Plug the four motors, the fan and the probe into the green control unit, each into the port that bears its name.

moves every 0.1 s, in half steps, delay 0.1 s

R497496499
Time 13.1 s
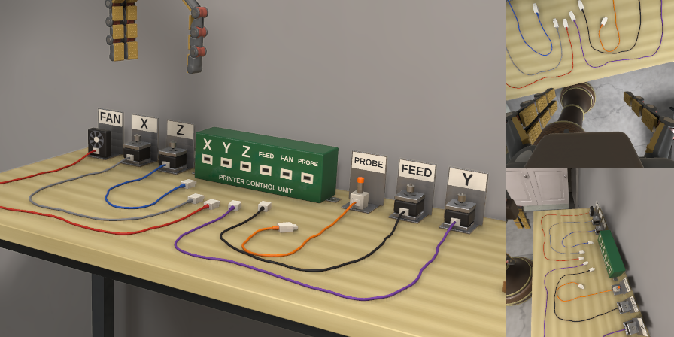C515 R469545544500600500576500435132e402401511

B502499500
B509497500
B517494500
B524492500
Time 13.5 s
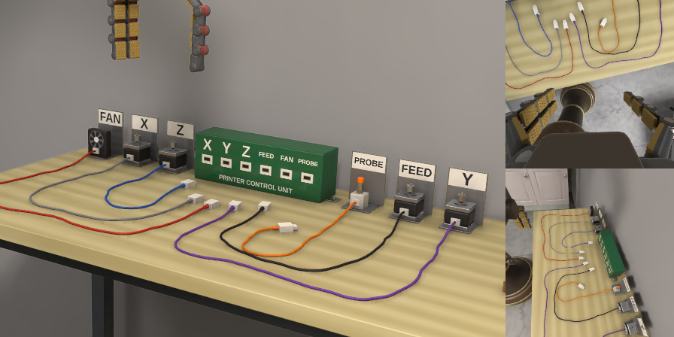C515 R470544545501600500576500435132e403401512

B530490500
B533489500
B534489500
B531490499
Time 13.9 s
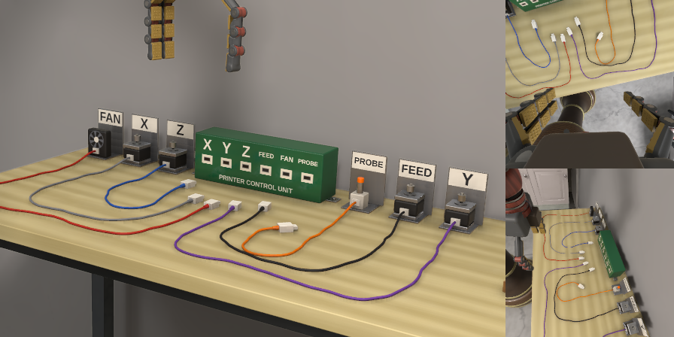C515 R483545553500600500576500435132e414401519

B527491499
B520493500
B512496500
hold
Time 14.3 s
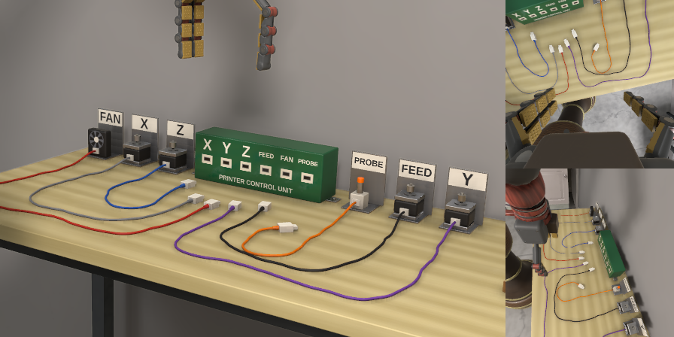C515 R493545558500600500576500435132e425401525

hold
hold
hold
hold
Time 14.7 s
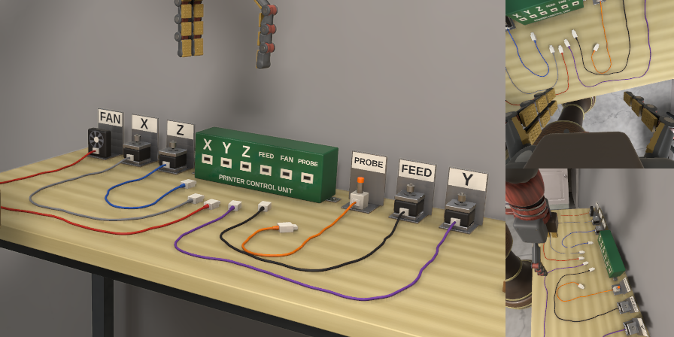C515 R492544558501600500576500435132e425401526

hold
hold
hold
R496506508500500500460
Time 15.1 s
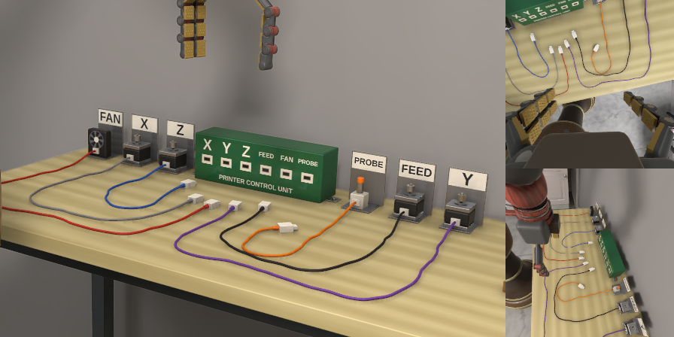C515 R493545558500600500576500435132e426401526

R499518520500498500460
R501538538500492500460
R505554554502486499500
R504566564502482499460
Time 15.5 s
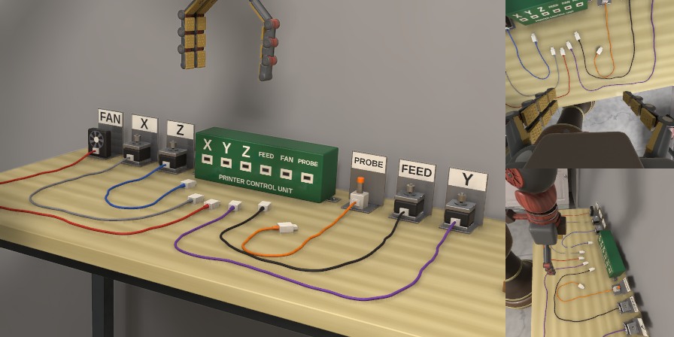C515 R493551564500600500578500438127e429404529

R505568571503480497460
R503570573503478497460
R501572572504478499460
R501576568504478499460
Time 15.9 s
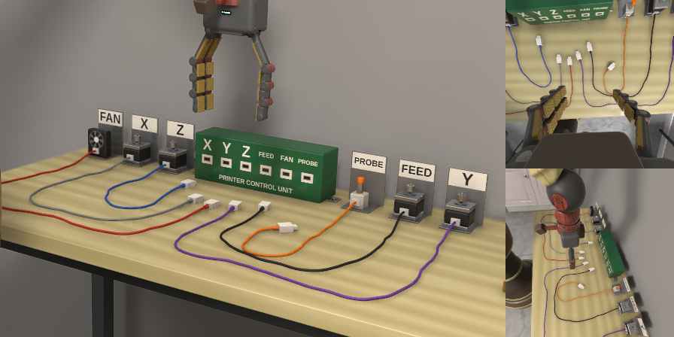C515 R495569582500600501588500452088e439418544

R504580564504478499460
R503582554504478499460
R502584542504480499460
R501574527503484497466
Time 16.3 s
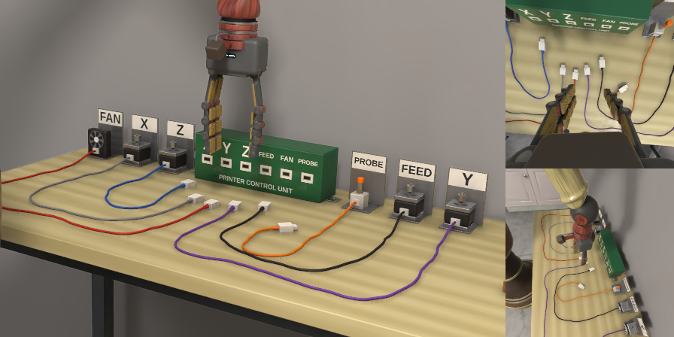C515 R496588594500600502594501467052e446433555

R500560517503490497500
R499540509504494499500
R499526503
R501510502
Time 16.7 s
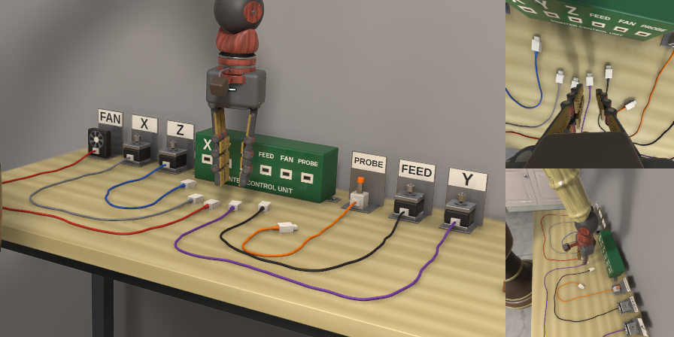C515 R496598597500600503596500472027e449440559

hold
hold
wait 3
R499494498
R499494496
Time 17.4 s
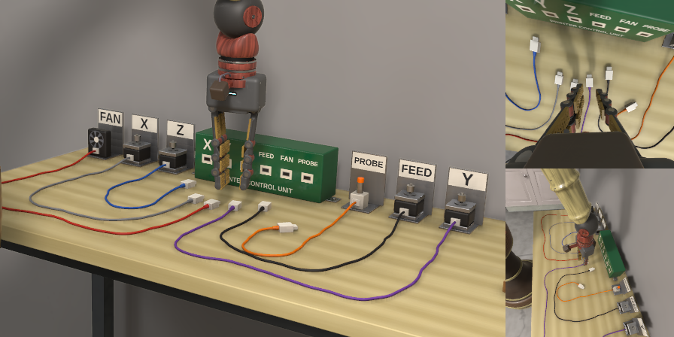C515 R496599597501600503596500472027e450442559

R497494497
hold
hold
hold
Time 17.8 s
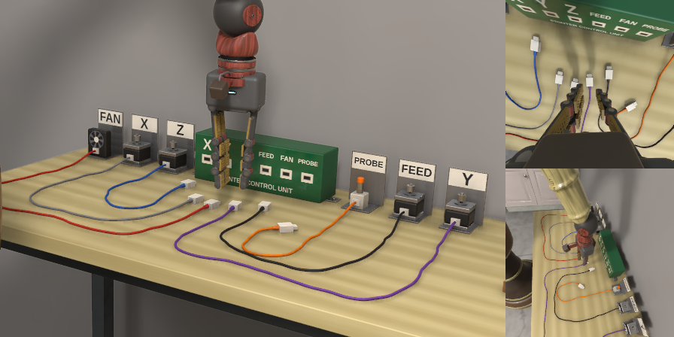C515 R496598597501600503596500472027e449441559

R500504500
R500514500500502500500
R498526501
R499534503501502497500
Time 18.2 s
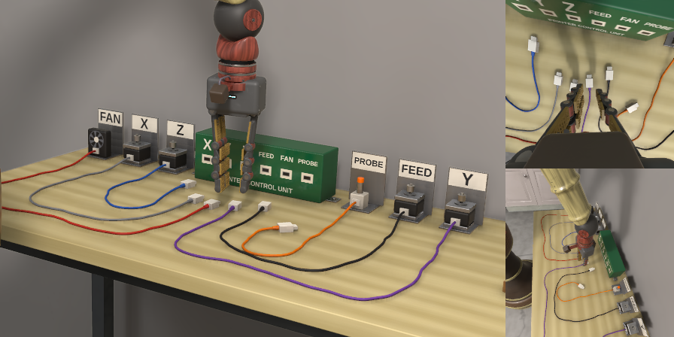C515 R496602597501600503596500471027e450444560

R498534501501502497500
R500524500502502499495
R499514498
R497508497
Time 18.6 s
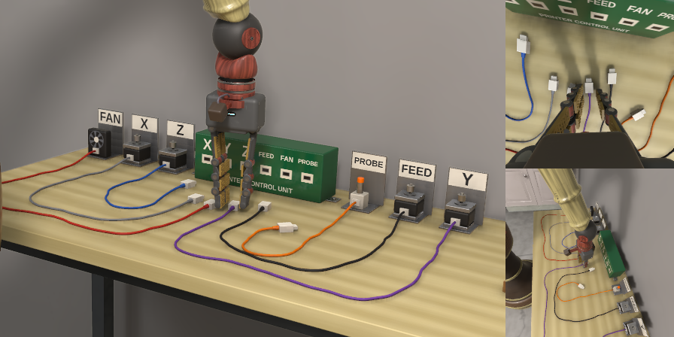C515 R496608598501600504595500470027e452448561

R497502499
hold
hold
R499496498500500500478
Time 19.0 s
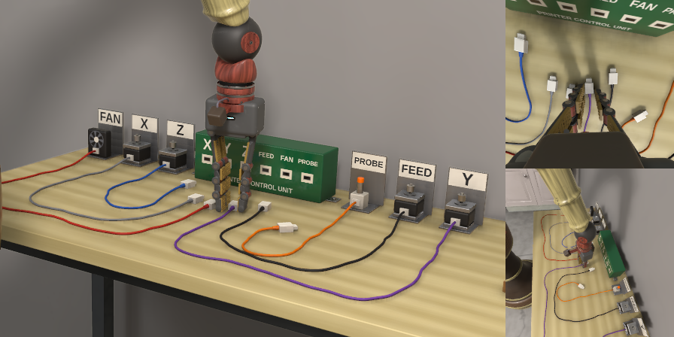C515 R496609598501600504595500470022e452450561

hold
hold
hold
hold
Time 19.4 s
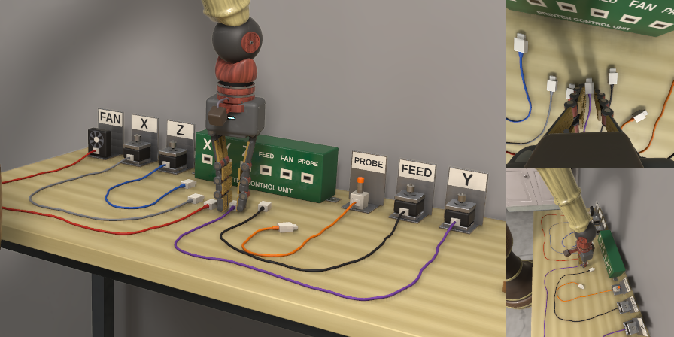C515 R496609597501600504595500470017e452450561

hold
hold
R497486499
R496470501
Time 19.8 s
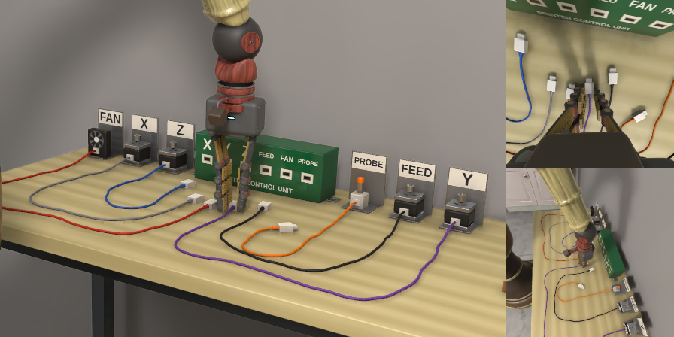C515 R496608597501600504595500470016e452449561

R492450514500504500500
R481442530500508500500
R468456558500510500500
R456480578498514501500
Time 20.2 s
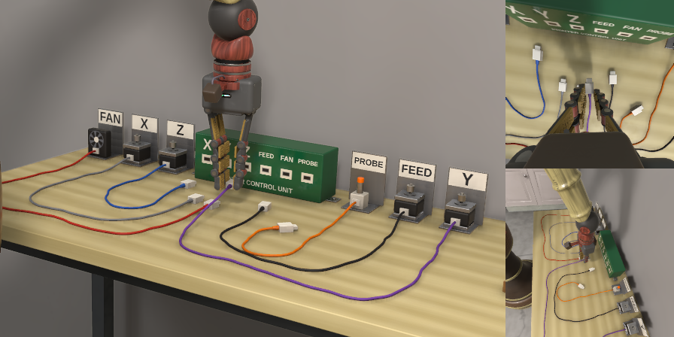C515 R494599602502600504594500466016e448443561

R456496589498516501500
R464498588500516500500
R480500573502514499500
R497500556503512501500
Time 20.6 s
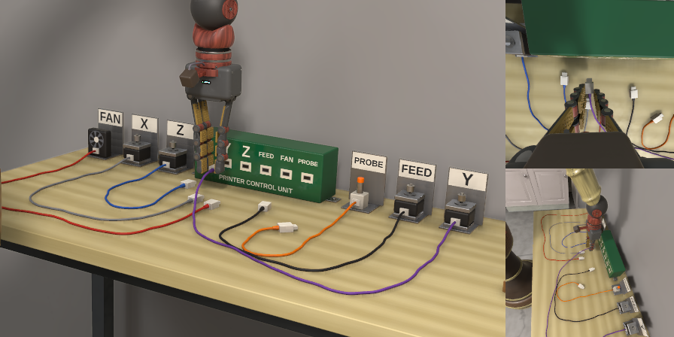C515 R485598621502600502589499455016e441445571

R507502536503508501500
R509500520
R507498508
hold
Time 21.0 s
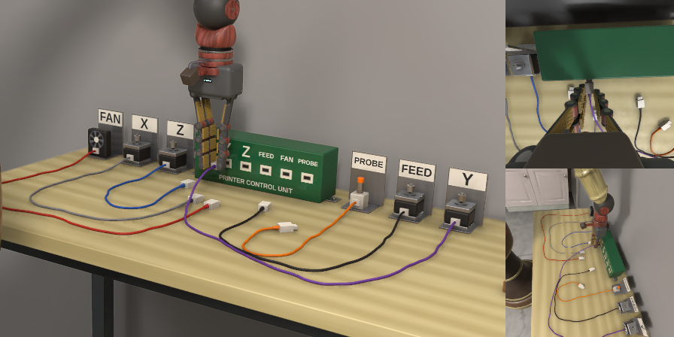C515 R486599629502600503587500451016e441449576

hold
hold
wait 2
R501498496
hold
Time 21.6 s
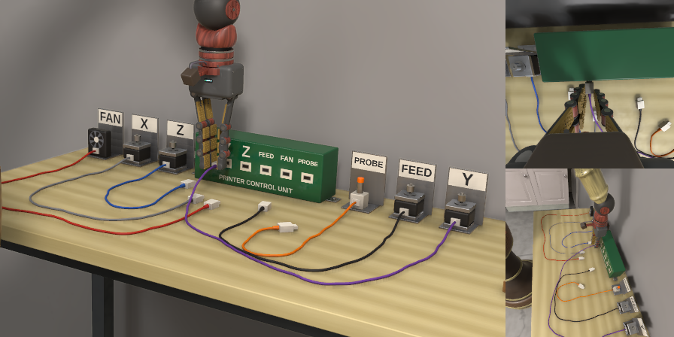C515 R487599629502600503587500451016e441449576

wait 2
R502494499502502499500
R503494503
R506494504
R507496508
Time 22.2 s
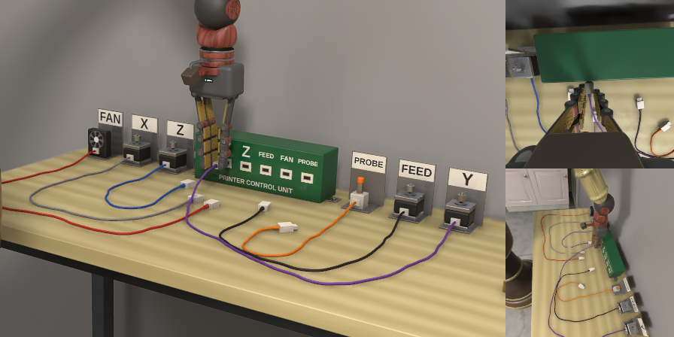C515 R487599630502600504587500450016e441449576

R509494514504500499500
R513490519505500496500
R519488523507500495500
R523486528509500495500
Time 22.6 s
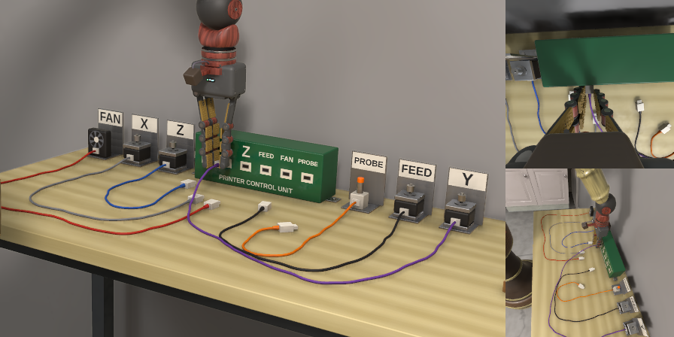C515 R488599631502600504587500451016e441451577

R524484532510500492500
R524482532
R524482532510502492500
hold
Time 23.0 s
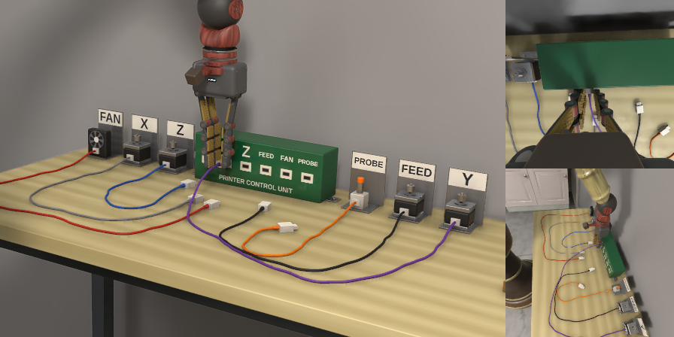C515 R488599632502600504587500451016e442452577

R519484523509502495500
R514488516505502496500
R507492508503502497500
R503494501502502499500
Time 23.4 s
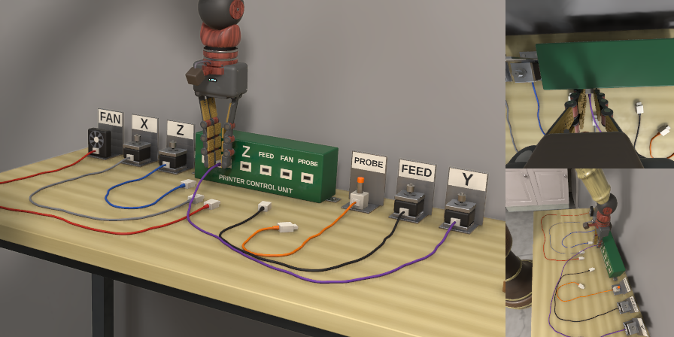C515 R488599632502600504587500451016e442452577

R501496497
R498496494500502500500
hold
R498496494
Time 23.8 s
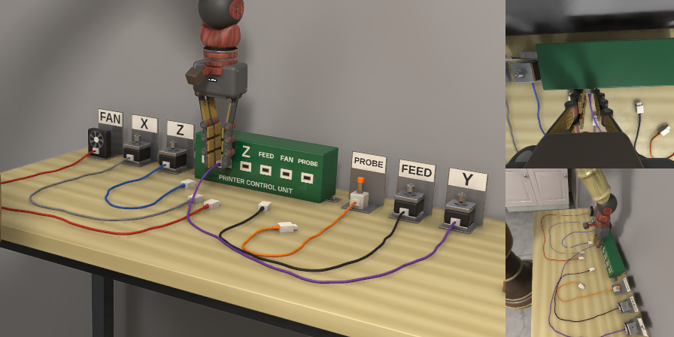C515 R488599632502600504587500451016e441451577

hold
hold
R498496494500500500518
hold
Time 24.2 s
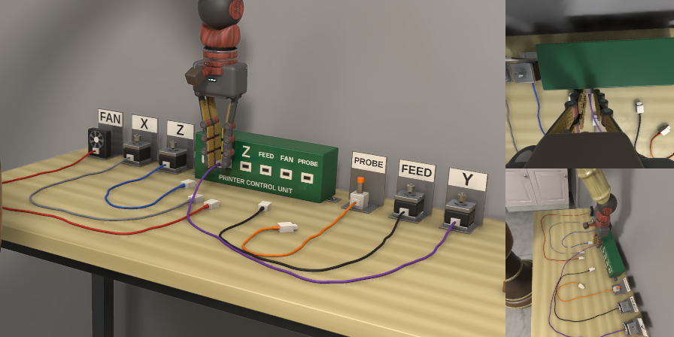C515 R488599632502600504587500451016e441450576

hold
hold
hold
hold
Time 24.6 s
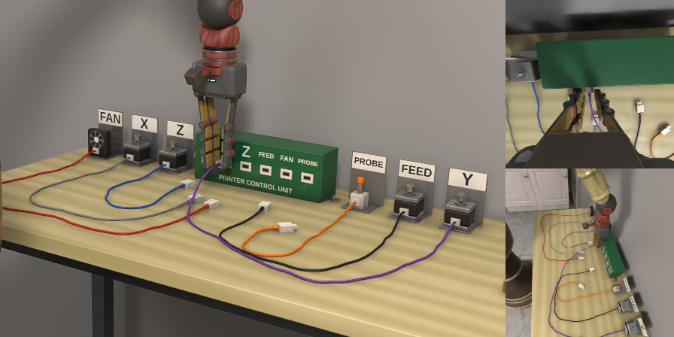C515 R488599631502600504587500451023e441450576

hold
hold
R501492496
R497482492
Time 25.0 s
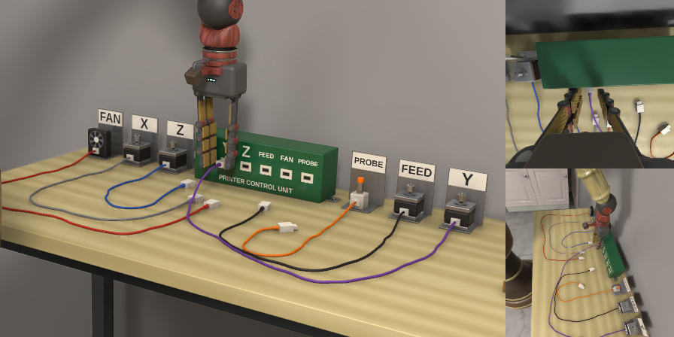C515 R488599632502600504587500451034e441450576

R503470480500498500500
R513464461500494500500
R529472440500492500500
R545482426500492500500
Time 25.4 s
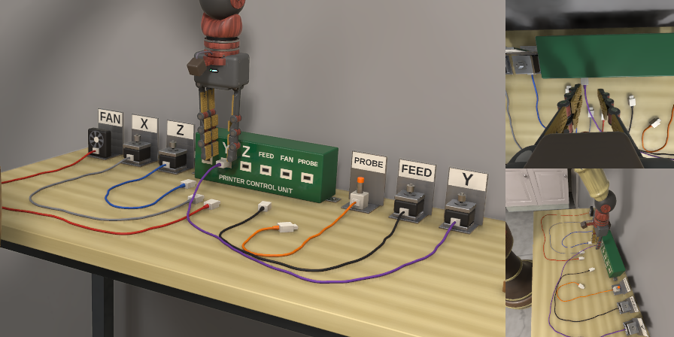C515 R490593626503600504588500453034e441445573

R551492419500492500500
R553496419500490500500
R552502421498490501500
R550508426500490500500
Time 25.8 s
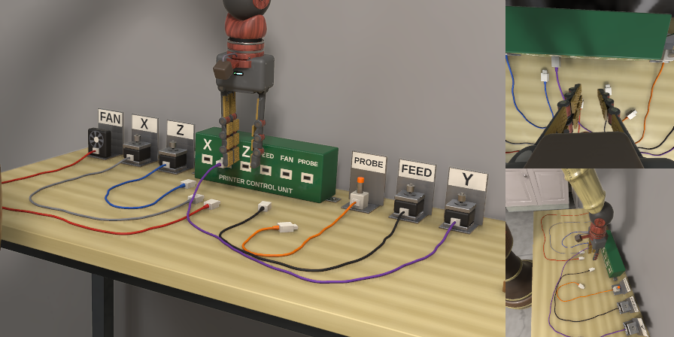C515 R503593607502600504592500460034e449442561

R538518441500492500500
R524530459499494498500
R510532479
R500526494
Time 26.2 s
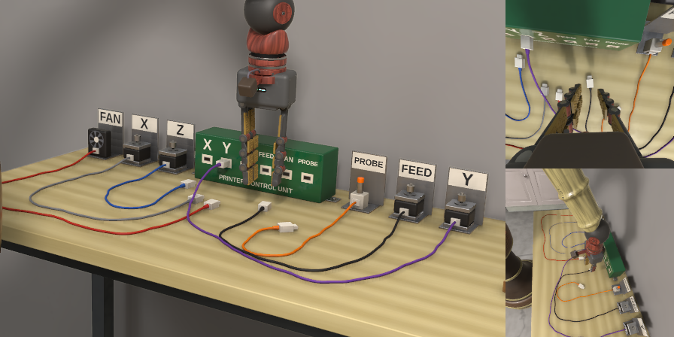C515 R509599597501600505594500465034e455447557

R498512501
R497502499500498500500
hold
R497496499500500500500
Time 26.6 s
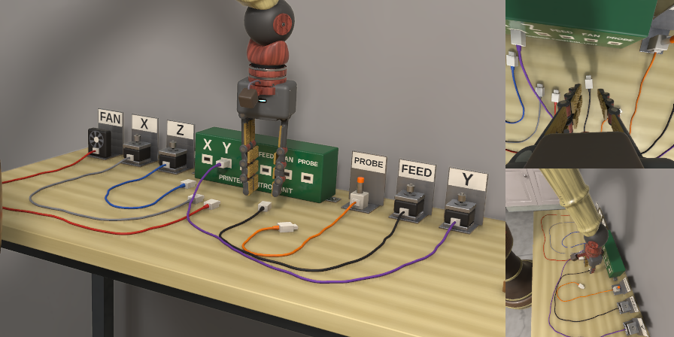C515 R509601598501600505594500466034e456448557

hold
hold
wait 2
R496496501
hold
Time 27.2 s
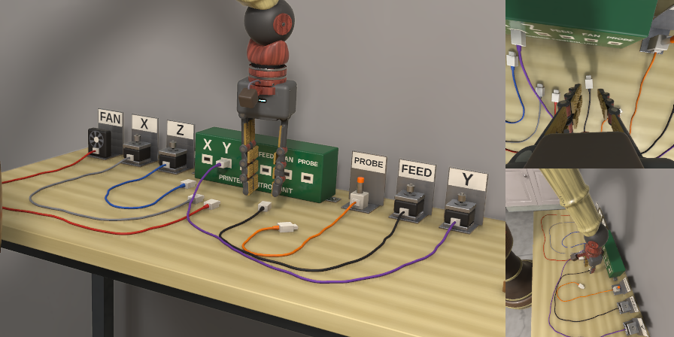C515 R509601598501600504594500465034e455448558

hold
hold
R499506498
R499516498
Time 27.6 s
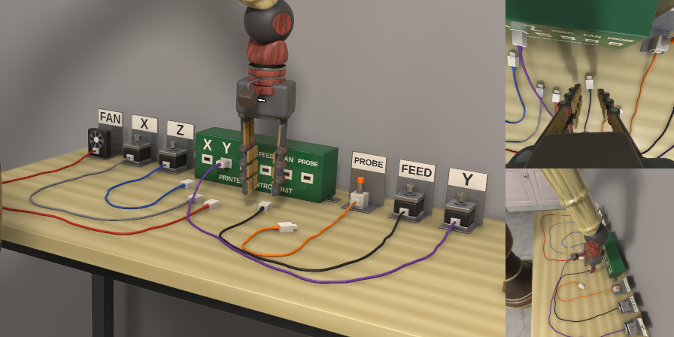C515 R509602598502600504594500465034e456449558

R497526499
R498528501499498498488
R497522499
R497510499
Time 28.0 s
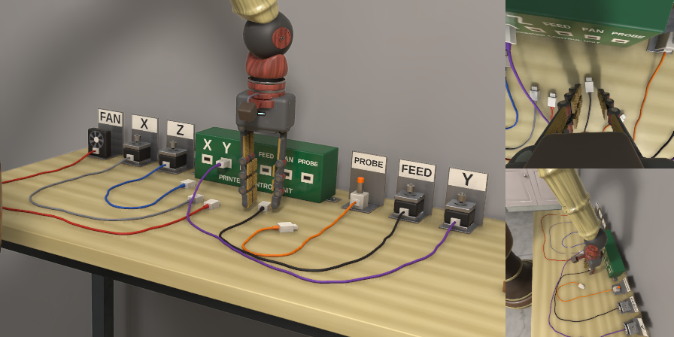C515 R509608598502600504594500466034e457453559

hold
R497498499
hold
R499498498500500500475
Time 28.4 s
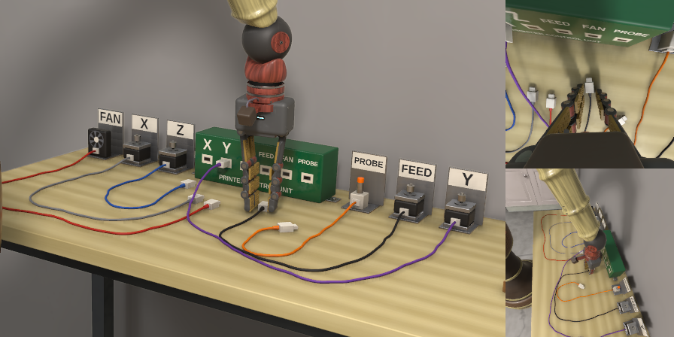C515 R509609598502600504594499466022e457454560

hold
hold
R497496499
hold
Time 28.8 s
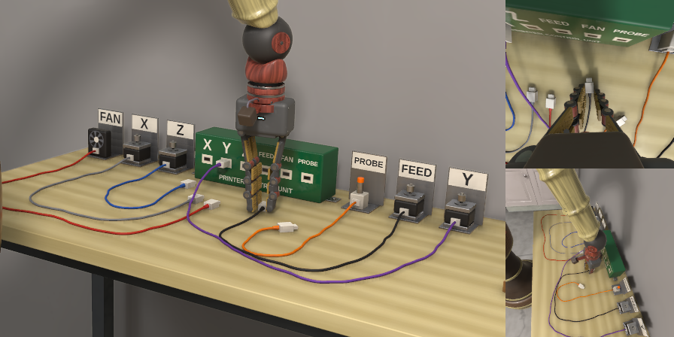C515 R509609598502600504594500466017e457454559

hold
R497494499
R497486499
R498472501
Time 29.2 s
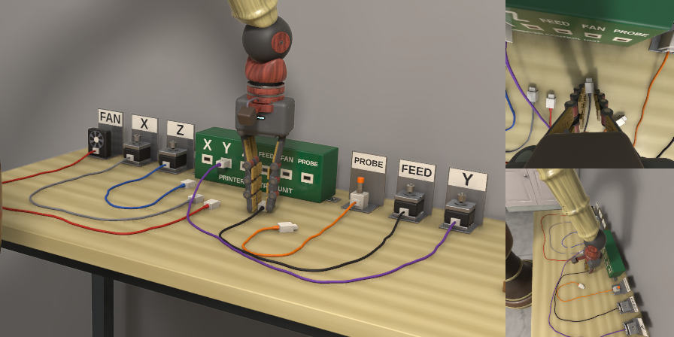C515 R509608598502600504594500466016e457454559

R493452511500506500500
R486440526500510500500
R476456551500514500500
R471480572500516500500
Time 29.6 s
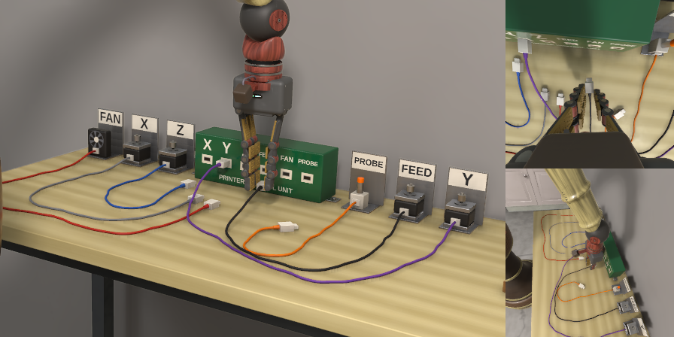C515 R506598604503600504592499460018e452447561

R479498571498516501500
R495502557501512502500
R505500537503508501500
R507500519
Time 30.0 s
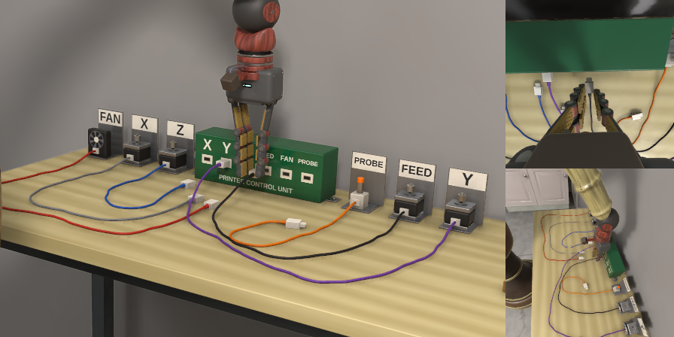C515 R504599616502600503588500452017e450450567

R505496507502502499500
hold
R499496498
hold
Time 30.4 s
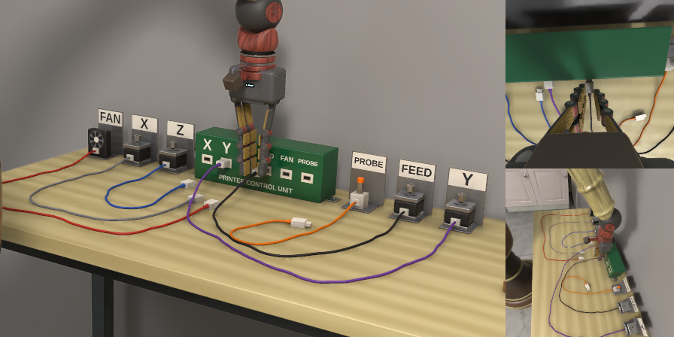C515 R505599618502600504587500451016e451451568

hold
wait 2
R499496496
hold
hold
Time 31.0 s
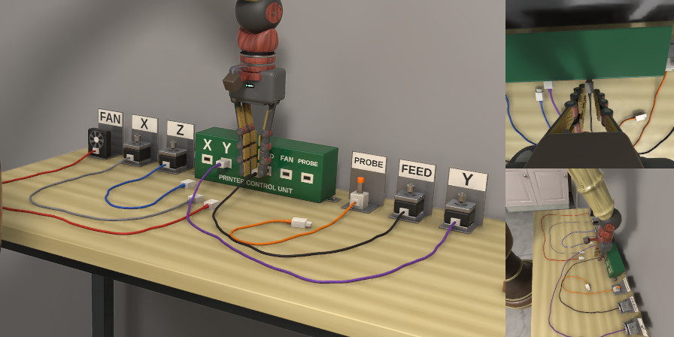C515 R505599618502600504587500451016e451451568

hold
R501496502
R505496507
R505496509
R505496509
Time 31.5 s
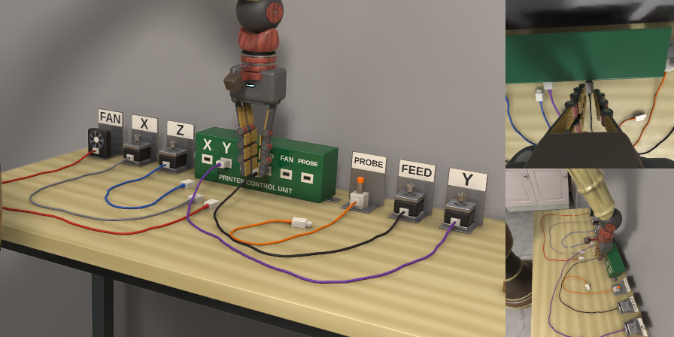C515 R506599619502600504587500451016e451452568

R509494512503500497500
R513492519505500496500
R520488525506500493500
R523486528508500493500
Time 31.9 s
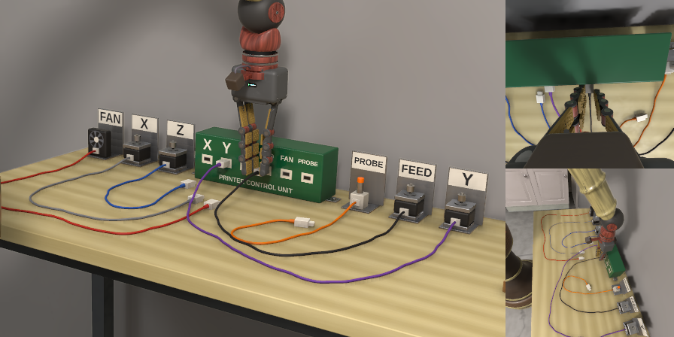C515 R506599620502600504587500451016e451453569

R524484532510500492500
R526482529510500492500
R526482531
R526482529
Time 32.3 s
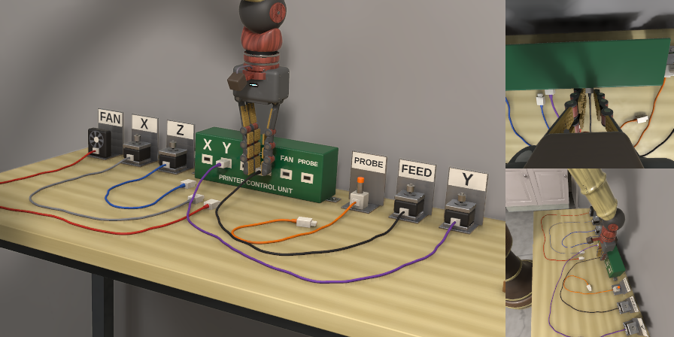C515 R507599621502600504588500452016e452455570

R519486523508502493500
R514488514504502494500
R507492508503502497500
R503494503501502497500
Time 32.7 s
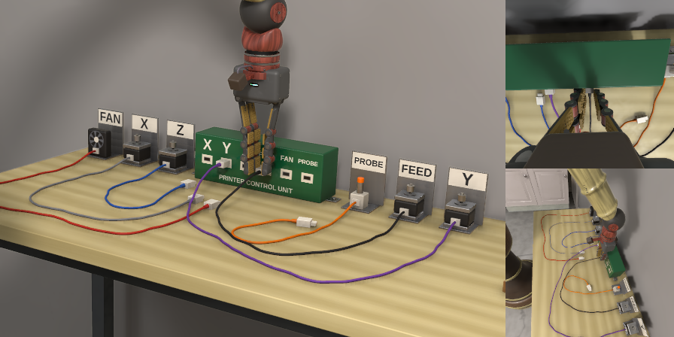C515 R507599621502600504588500452016e452455570

R500496500502502499500
R499496496500502500500
hold
hold
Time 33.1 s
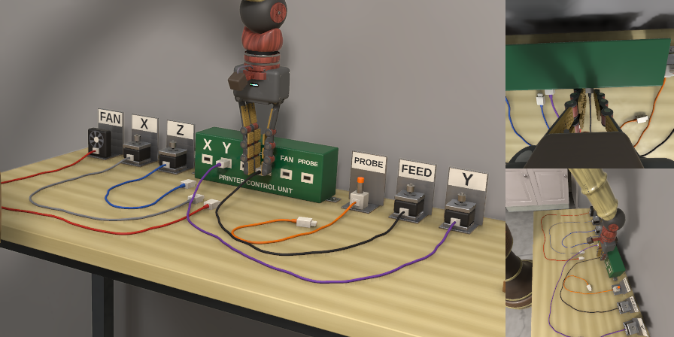C515 R507599621502600504587500451016e451454569

R497498497500502500518
hold
hold
R498496494500500500500
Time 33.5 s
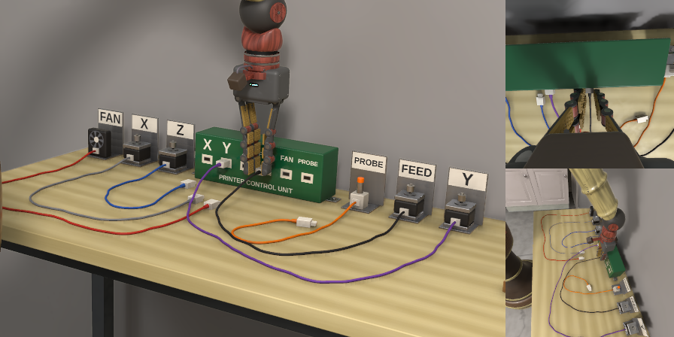C515 R507599621502600504587500451016e451453569

hold
hold
hold
hold
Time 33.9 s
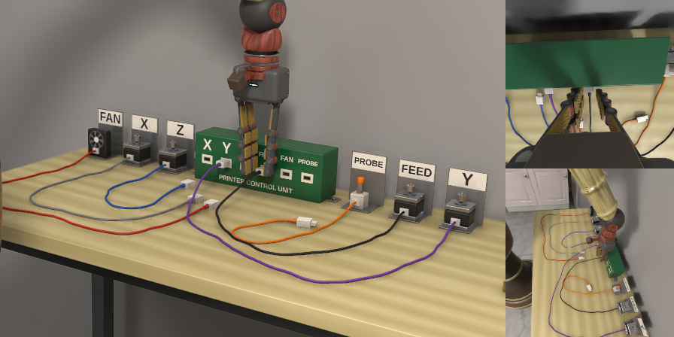C515 R507599621502600504587500451031e451453569

R497496499500500500492
R496488495
R492476490
R478468474500502500500
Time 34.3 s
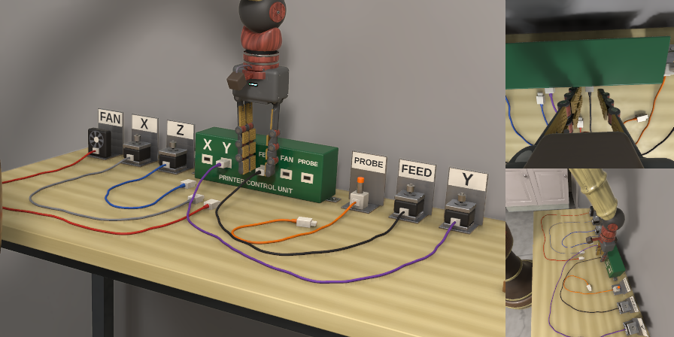C515 R507598620502600504587500451031e450451568

R461466457
R444476440500502500500
R433488433500504500500
R431502434
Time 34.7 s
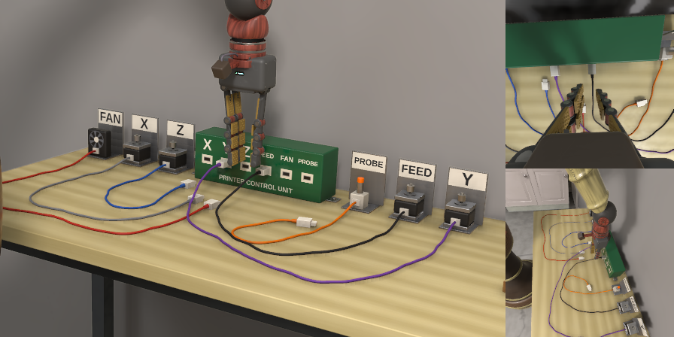C515 R499593612503600504587500450026e447442564

R439512439498502501500
R456526454498502501500
R473534472
R487530488499502503500
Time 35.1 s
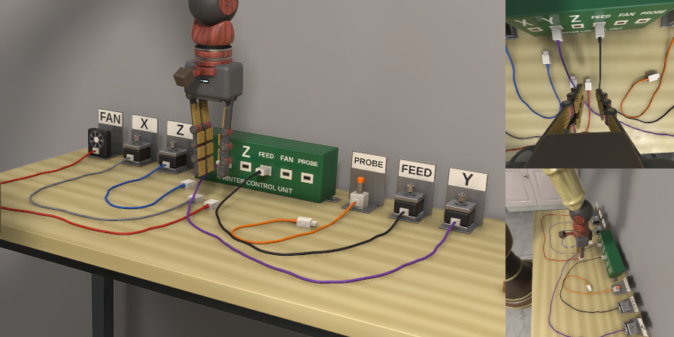C515 R486597599503600504585499448026e443438561

R496520495
R499508498
hold
hold
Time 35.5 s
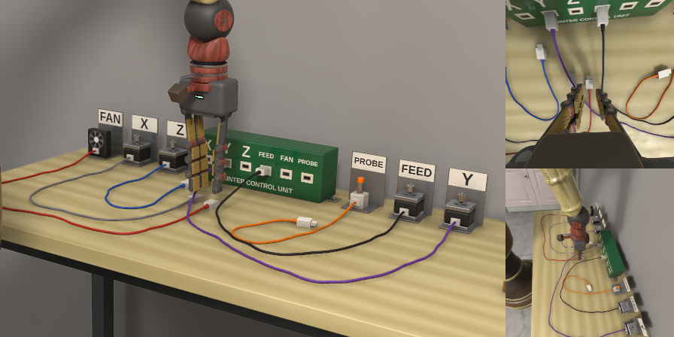C515 R485601598502600503585500447026e444440562

hold
hold
R500508500
R500518500
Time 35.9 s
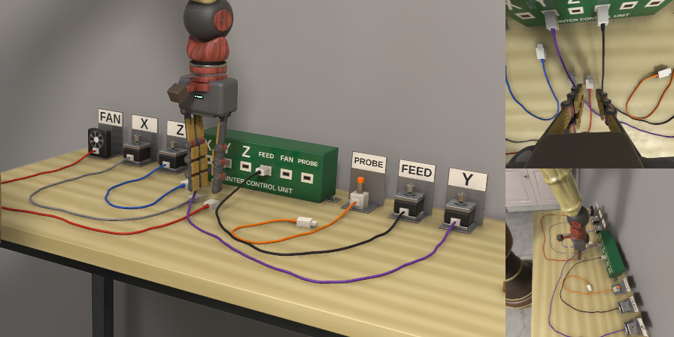C515 R485601598502600503585500447026e444441562

R499526498502500499500
R499528498501500497496
R499522498
R497512499
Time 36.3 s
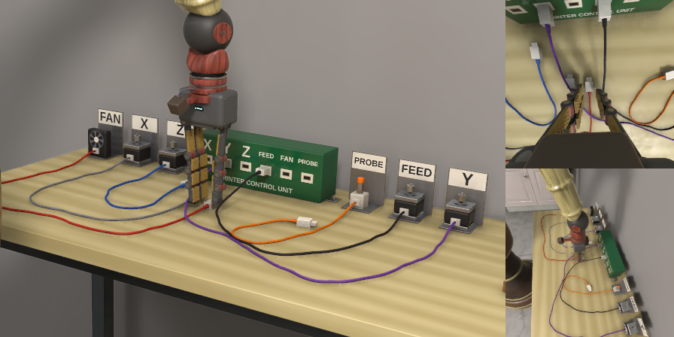C515 R485607598503600504585500447026e446445563

hold
hold
R499496498
R499498498501500502478
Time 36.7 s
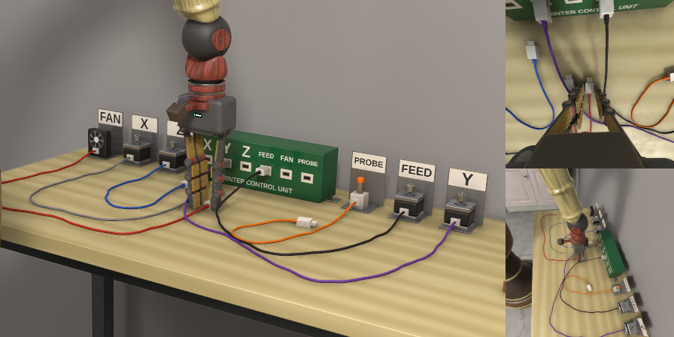C515 R485609598503600504585499447022e446446564

hold
R499498498500500500500
hold
hold
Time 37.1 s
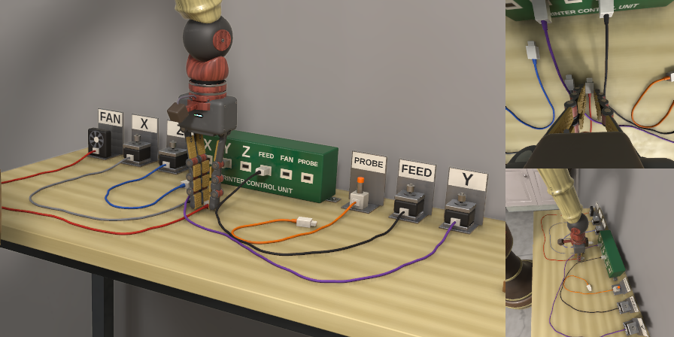C515 R485609599502600504585500447017e446446564

hold
R499494498
R499486498
R499474498
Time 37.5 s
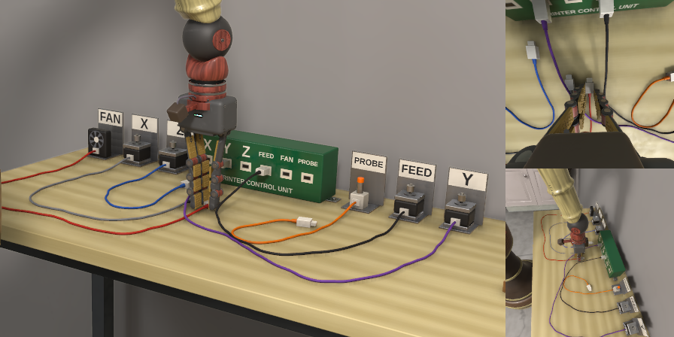C515 R485608598503600504585500447016e446446563

R499452498
R506436500
R532434507500498500500
R559446515
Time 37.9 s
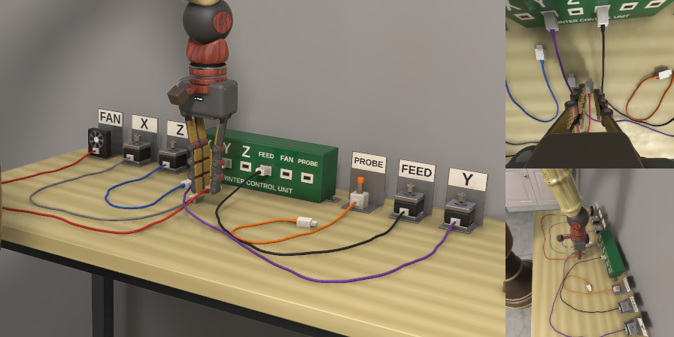C515 R485600599503600504585500447016e444439561

R579470524500498500500
R589490527500496500500
R583504529
R574510533502498499500
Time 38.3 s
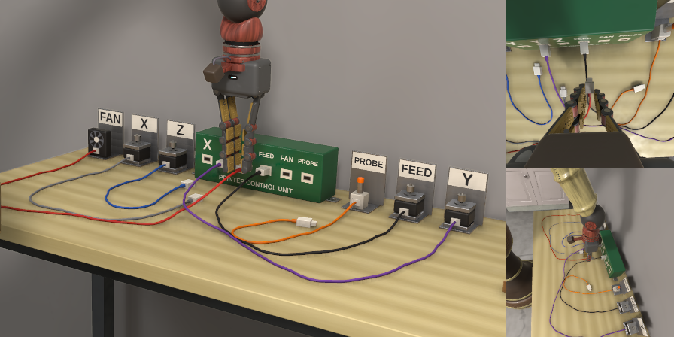C515 R501593603502600504586500449016e449441560

R552516532501498497500
R533518531501498497500
R515516524
R508508516
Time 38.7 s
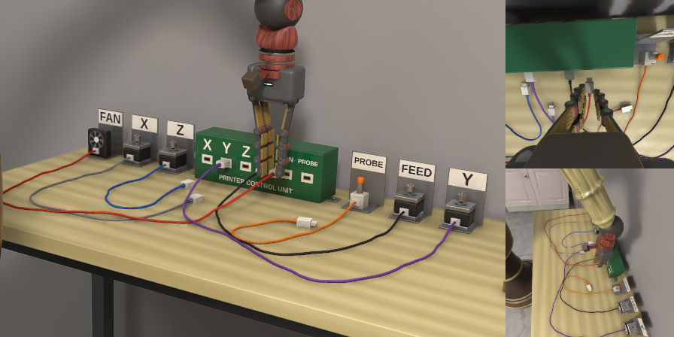C515 R514598611502600504587500451016e455453564

R502502506
hold
hold
hold
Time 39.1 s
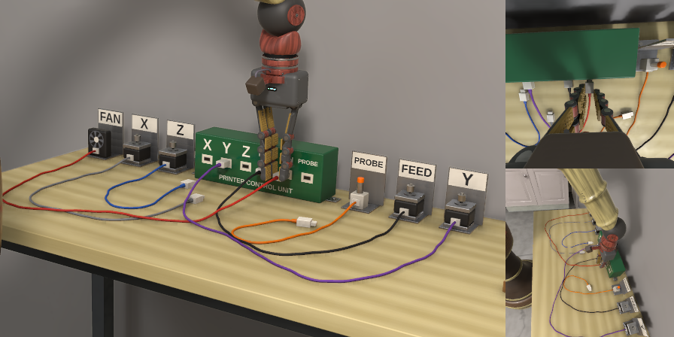C515 R515599613502600504587500451016e455454564

R499496503
R500496506
R503496508
R503496509
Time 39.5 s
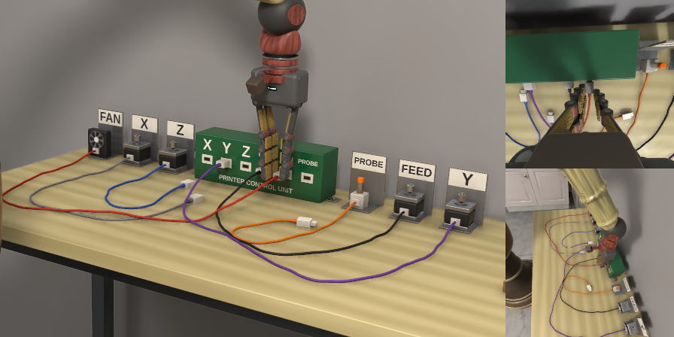C515 R515599613502600504587500451016e455454565

R507494512501500497500
R512490517505500496500
R517488524507500495500
R520486527508500493500
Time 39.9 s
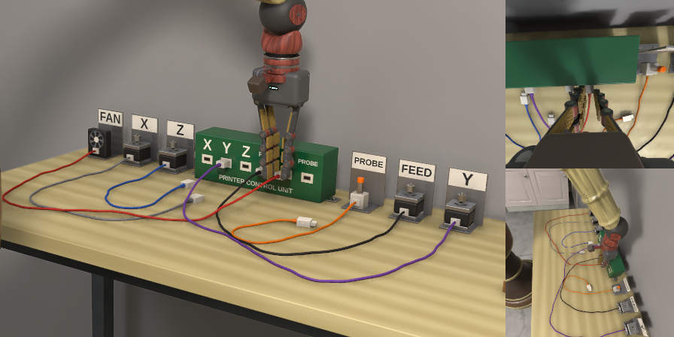C515 R516599615502600504587500451016e456456566

R523484528
R523482528510500492500
R526482529
R523482528
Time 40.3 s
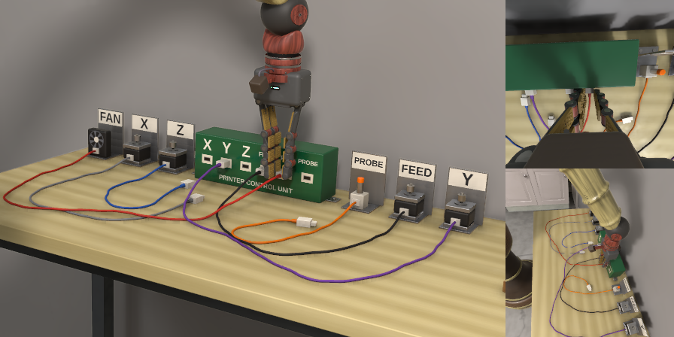C515 R516599616503600505587500451016e456457566

R516486522506502493500
R512488515502502495500
R505492509501502497500
R501494502502502499500
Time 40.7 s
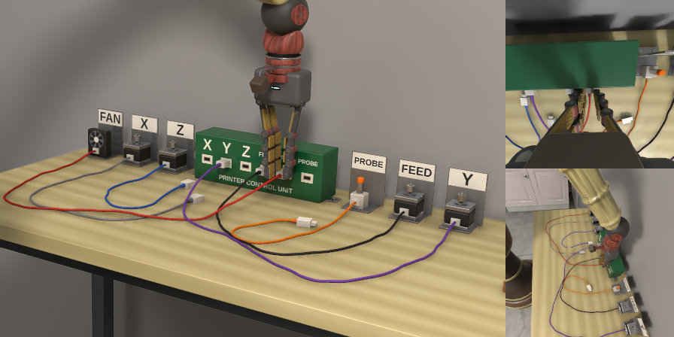C515 R517599616502600504587500451016e456457566

R497496499
R496496495500500500500
hold
R496496495500500500500
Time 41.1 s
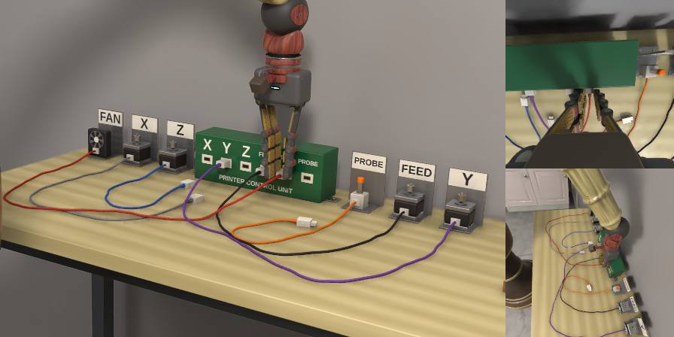C515 R517599616502600504587500451016e456456566

hold
hold
R496496495500500500518
hold
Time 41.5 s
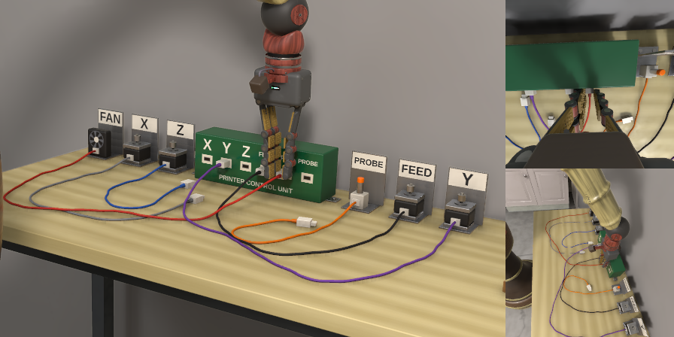C515 R517599616503600504587500451016e456456566

hold
hold
hold
hold
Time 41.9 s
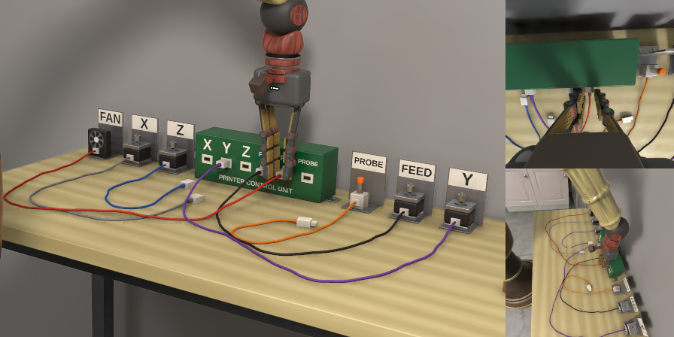C515 R516599615503600504587500451025e456455565

hold
hold
R497496499500502500500
R497492497500506500500
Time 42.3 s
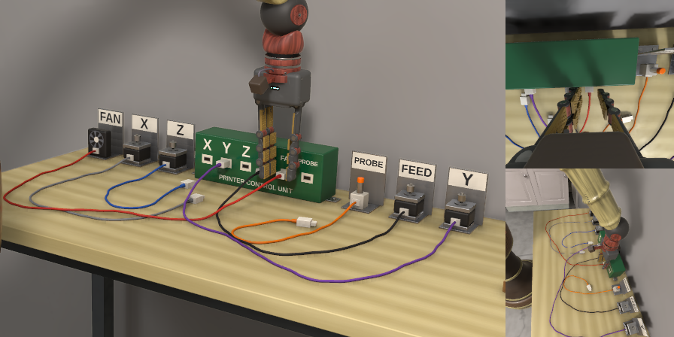C515 R516599615502600504587500451034e456456565

R496484495500514500500
R497478491500526500500
R498474484500532500500
R499476475500534500500
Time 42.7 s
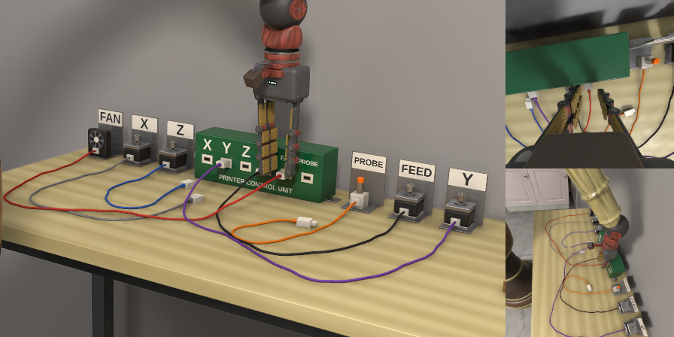C515 R516596614503600504579500439034e455453565

R503480463500536500500
R507484455500536500500
R509490448498536501500
R512492446498536501500
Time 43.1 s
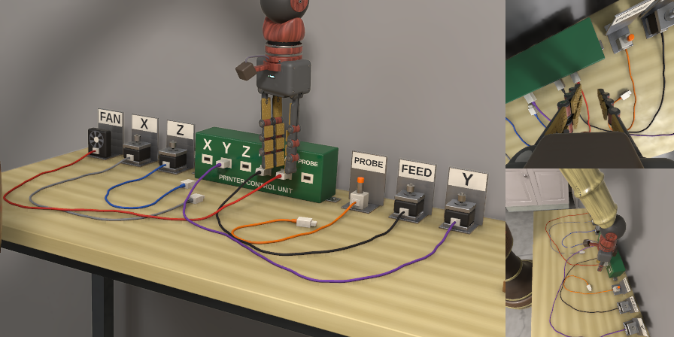C515 R518592605504600503557500418034e455447559

R512496445500536500500
R514496444500536500500
R511498447500534500500
R511502449500534500500
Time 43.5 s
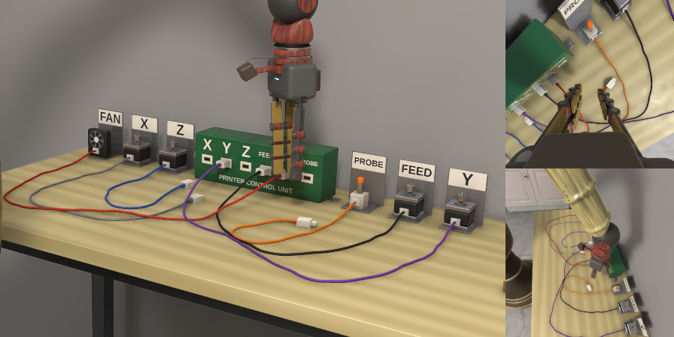C515 R520592594504600502536500407034e457446555

R509506454500536500500
R508512459500536500500
R506516470500536500500
R501520480498536501500
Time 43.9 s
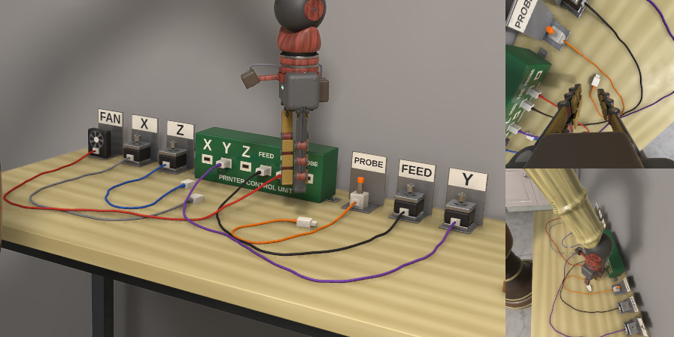C515 R523595585504600502510501401034e459446550

R498520490498536501500
R497518497500534500500
R497512499499530498500
R497506499499524498500
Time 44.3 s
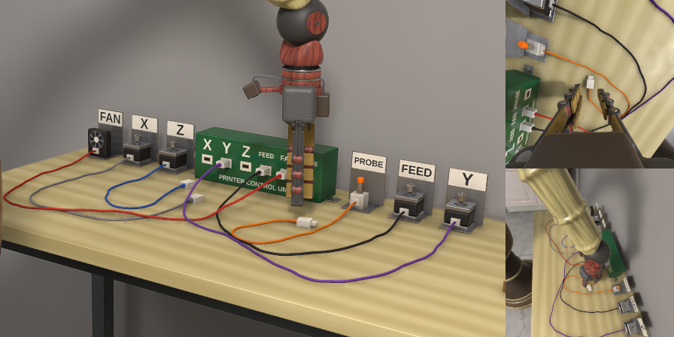C515 R523600583504600500484501401034e461449550

R496502499500516500500
hold
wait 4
R496496501
hold
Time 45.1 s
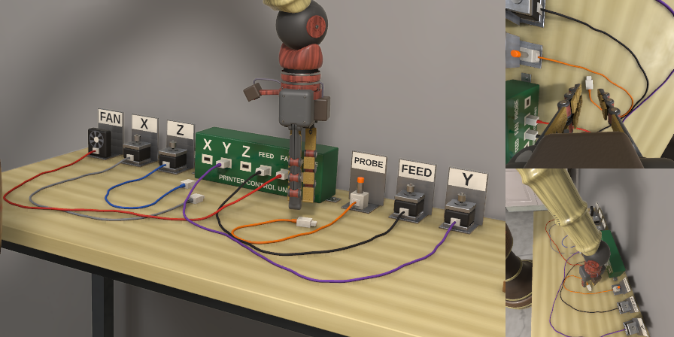C515 R523601583504600499474500403034e462450550

hold
hold
R496506499
R496518499
R496528499
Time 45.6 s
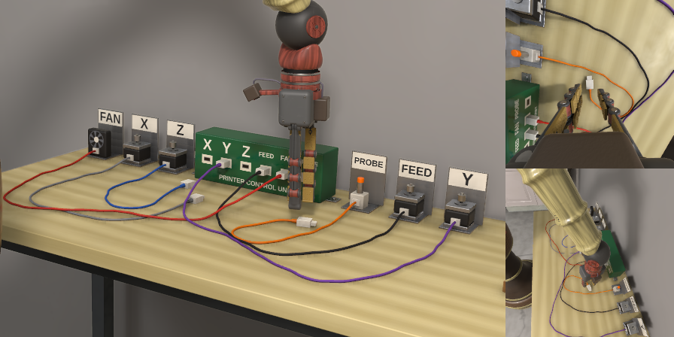C515 R523602583504600500474501403034e462451550

R498528501501500497488
R497520499
R497510499
R500500500500500500500
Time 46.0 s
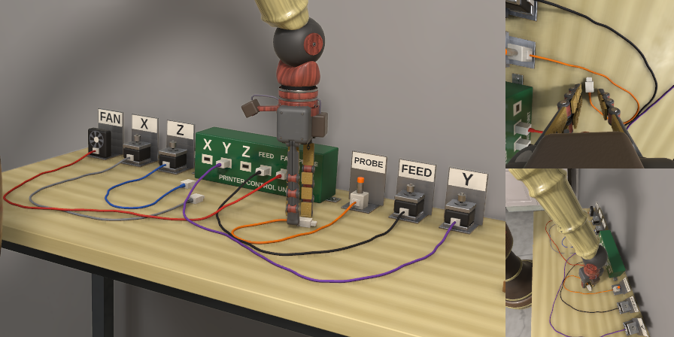C515 R523608583504600500474501403032e463456551

hold
R497496499
R496498499500500500478
hold
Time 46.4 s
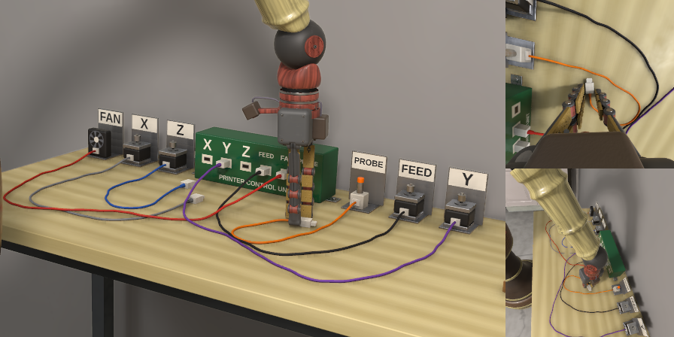C515 R523609583504600500474501403022e464456551

hold
hold
hold
hold
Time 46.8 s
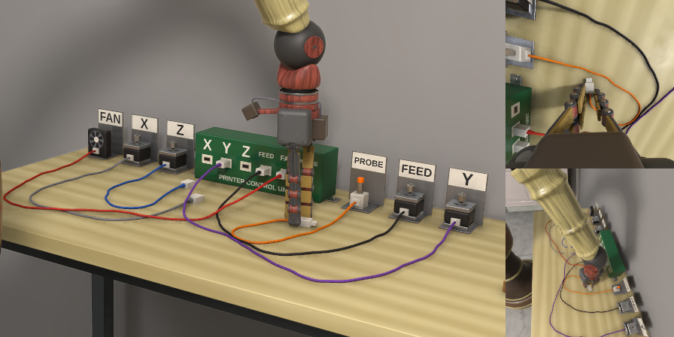C515 R523609583504600500474501403017e464456551

hold
R497492499500496500500
R497488499500490500500
R497480499500480500500
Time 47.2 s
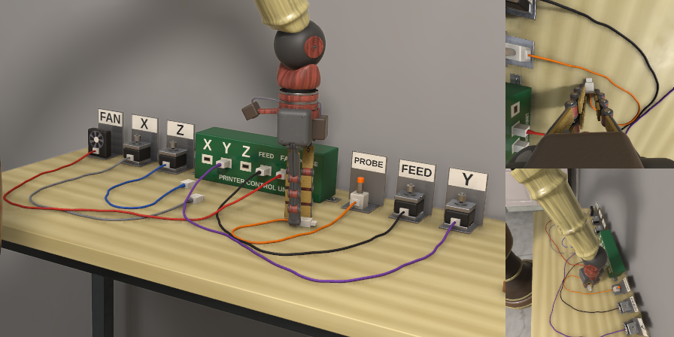C515 R523608583504600500476501403016e463456551

R497474499500472500500
R498468501500468500500
R496464501500466500500
R496456506500464500500
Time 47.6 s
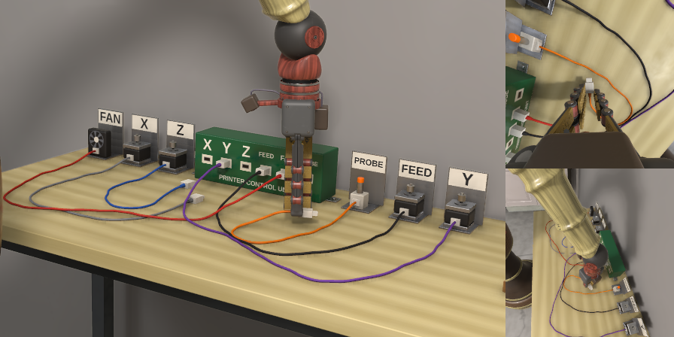C515 R523603583504600501497501400016e462451550

R496452512500464500500
R494456524500464500500
R490466538500464500500
R489482546500464500500
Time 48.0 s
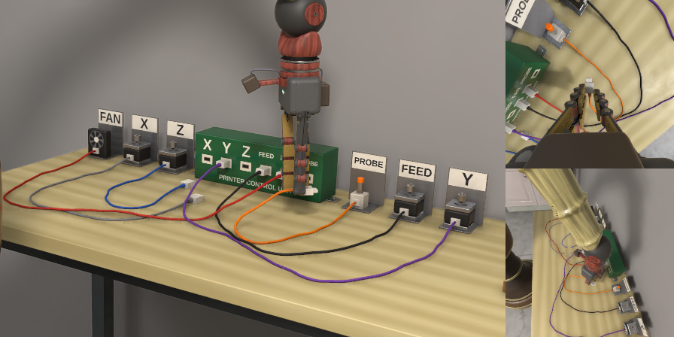C515 R522594587504600502525501403016e459446551

R493492551500464500500
R495500551500464500500
R498504546501464497500
R500506540501464497500
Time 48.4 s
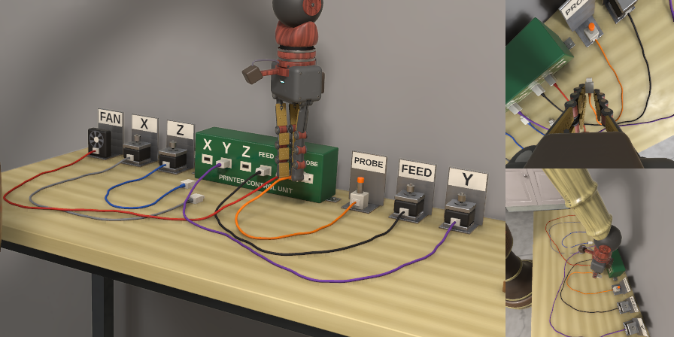C515 R521594598503600502550500413016e458449557

R503508533502466499500
R506510528502466499500
R505512519500464500500
R505510515500464500500
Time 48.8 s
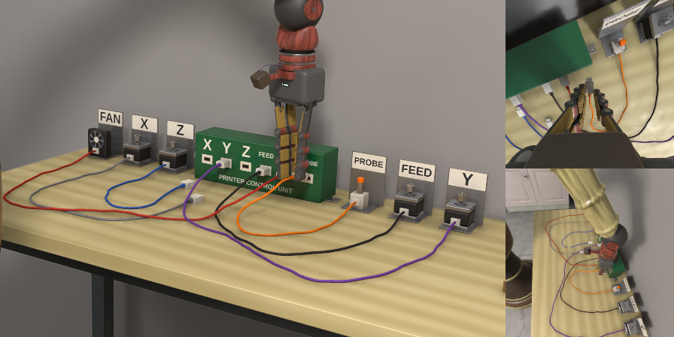C515 R522596604503600503569500427016e458453559

R504508511502466499500
R503502508501472497500
R501500502499480498500
R500498500500490500500
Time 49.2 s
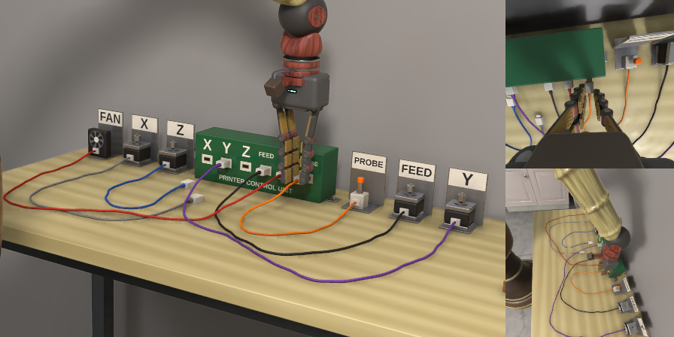C515 R524599608503600504586500448016e459456561

hold
hold
hold
hold
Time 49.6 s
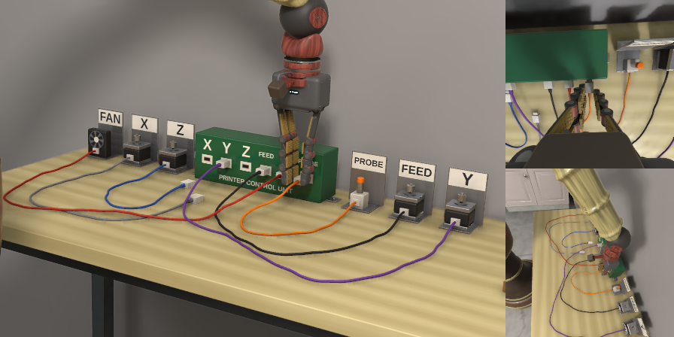C515 R524599608502600504587500450016e460457561

R499496503500498500500
R500496506
R503496508
R503494509
R507492512503500497500
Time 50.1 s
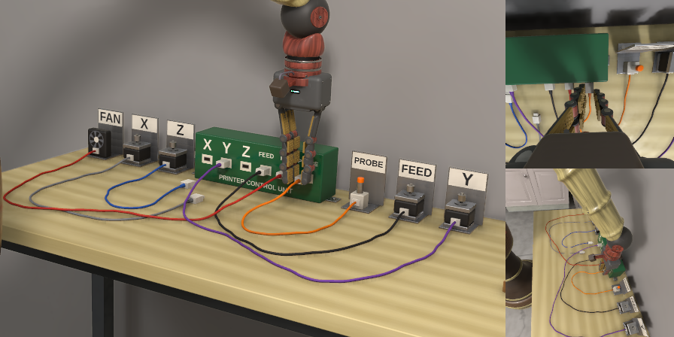C515 R525599609502600504587500451016e460458562

R511490519504500494500
R515488522506500493500
R520486527
R521484529509502495500
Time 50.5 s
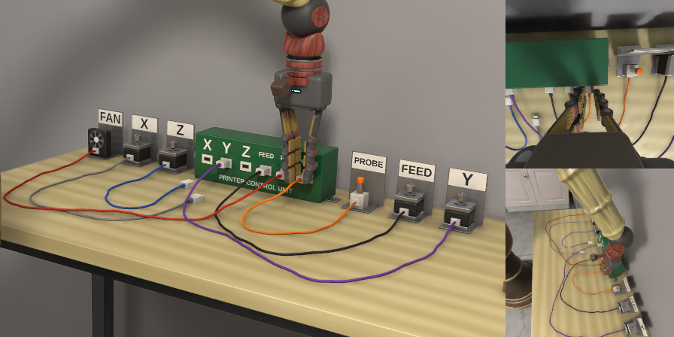C515 R526599610503600504587499451016e460459562

R524482530510502492500
R524482532
R523482528
R516484522506500493500
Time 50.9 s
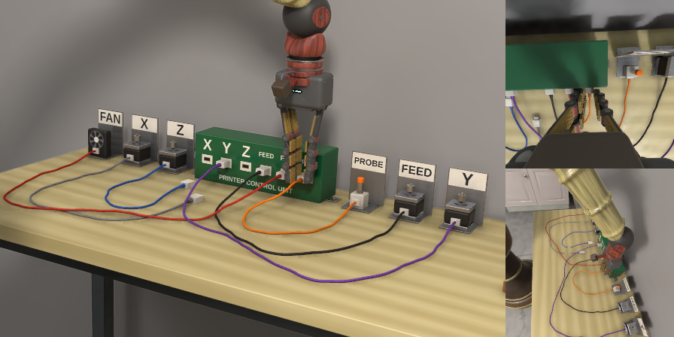C515 R526599611503600504587500451016e461461563

R512488515505500496500
R505490509501500497500
R501494504501500497500
R497494499502502499500
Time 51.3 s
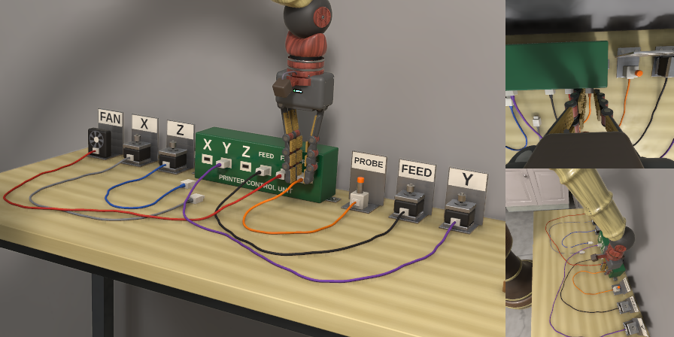C515 R526599611502600503587500452016e460460563

R495496498
R494496496500500500500
hold
hold
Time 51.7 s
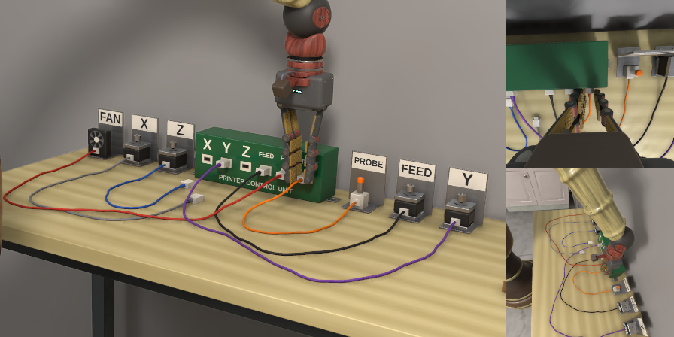C515 R526599611503600504587500451016e460459562

R495496498500500500518
hold
hold
hold
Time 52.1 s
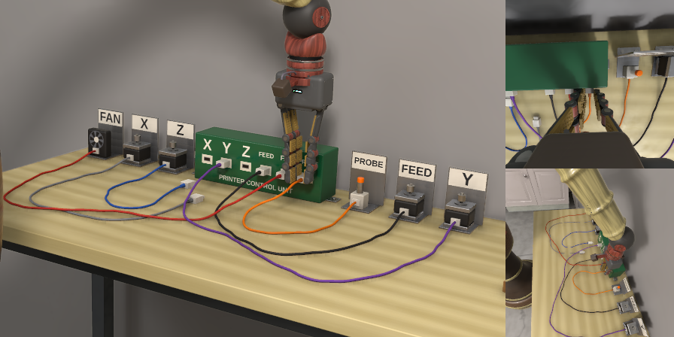C515 R526599610503600504587500451020e460458562

hold
hold
R497490497
R493478494
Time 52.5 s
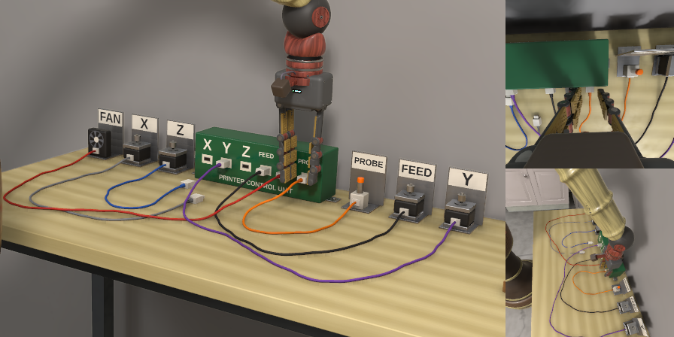C515 R525599610502600504587500451034e460459562

R478468497
R449466506500502500500
R424470519500504500500
R408482529
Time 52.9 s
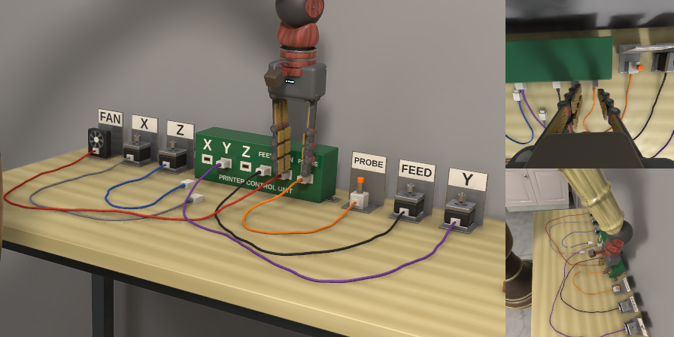C515 R519593611503600504587500450034e454449562

R402494534498504501500
R400498536498504501500
R402498536500504500500
R402496536501504502500
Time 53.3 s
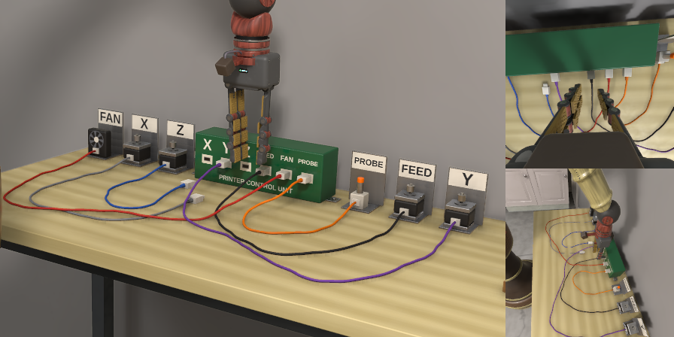C515 R498592619503600503585499448034e443443568

R404500533501504502500
R407504532
R422516526501502502500
R447528519501504502500
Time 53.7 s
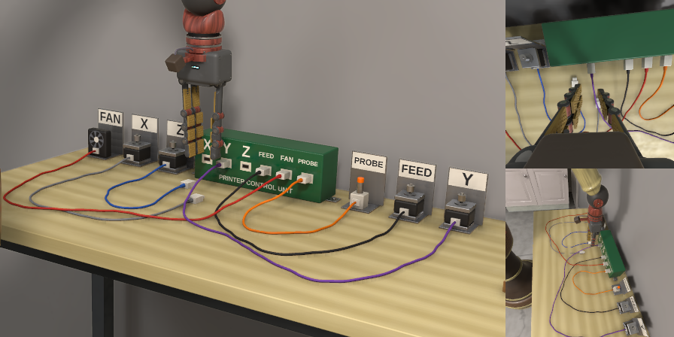C515 R477593626503600504584499446034e433441574

R471534508
R489530500
R499516496
hold
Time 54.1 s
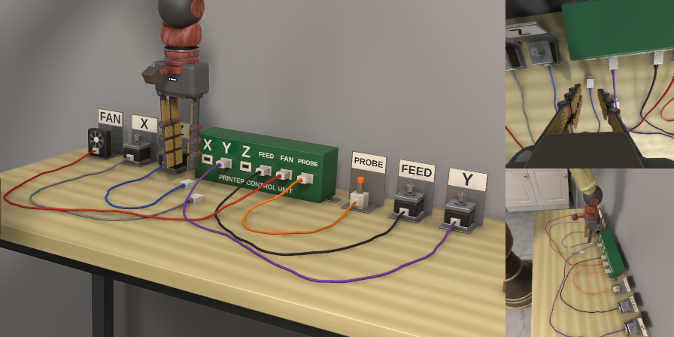C515 R471600629503600503583499444034e433445577

R499496498
hold
hold
hold
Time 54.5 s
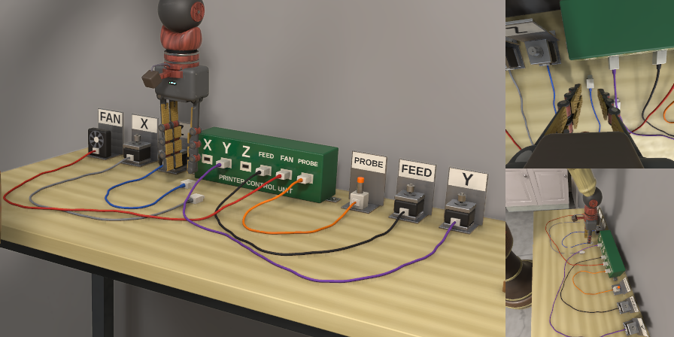C515 R471601629503600504583500444034e433446577

hold
R504496494
hold
hold
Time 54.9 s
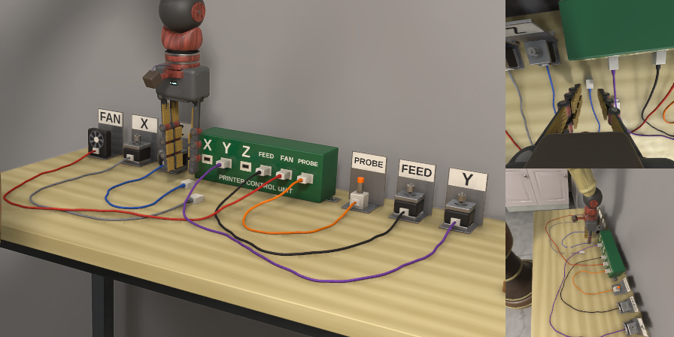C515 R472601628503600504583500445034e433446577

hold
R499508498
R499518498500498500500
R501528497
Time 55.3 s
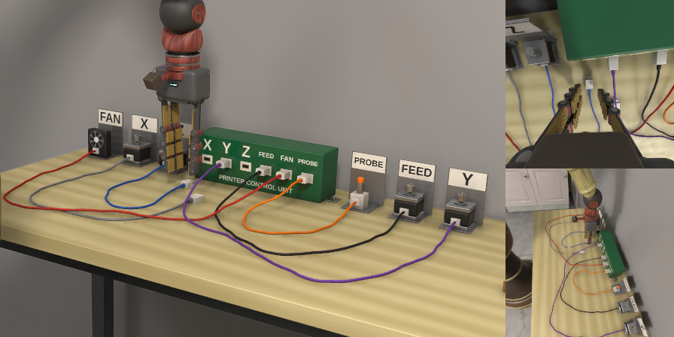C515 R472603628502600503584500445034e434448578

R502528499500498500488
R499522498500500500500
R499510498
R501502496
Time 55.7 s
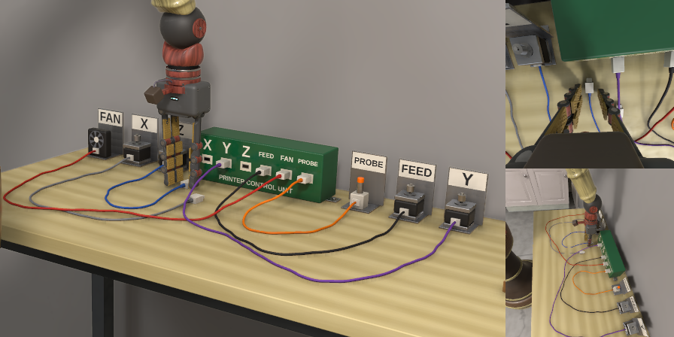C515 R472608629502600503584500445034e435451579

hold
hold
R499498498500500500478
hold
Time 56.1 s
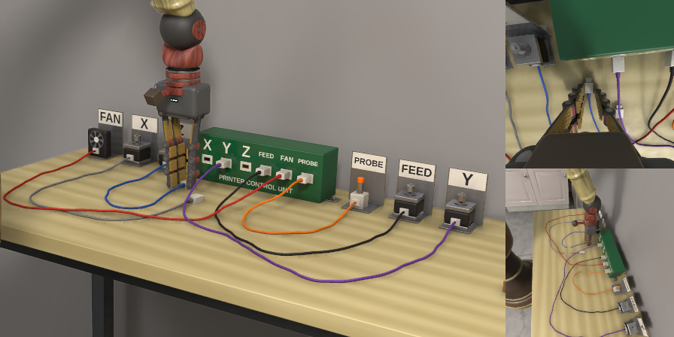C515 R472609628503600503584500445021e435452579

R499496498
hold
hold
hold
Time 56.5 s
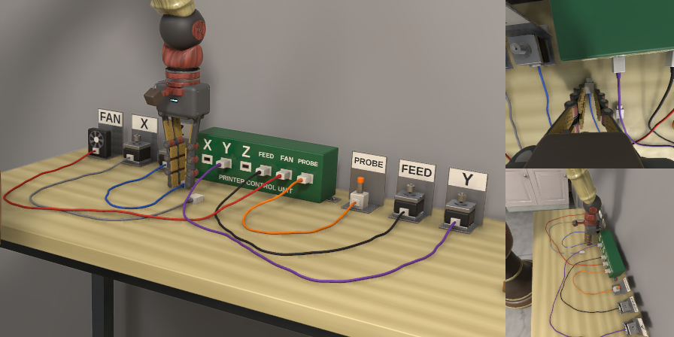C515 R472609629503600503584500445017e435452579

Re505502509
R501486497
R501472497
R503446497502498499500
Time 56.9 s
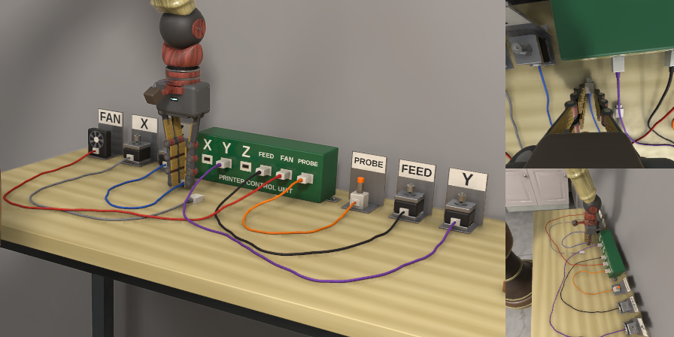C515 R472607629503600503584500445016e435451579

R508430493
R537434484500496500500
R565452474498494501500
R583478472
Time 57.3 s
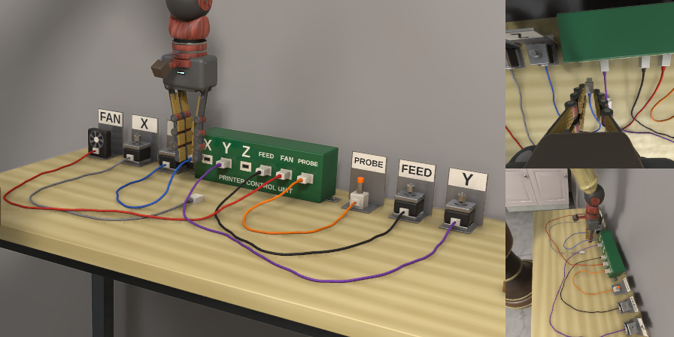C515 R479594626503600504585500448016e436442573

R586496473500496500500
R568514483500494500500
R547522495
R524522502499498498500
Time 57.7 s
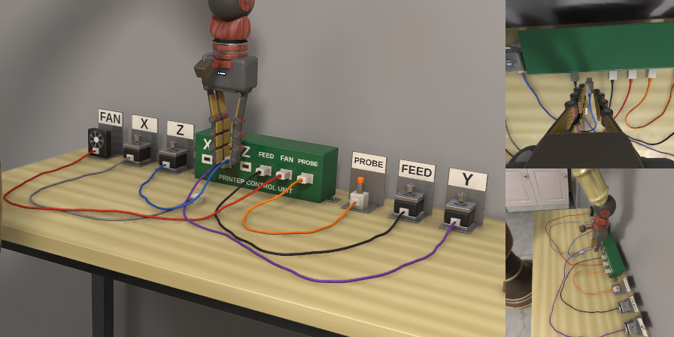C515 R495596622501600503587500451016e445447571

R508514505
R501506504
hold
hold
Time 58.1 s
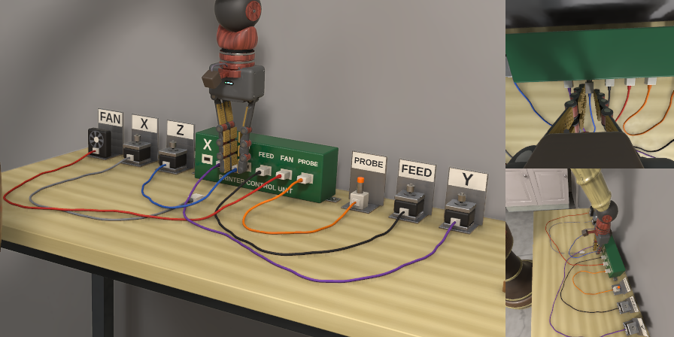C515 R496599624502600503587500451016e446450572

hold
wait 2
R497496499
hold
R497496497
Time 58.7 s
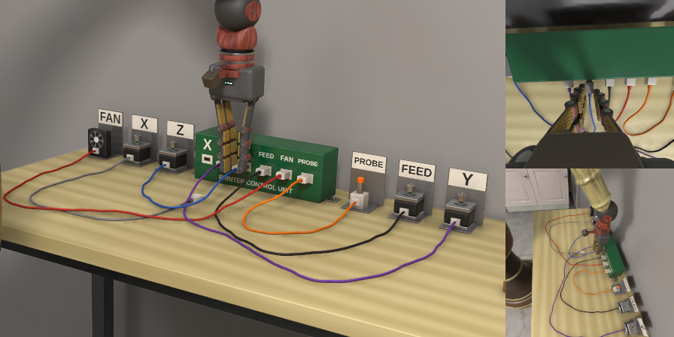C515 R496599624502600503587500451016e446450572

hold
hold
R503496501
R504496505
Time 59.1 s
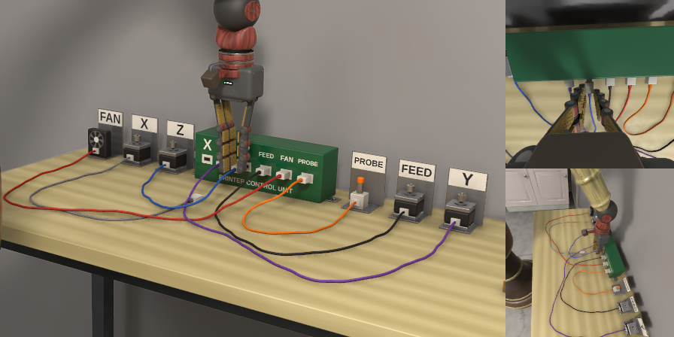C515 R496599624502600503587500451016e445450572

R505496507502500499500
R505496509
R509494512504500499500
R512490517505500496500
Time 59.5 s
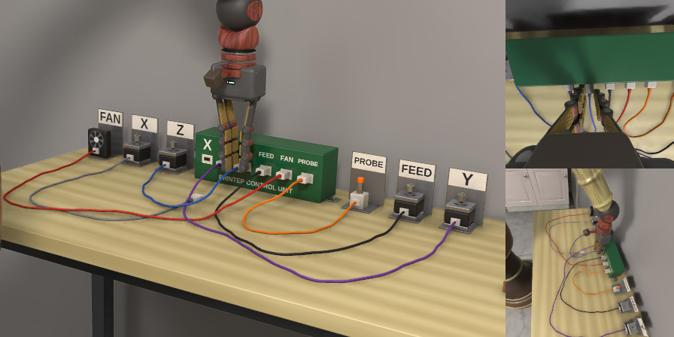C515 R497599625502600504587500451016e446451572

R519488523507500495500
R523484528509500495500
R524484532510500492500
R526482535
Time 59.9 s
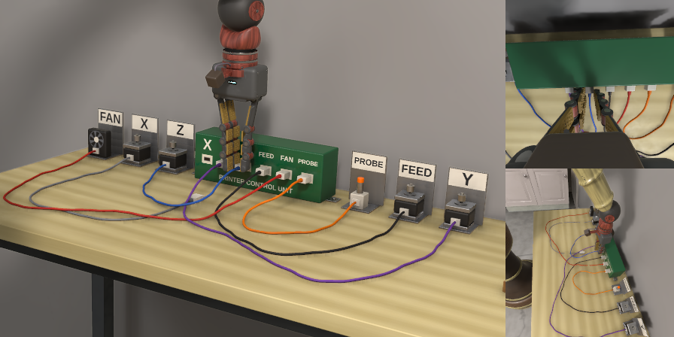C515 R498599626502600504587500452016e446453573

R524482532
hold
R519484523509502495500
R512488515507502495500
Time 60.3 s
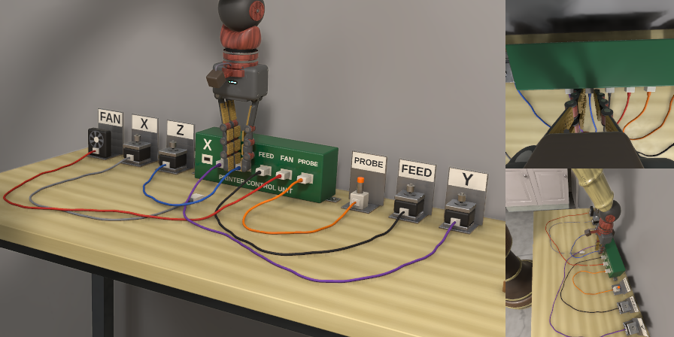C515 R498599627502600504588500452016e446454574

R507492508503502497500
R503494503502502499500
R499496498
R499496496500500500500
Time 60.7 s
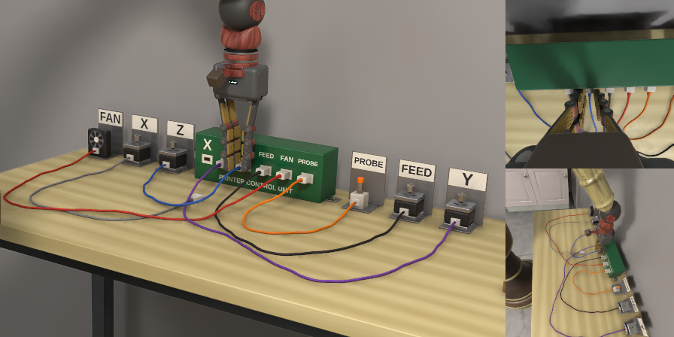C515 R498599627502600504587500451016e446452573

R496496495
hold
hold
R496496495500502500518
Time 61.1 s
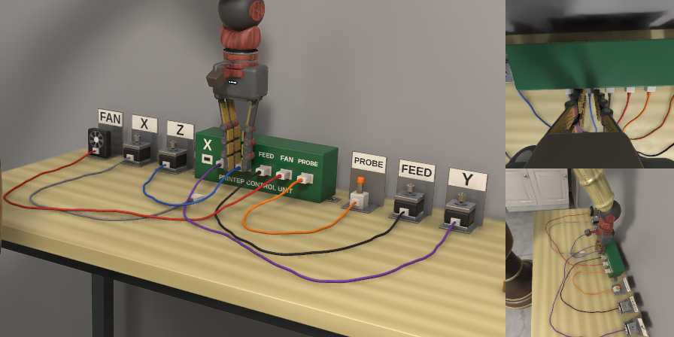C515 R498599627502600504587500452016e446452573

hold
hold
R498496494
hold
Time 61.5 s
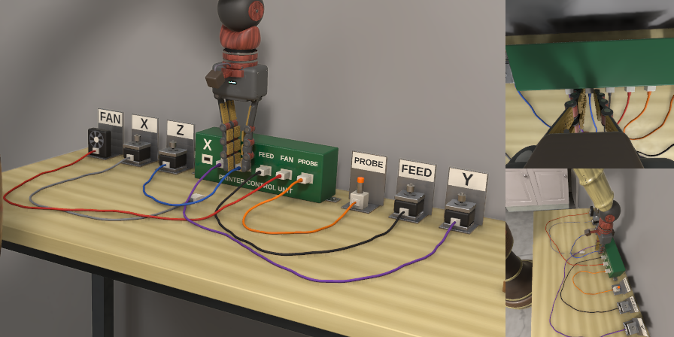C515 R498599626503600504587500451018e446451573

hold
hold
hold
R499492496
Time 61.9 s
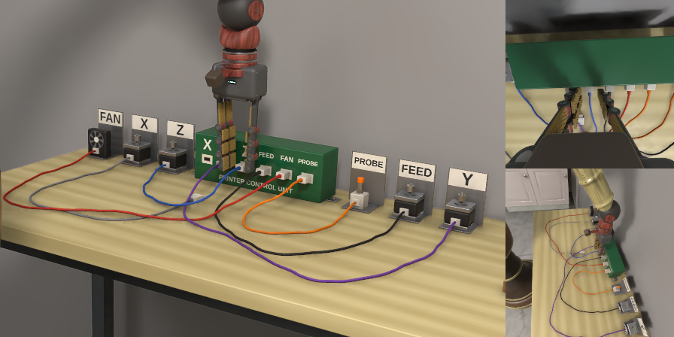C515 R498599626502600504587500451034e446452573

R495480493
R478470487
R454464479500502500500
R428470473
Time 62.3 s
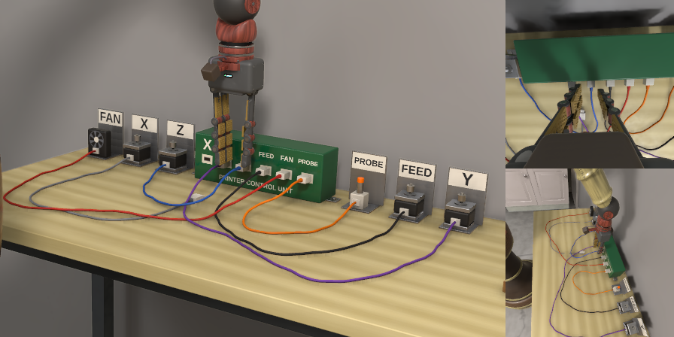C515 R493594624503600504587500450034e443445571

R411482473500504500500
R408504474
R417526477500504500500
R443542483
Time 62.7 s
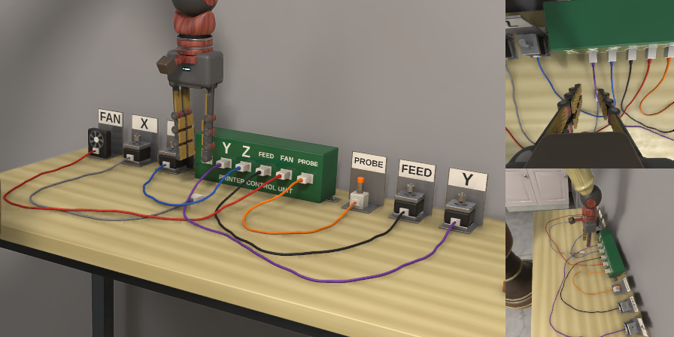C515 R476594619503600504586499449034e436438570

R473552491499504503500
R494548496
R501534496
R506514493
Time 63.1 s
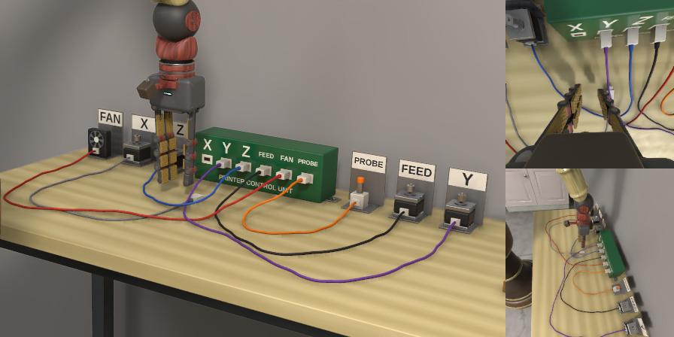C515 R470605618502600503585500447034e435444574

R512502487
R524496483502500499500
R532494478
R535498472
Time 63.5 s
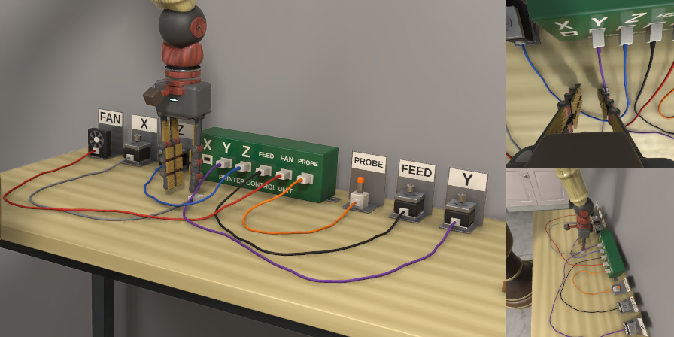C515 R474606615503600504585500447034e437446573

R532500471
R518502468
R499506468
R487506471
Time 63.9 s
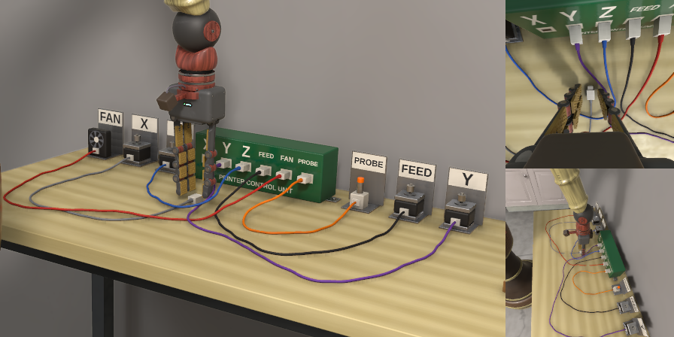C515 R479607609502600504585500447034e441446569

R488504479
R493500488
hold
R499498498
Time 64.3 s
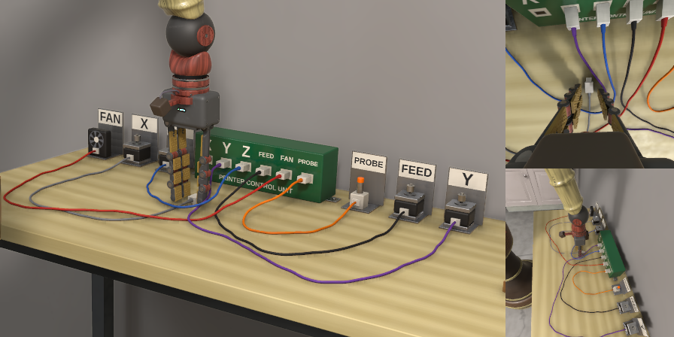C515 R477608606503600504585500447034e441446568

hold
hold
R499498498500498500488
R497500499500496500466
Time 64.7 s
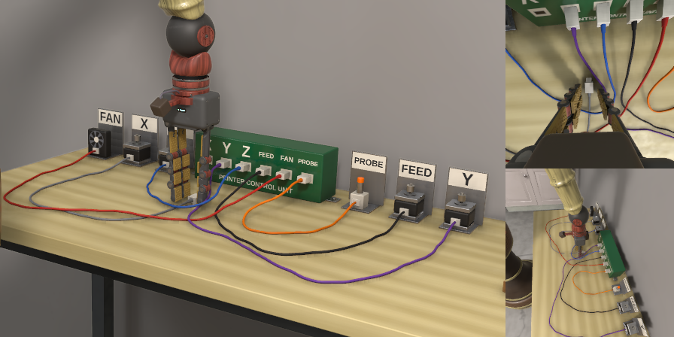C515 R477608606503600504585500447034e441446568

hold
hold
hold
hold
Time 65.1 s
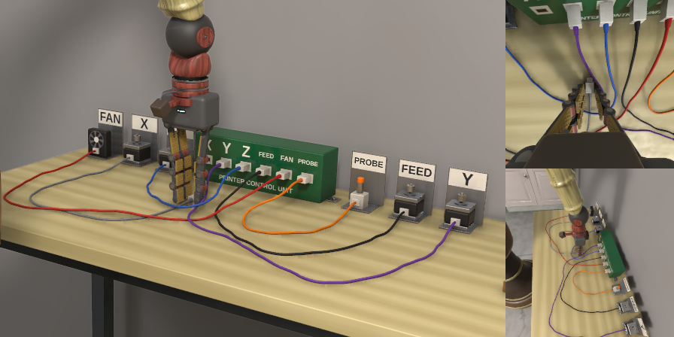C515 R477609606503600504586500448017e441446568

hold
hold
hold
hold
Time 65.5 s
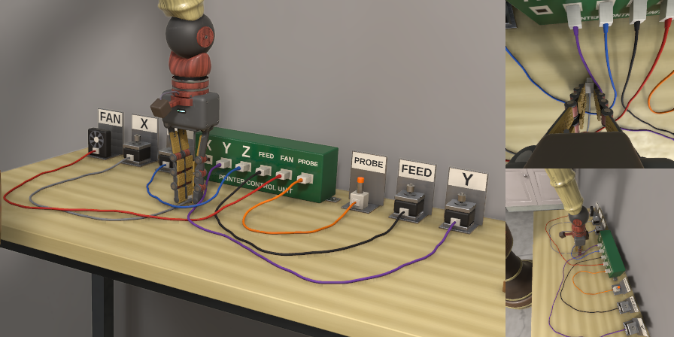C515 R477609606503600504585500448016e441446568

hold
R499496498
R499486498
R499470498
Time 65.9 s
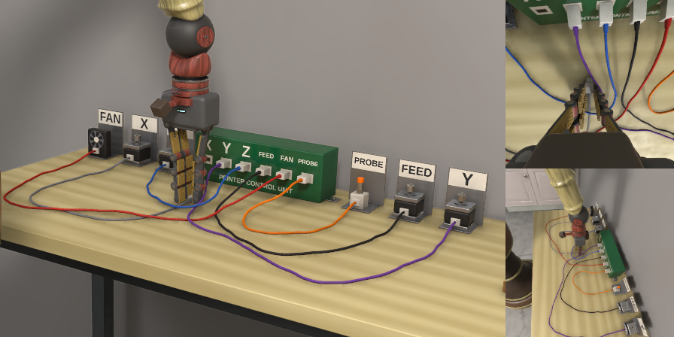C515 R477608606503600504585500448016e441446568

R499444503500498500500
R498428511
R494434541
R487456571499498503500
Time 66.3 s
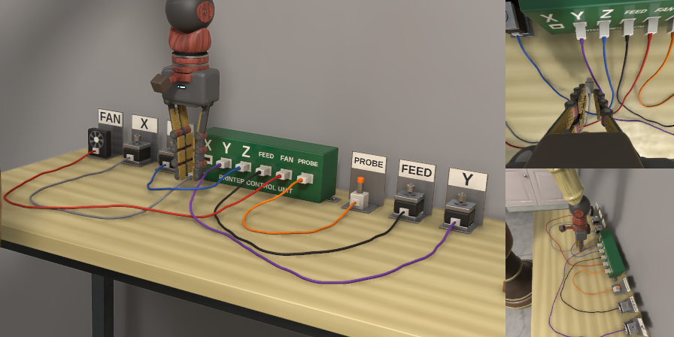C515 R476596610503600504586500449016e437437567

R489482591
R493504592500496500500
R501518574
R508520552
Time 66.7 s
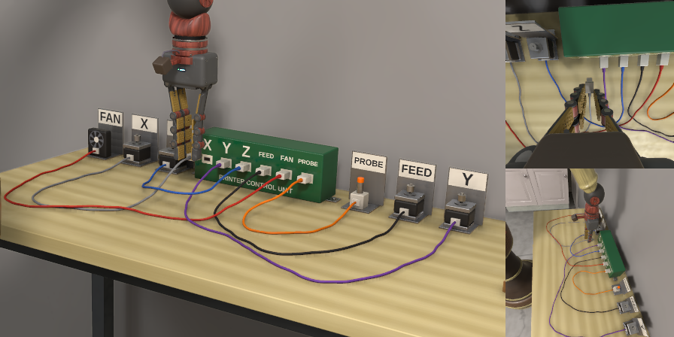C515 R475596629502600502587499451016e434443576

R511516530
R510510516
hold
R502498499
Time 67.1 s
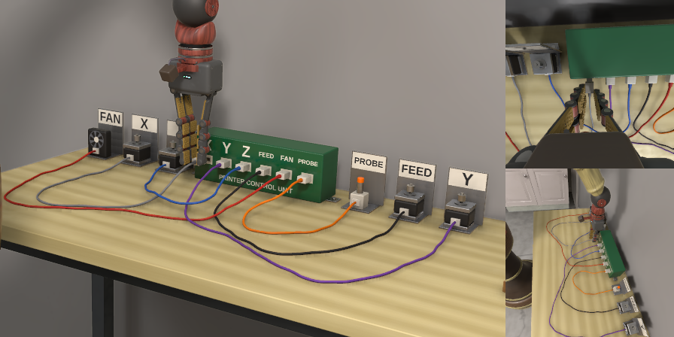C515 R477599634502600504587500451016e435448578

hold
hold
R503496501
R504496505
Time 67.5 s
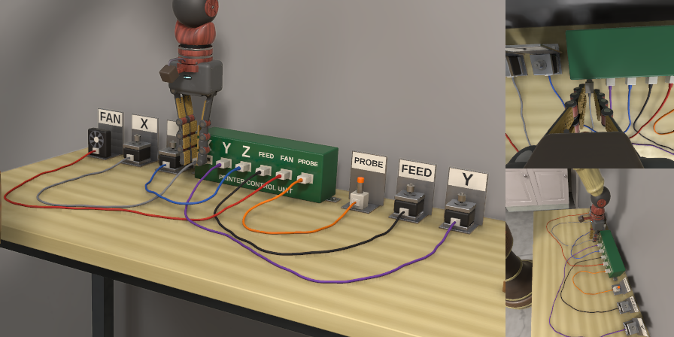C515 R477599634502600504587500451016e435448578

R507496506
R507496506502498499500
R509494512504498499500
R513490519505500496500
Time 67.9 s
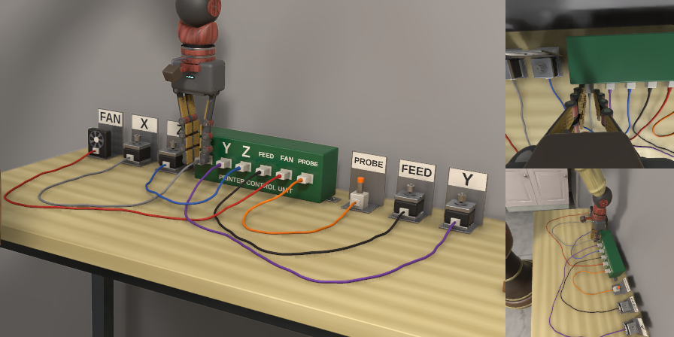C515 R478599636502600504587500451016e435449579

R518488525507500495500
R522486530509500495500
R522484530511500494500
R522482532
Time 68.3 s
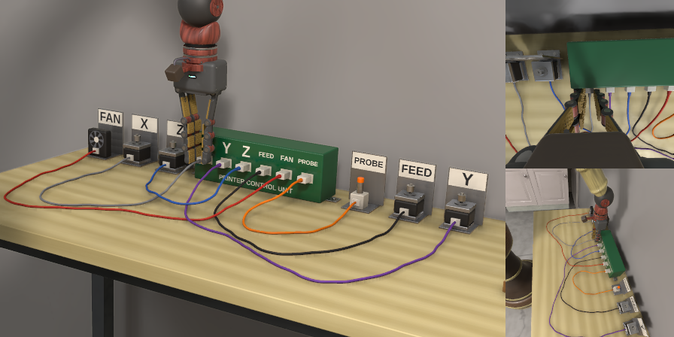C515 R479599637502600504588500452016e436451580

R523482534510502492500
R522482532
R518484525509500495500
R512488517508500497500
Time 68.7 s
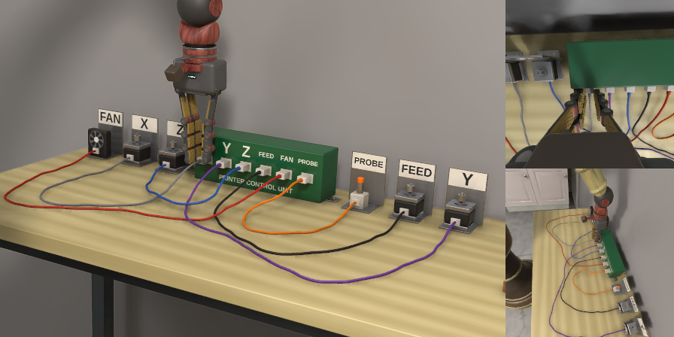C515 R479599637502600504588500452016e436451580

R507492508504502499500
R503494501502502499500
R499496498
R496496495
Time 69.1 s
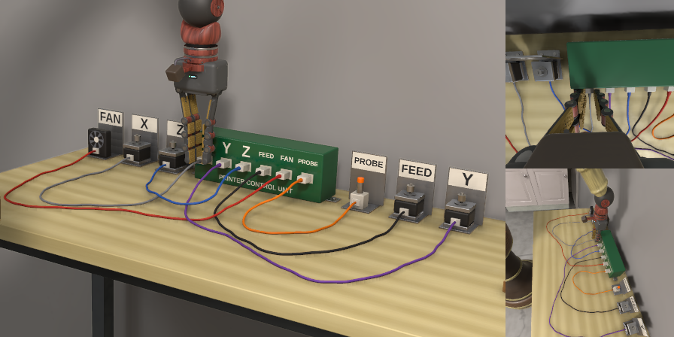C515 R479599637502600504588500452016e436451580

R496496495500500500500
hold
hold
R498496494500500500518
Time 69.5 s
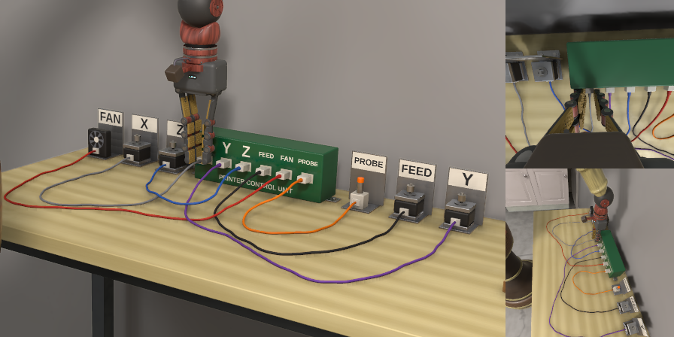C515 R479599637502600504587500451016e436449580

hold
hold
hold
hold
hold
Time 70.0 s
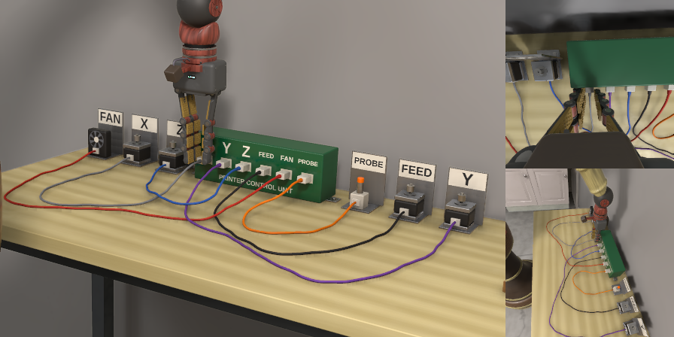C515 R479599637502600504587500451025e435449579

hold
hold
R499496498
R498488494
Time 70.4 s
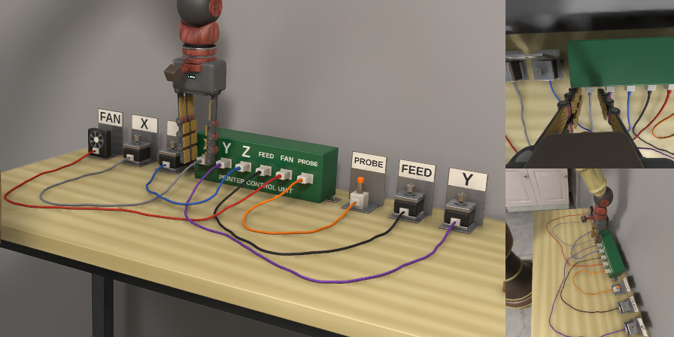C515 R479599637502600504587500451034e435449579

R496476489
R491460480
R485448469
R477444455
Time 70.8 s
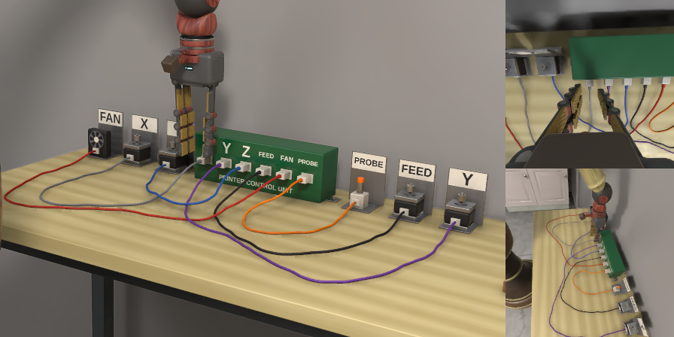C515 R477593634502600504587500451034e434445577

R473448448
R473458450
R479468459
R488480473
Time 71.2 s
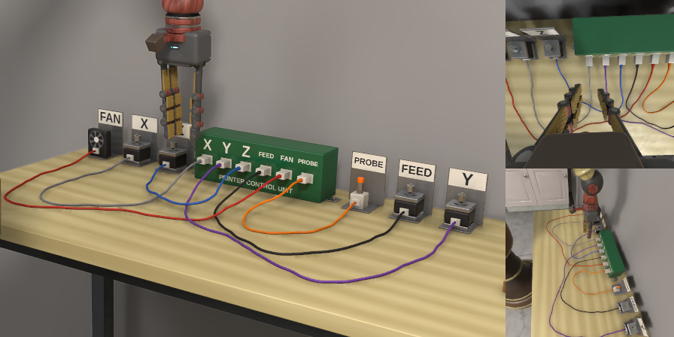C515 R471583623503600505587500451034e429431569

R494488483
R497492491
hold
R499496496
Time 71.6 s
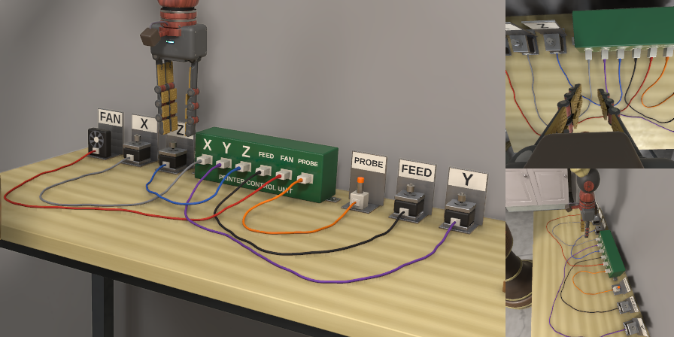C515 R470582622502600504587500451034e428429568

hold
hold
hold
hold
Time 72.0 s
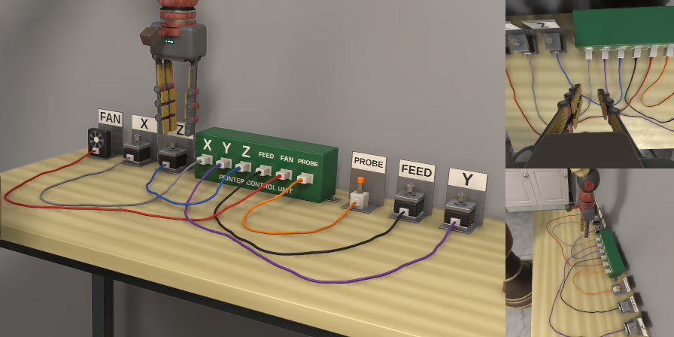C515 R470582621502600504587500451034e428429568

hold
hold
hold
hold
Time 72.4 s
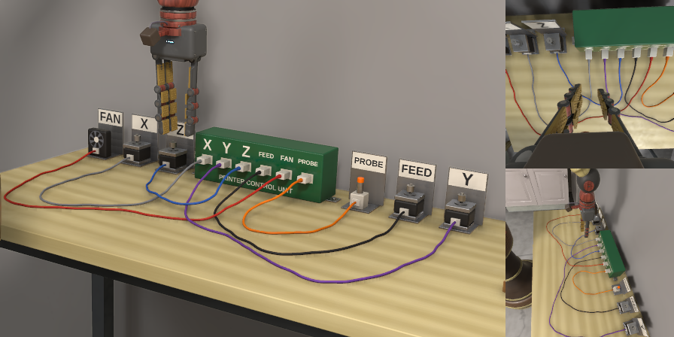C515 R470582621502600504587500451034e428429568

done
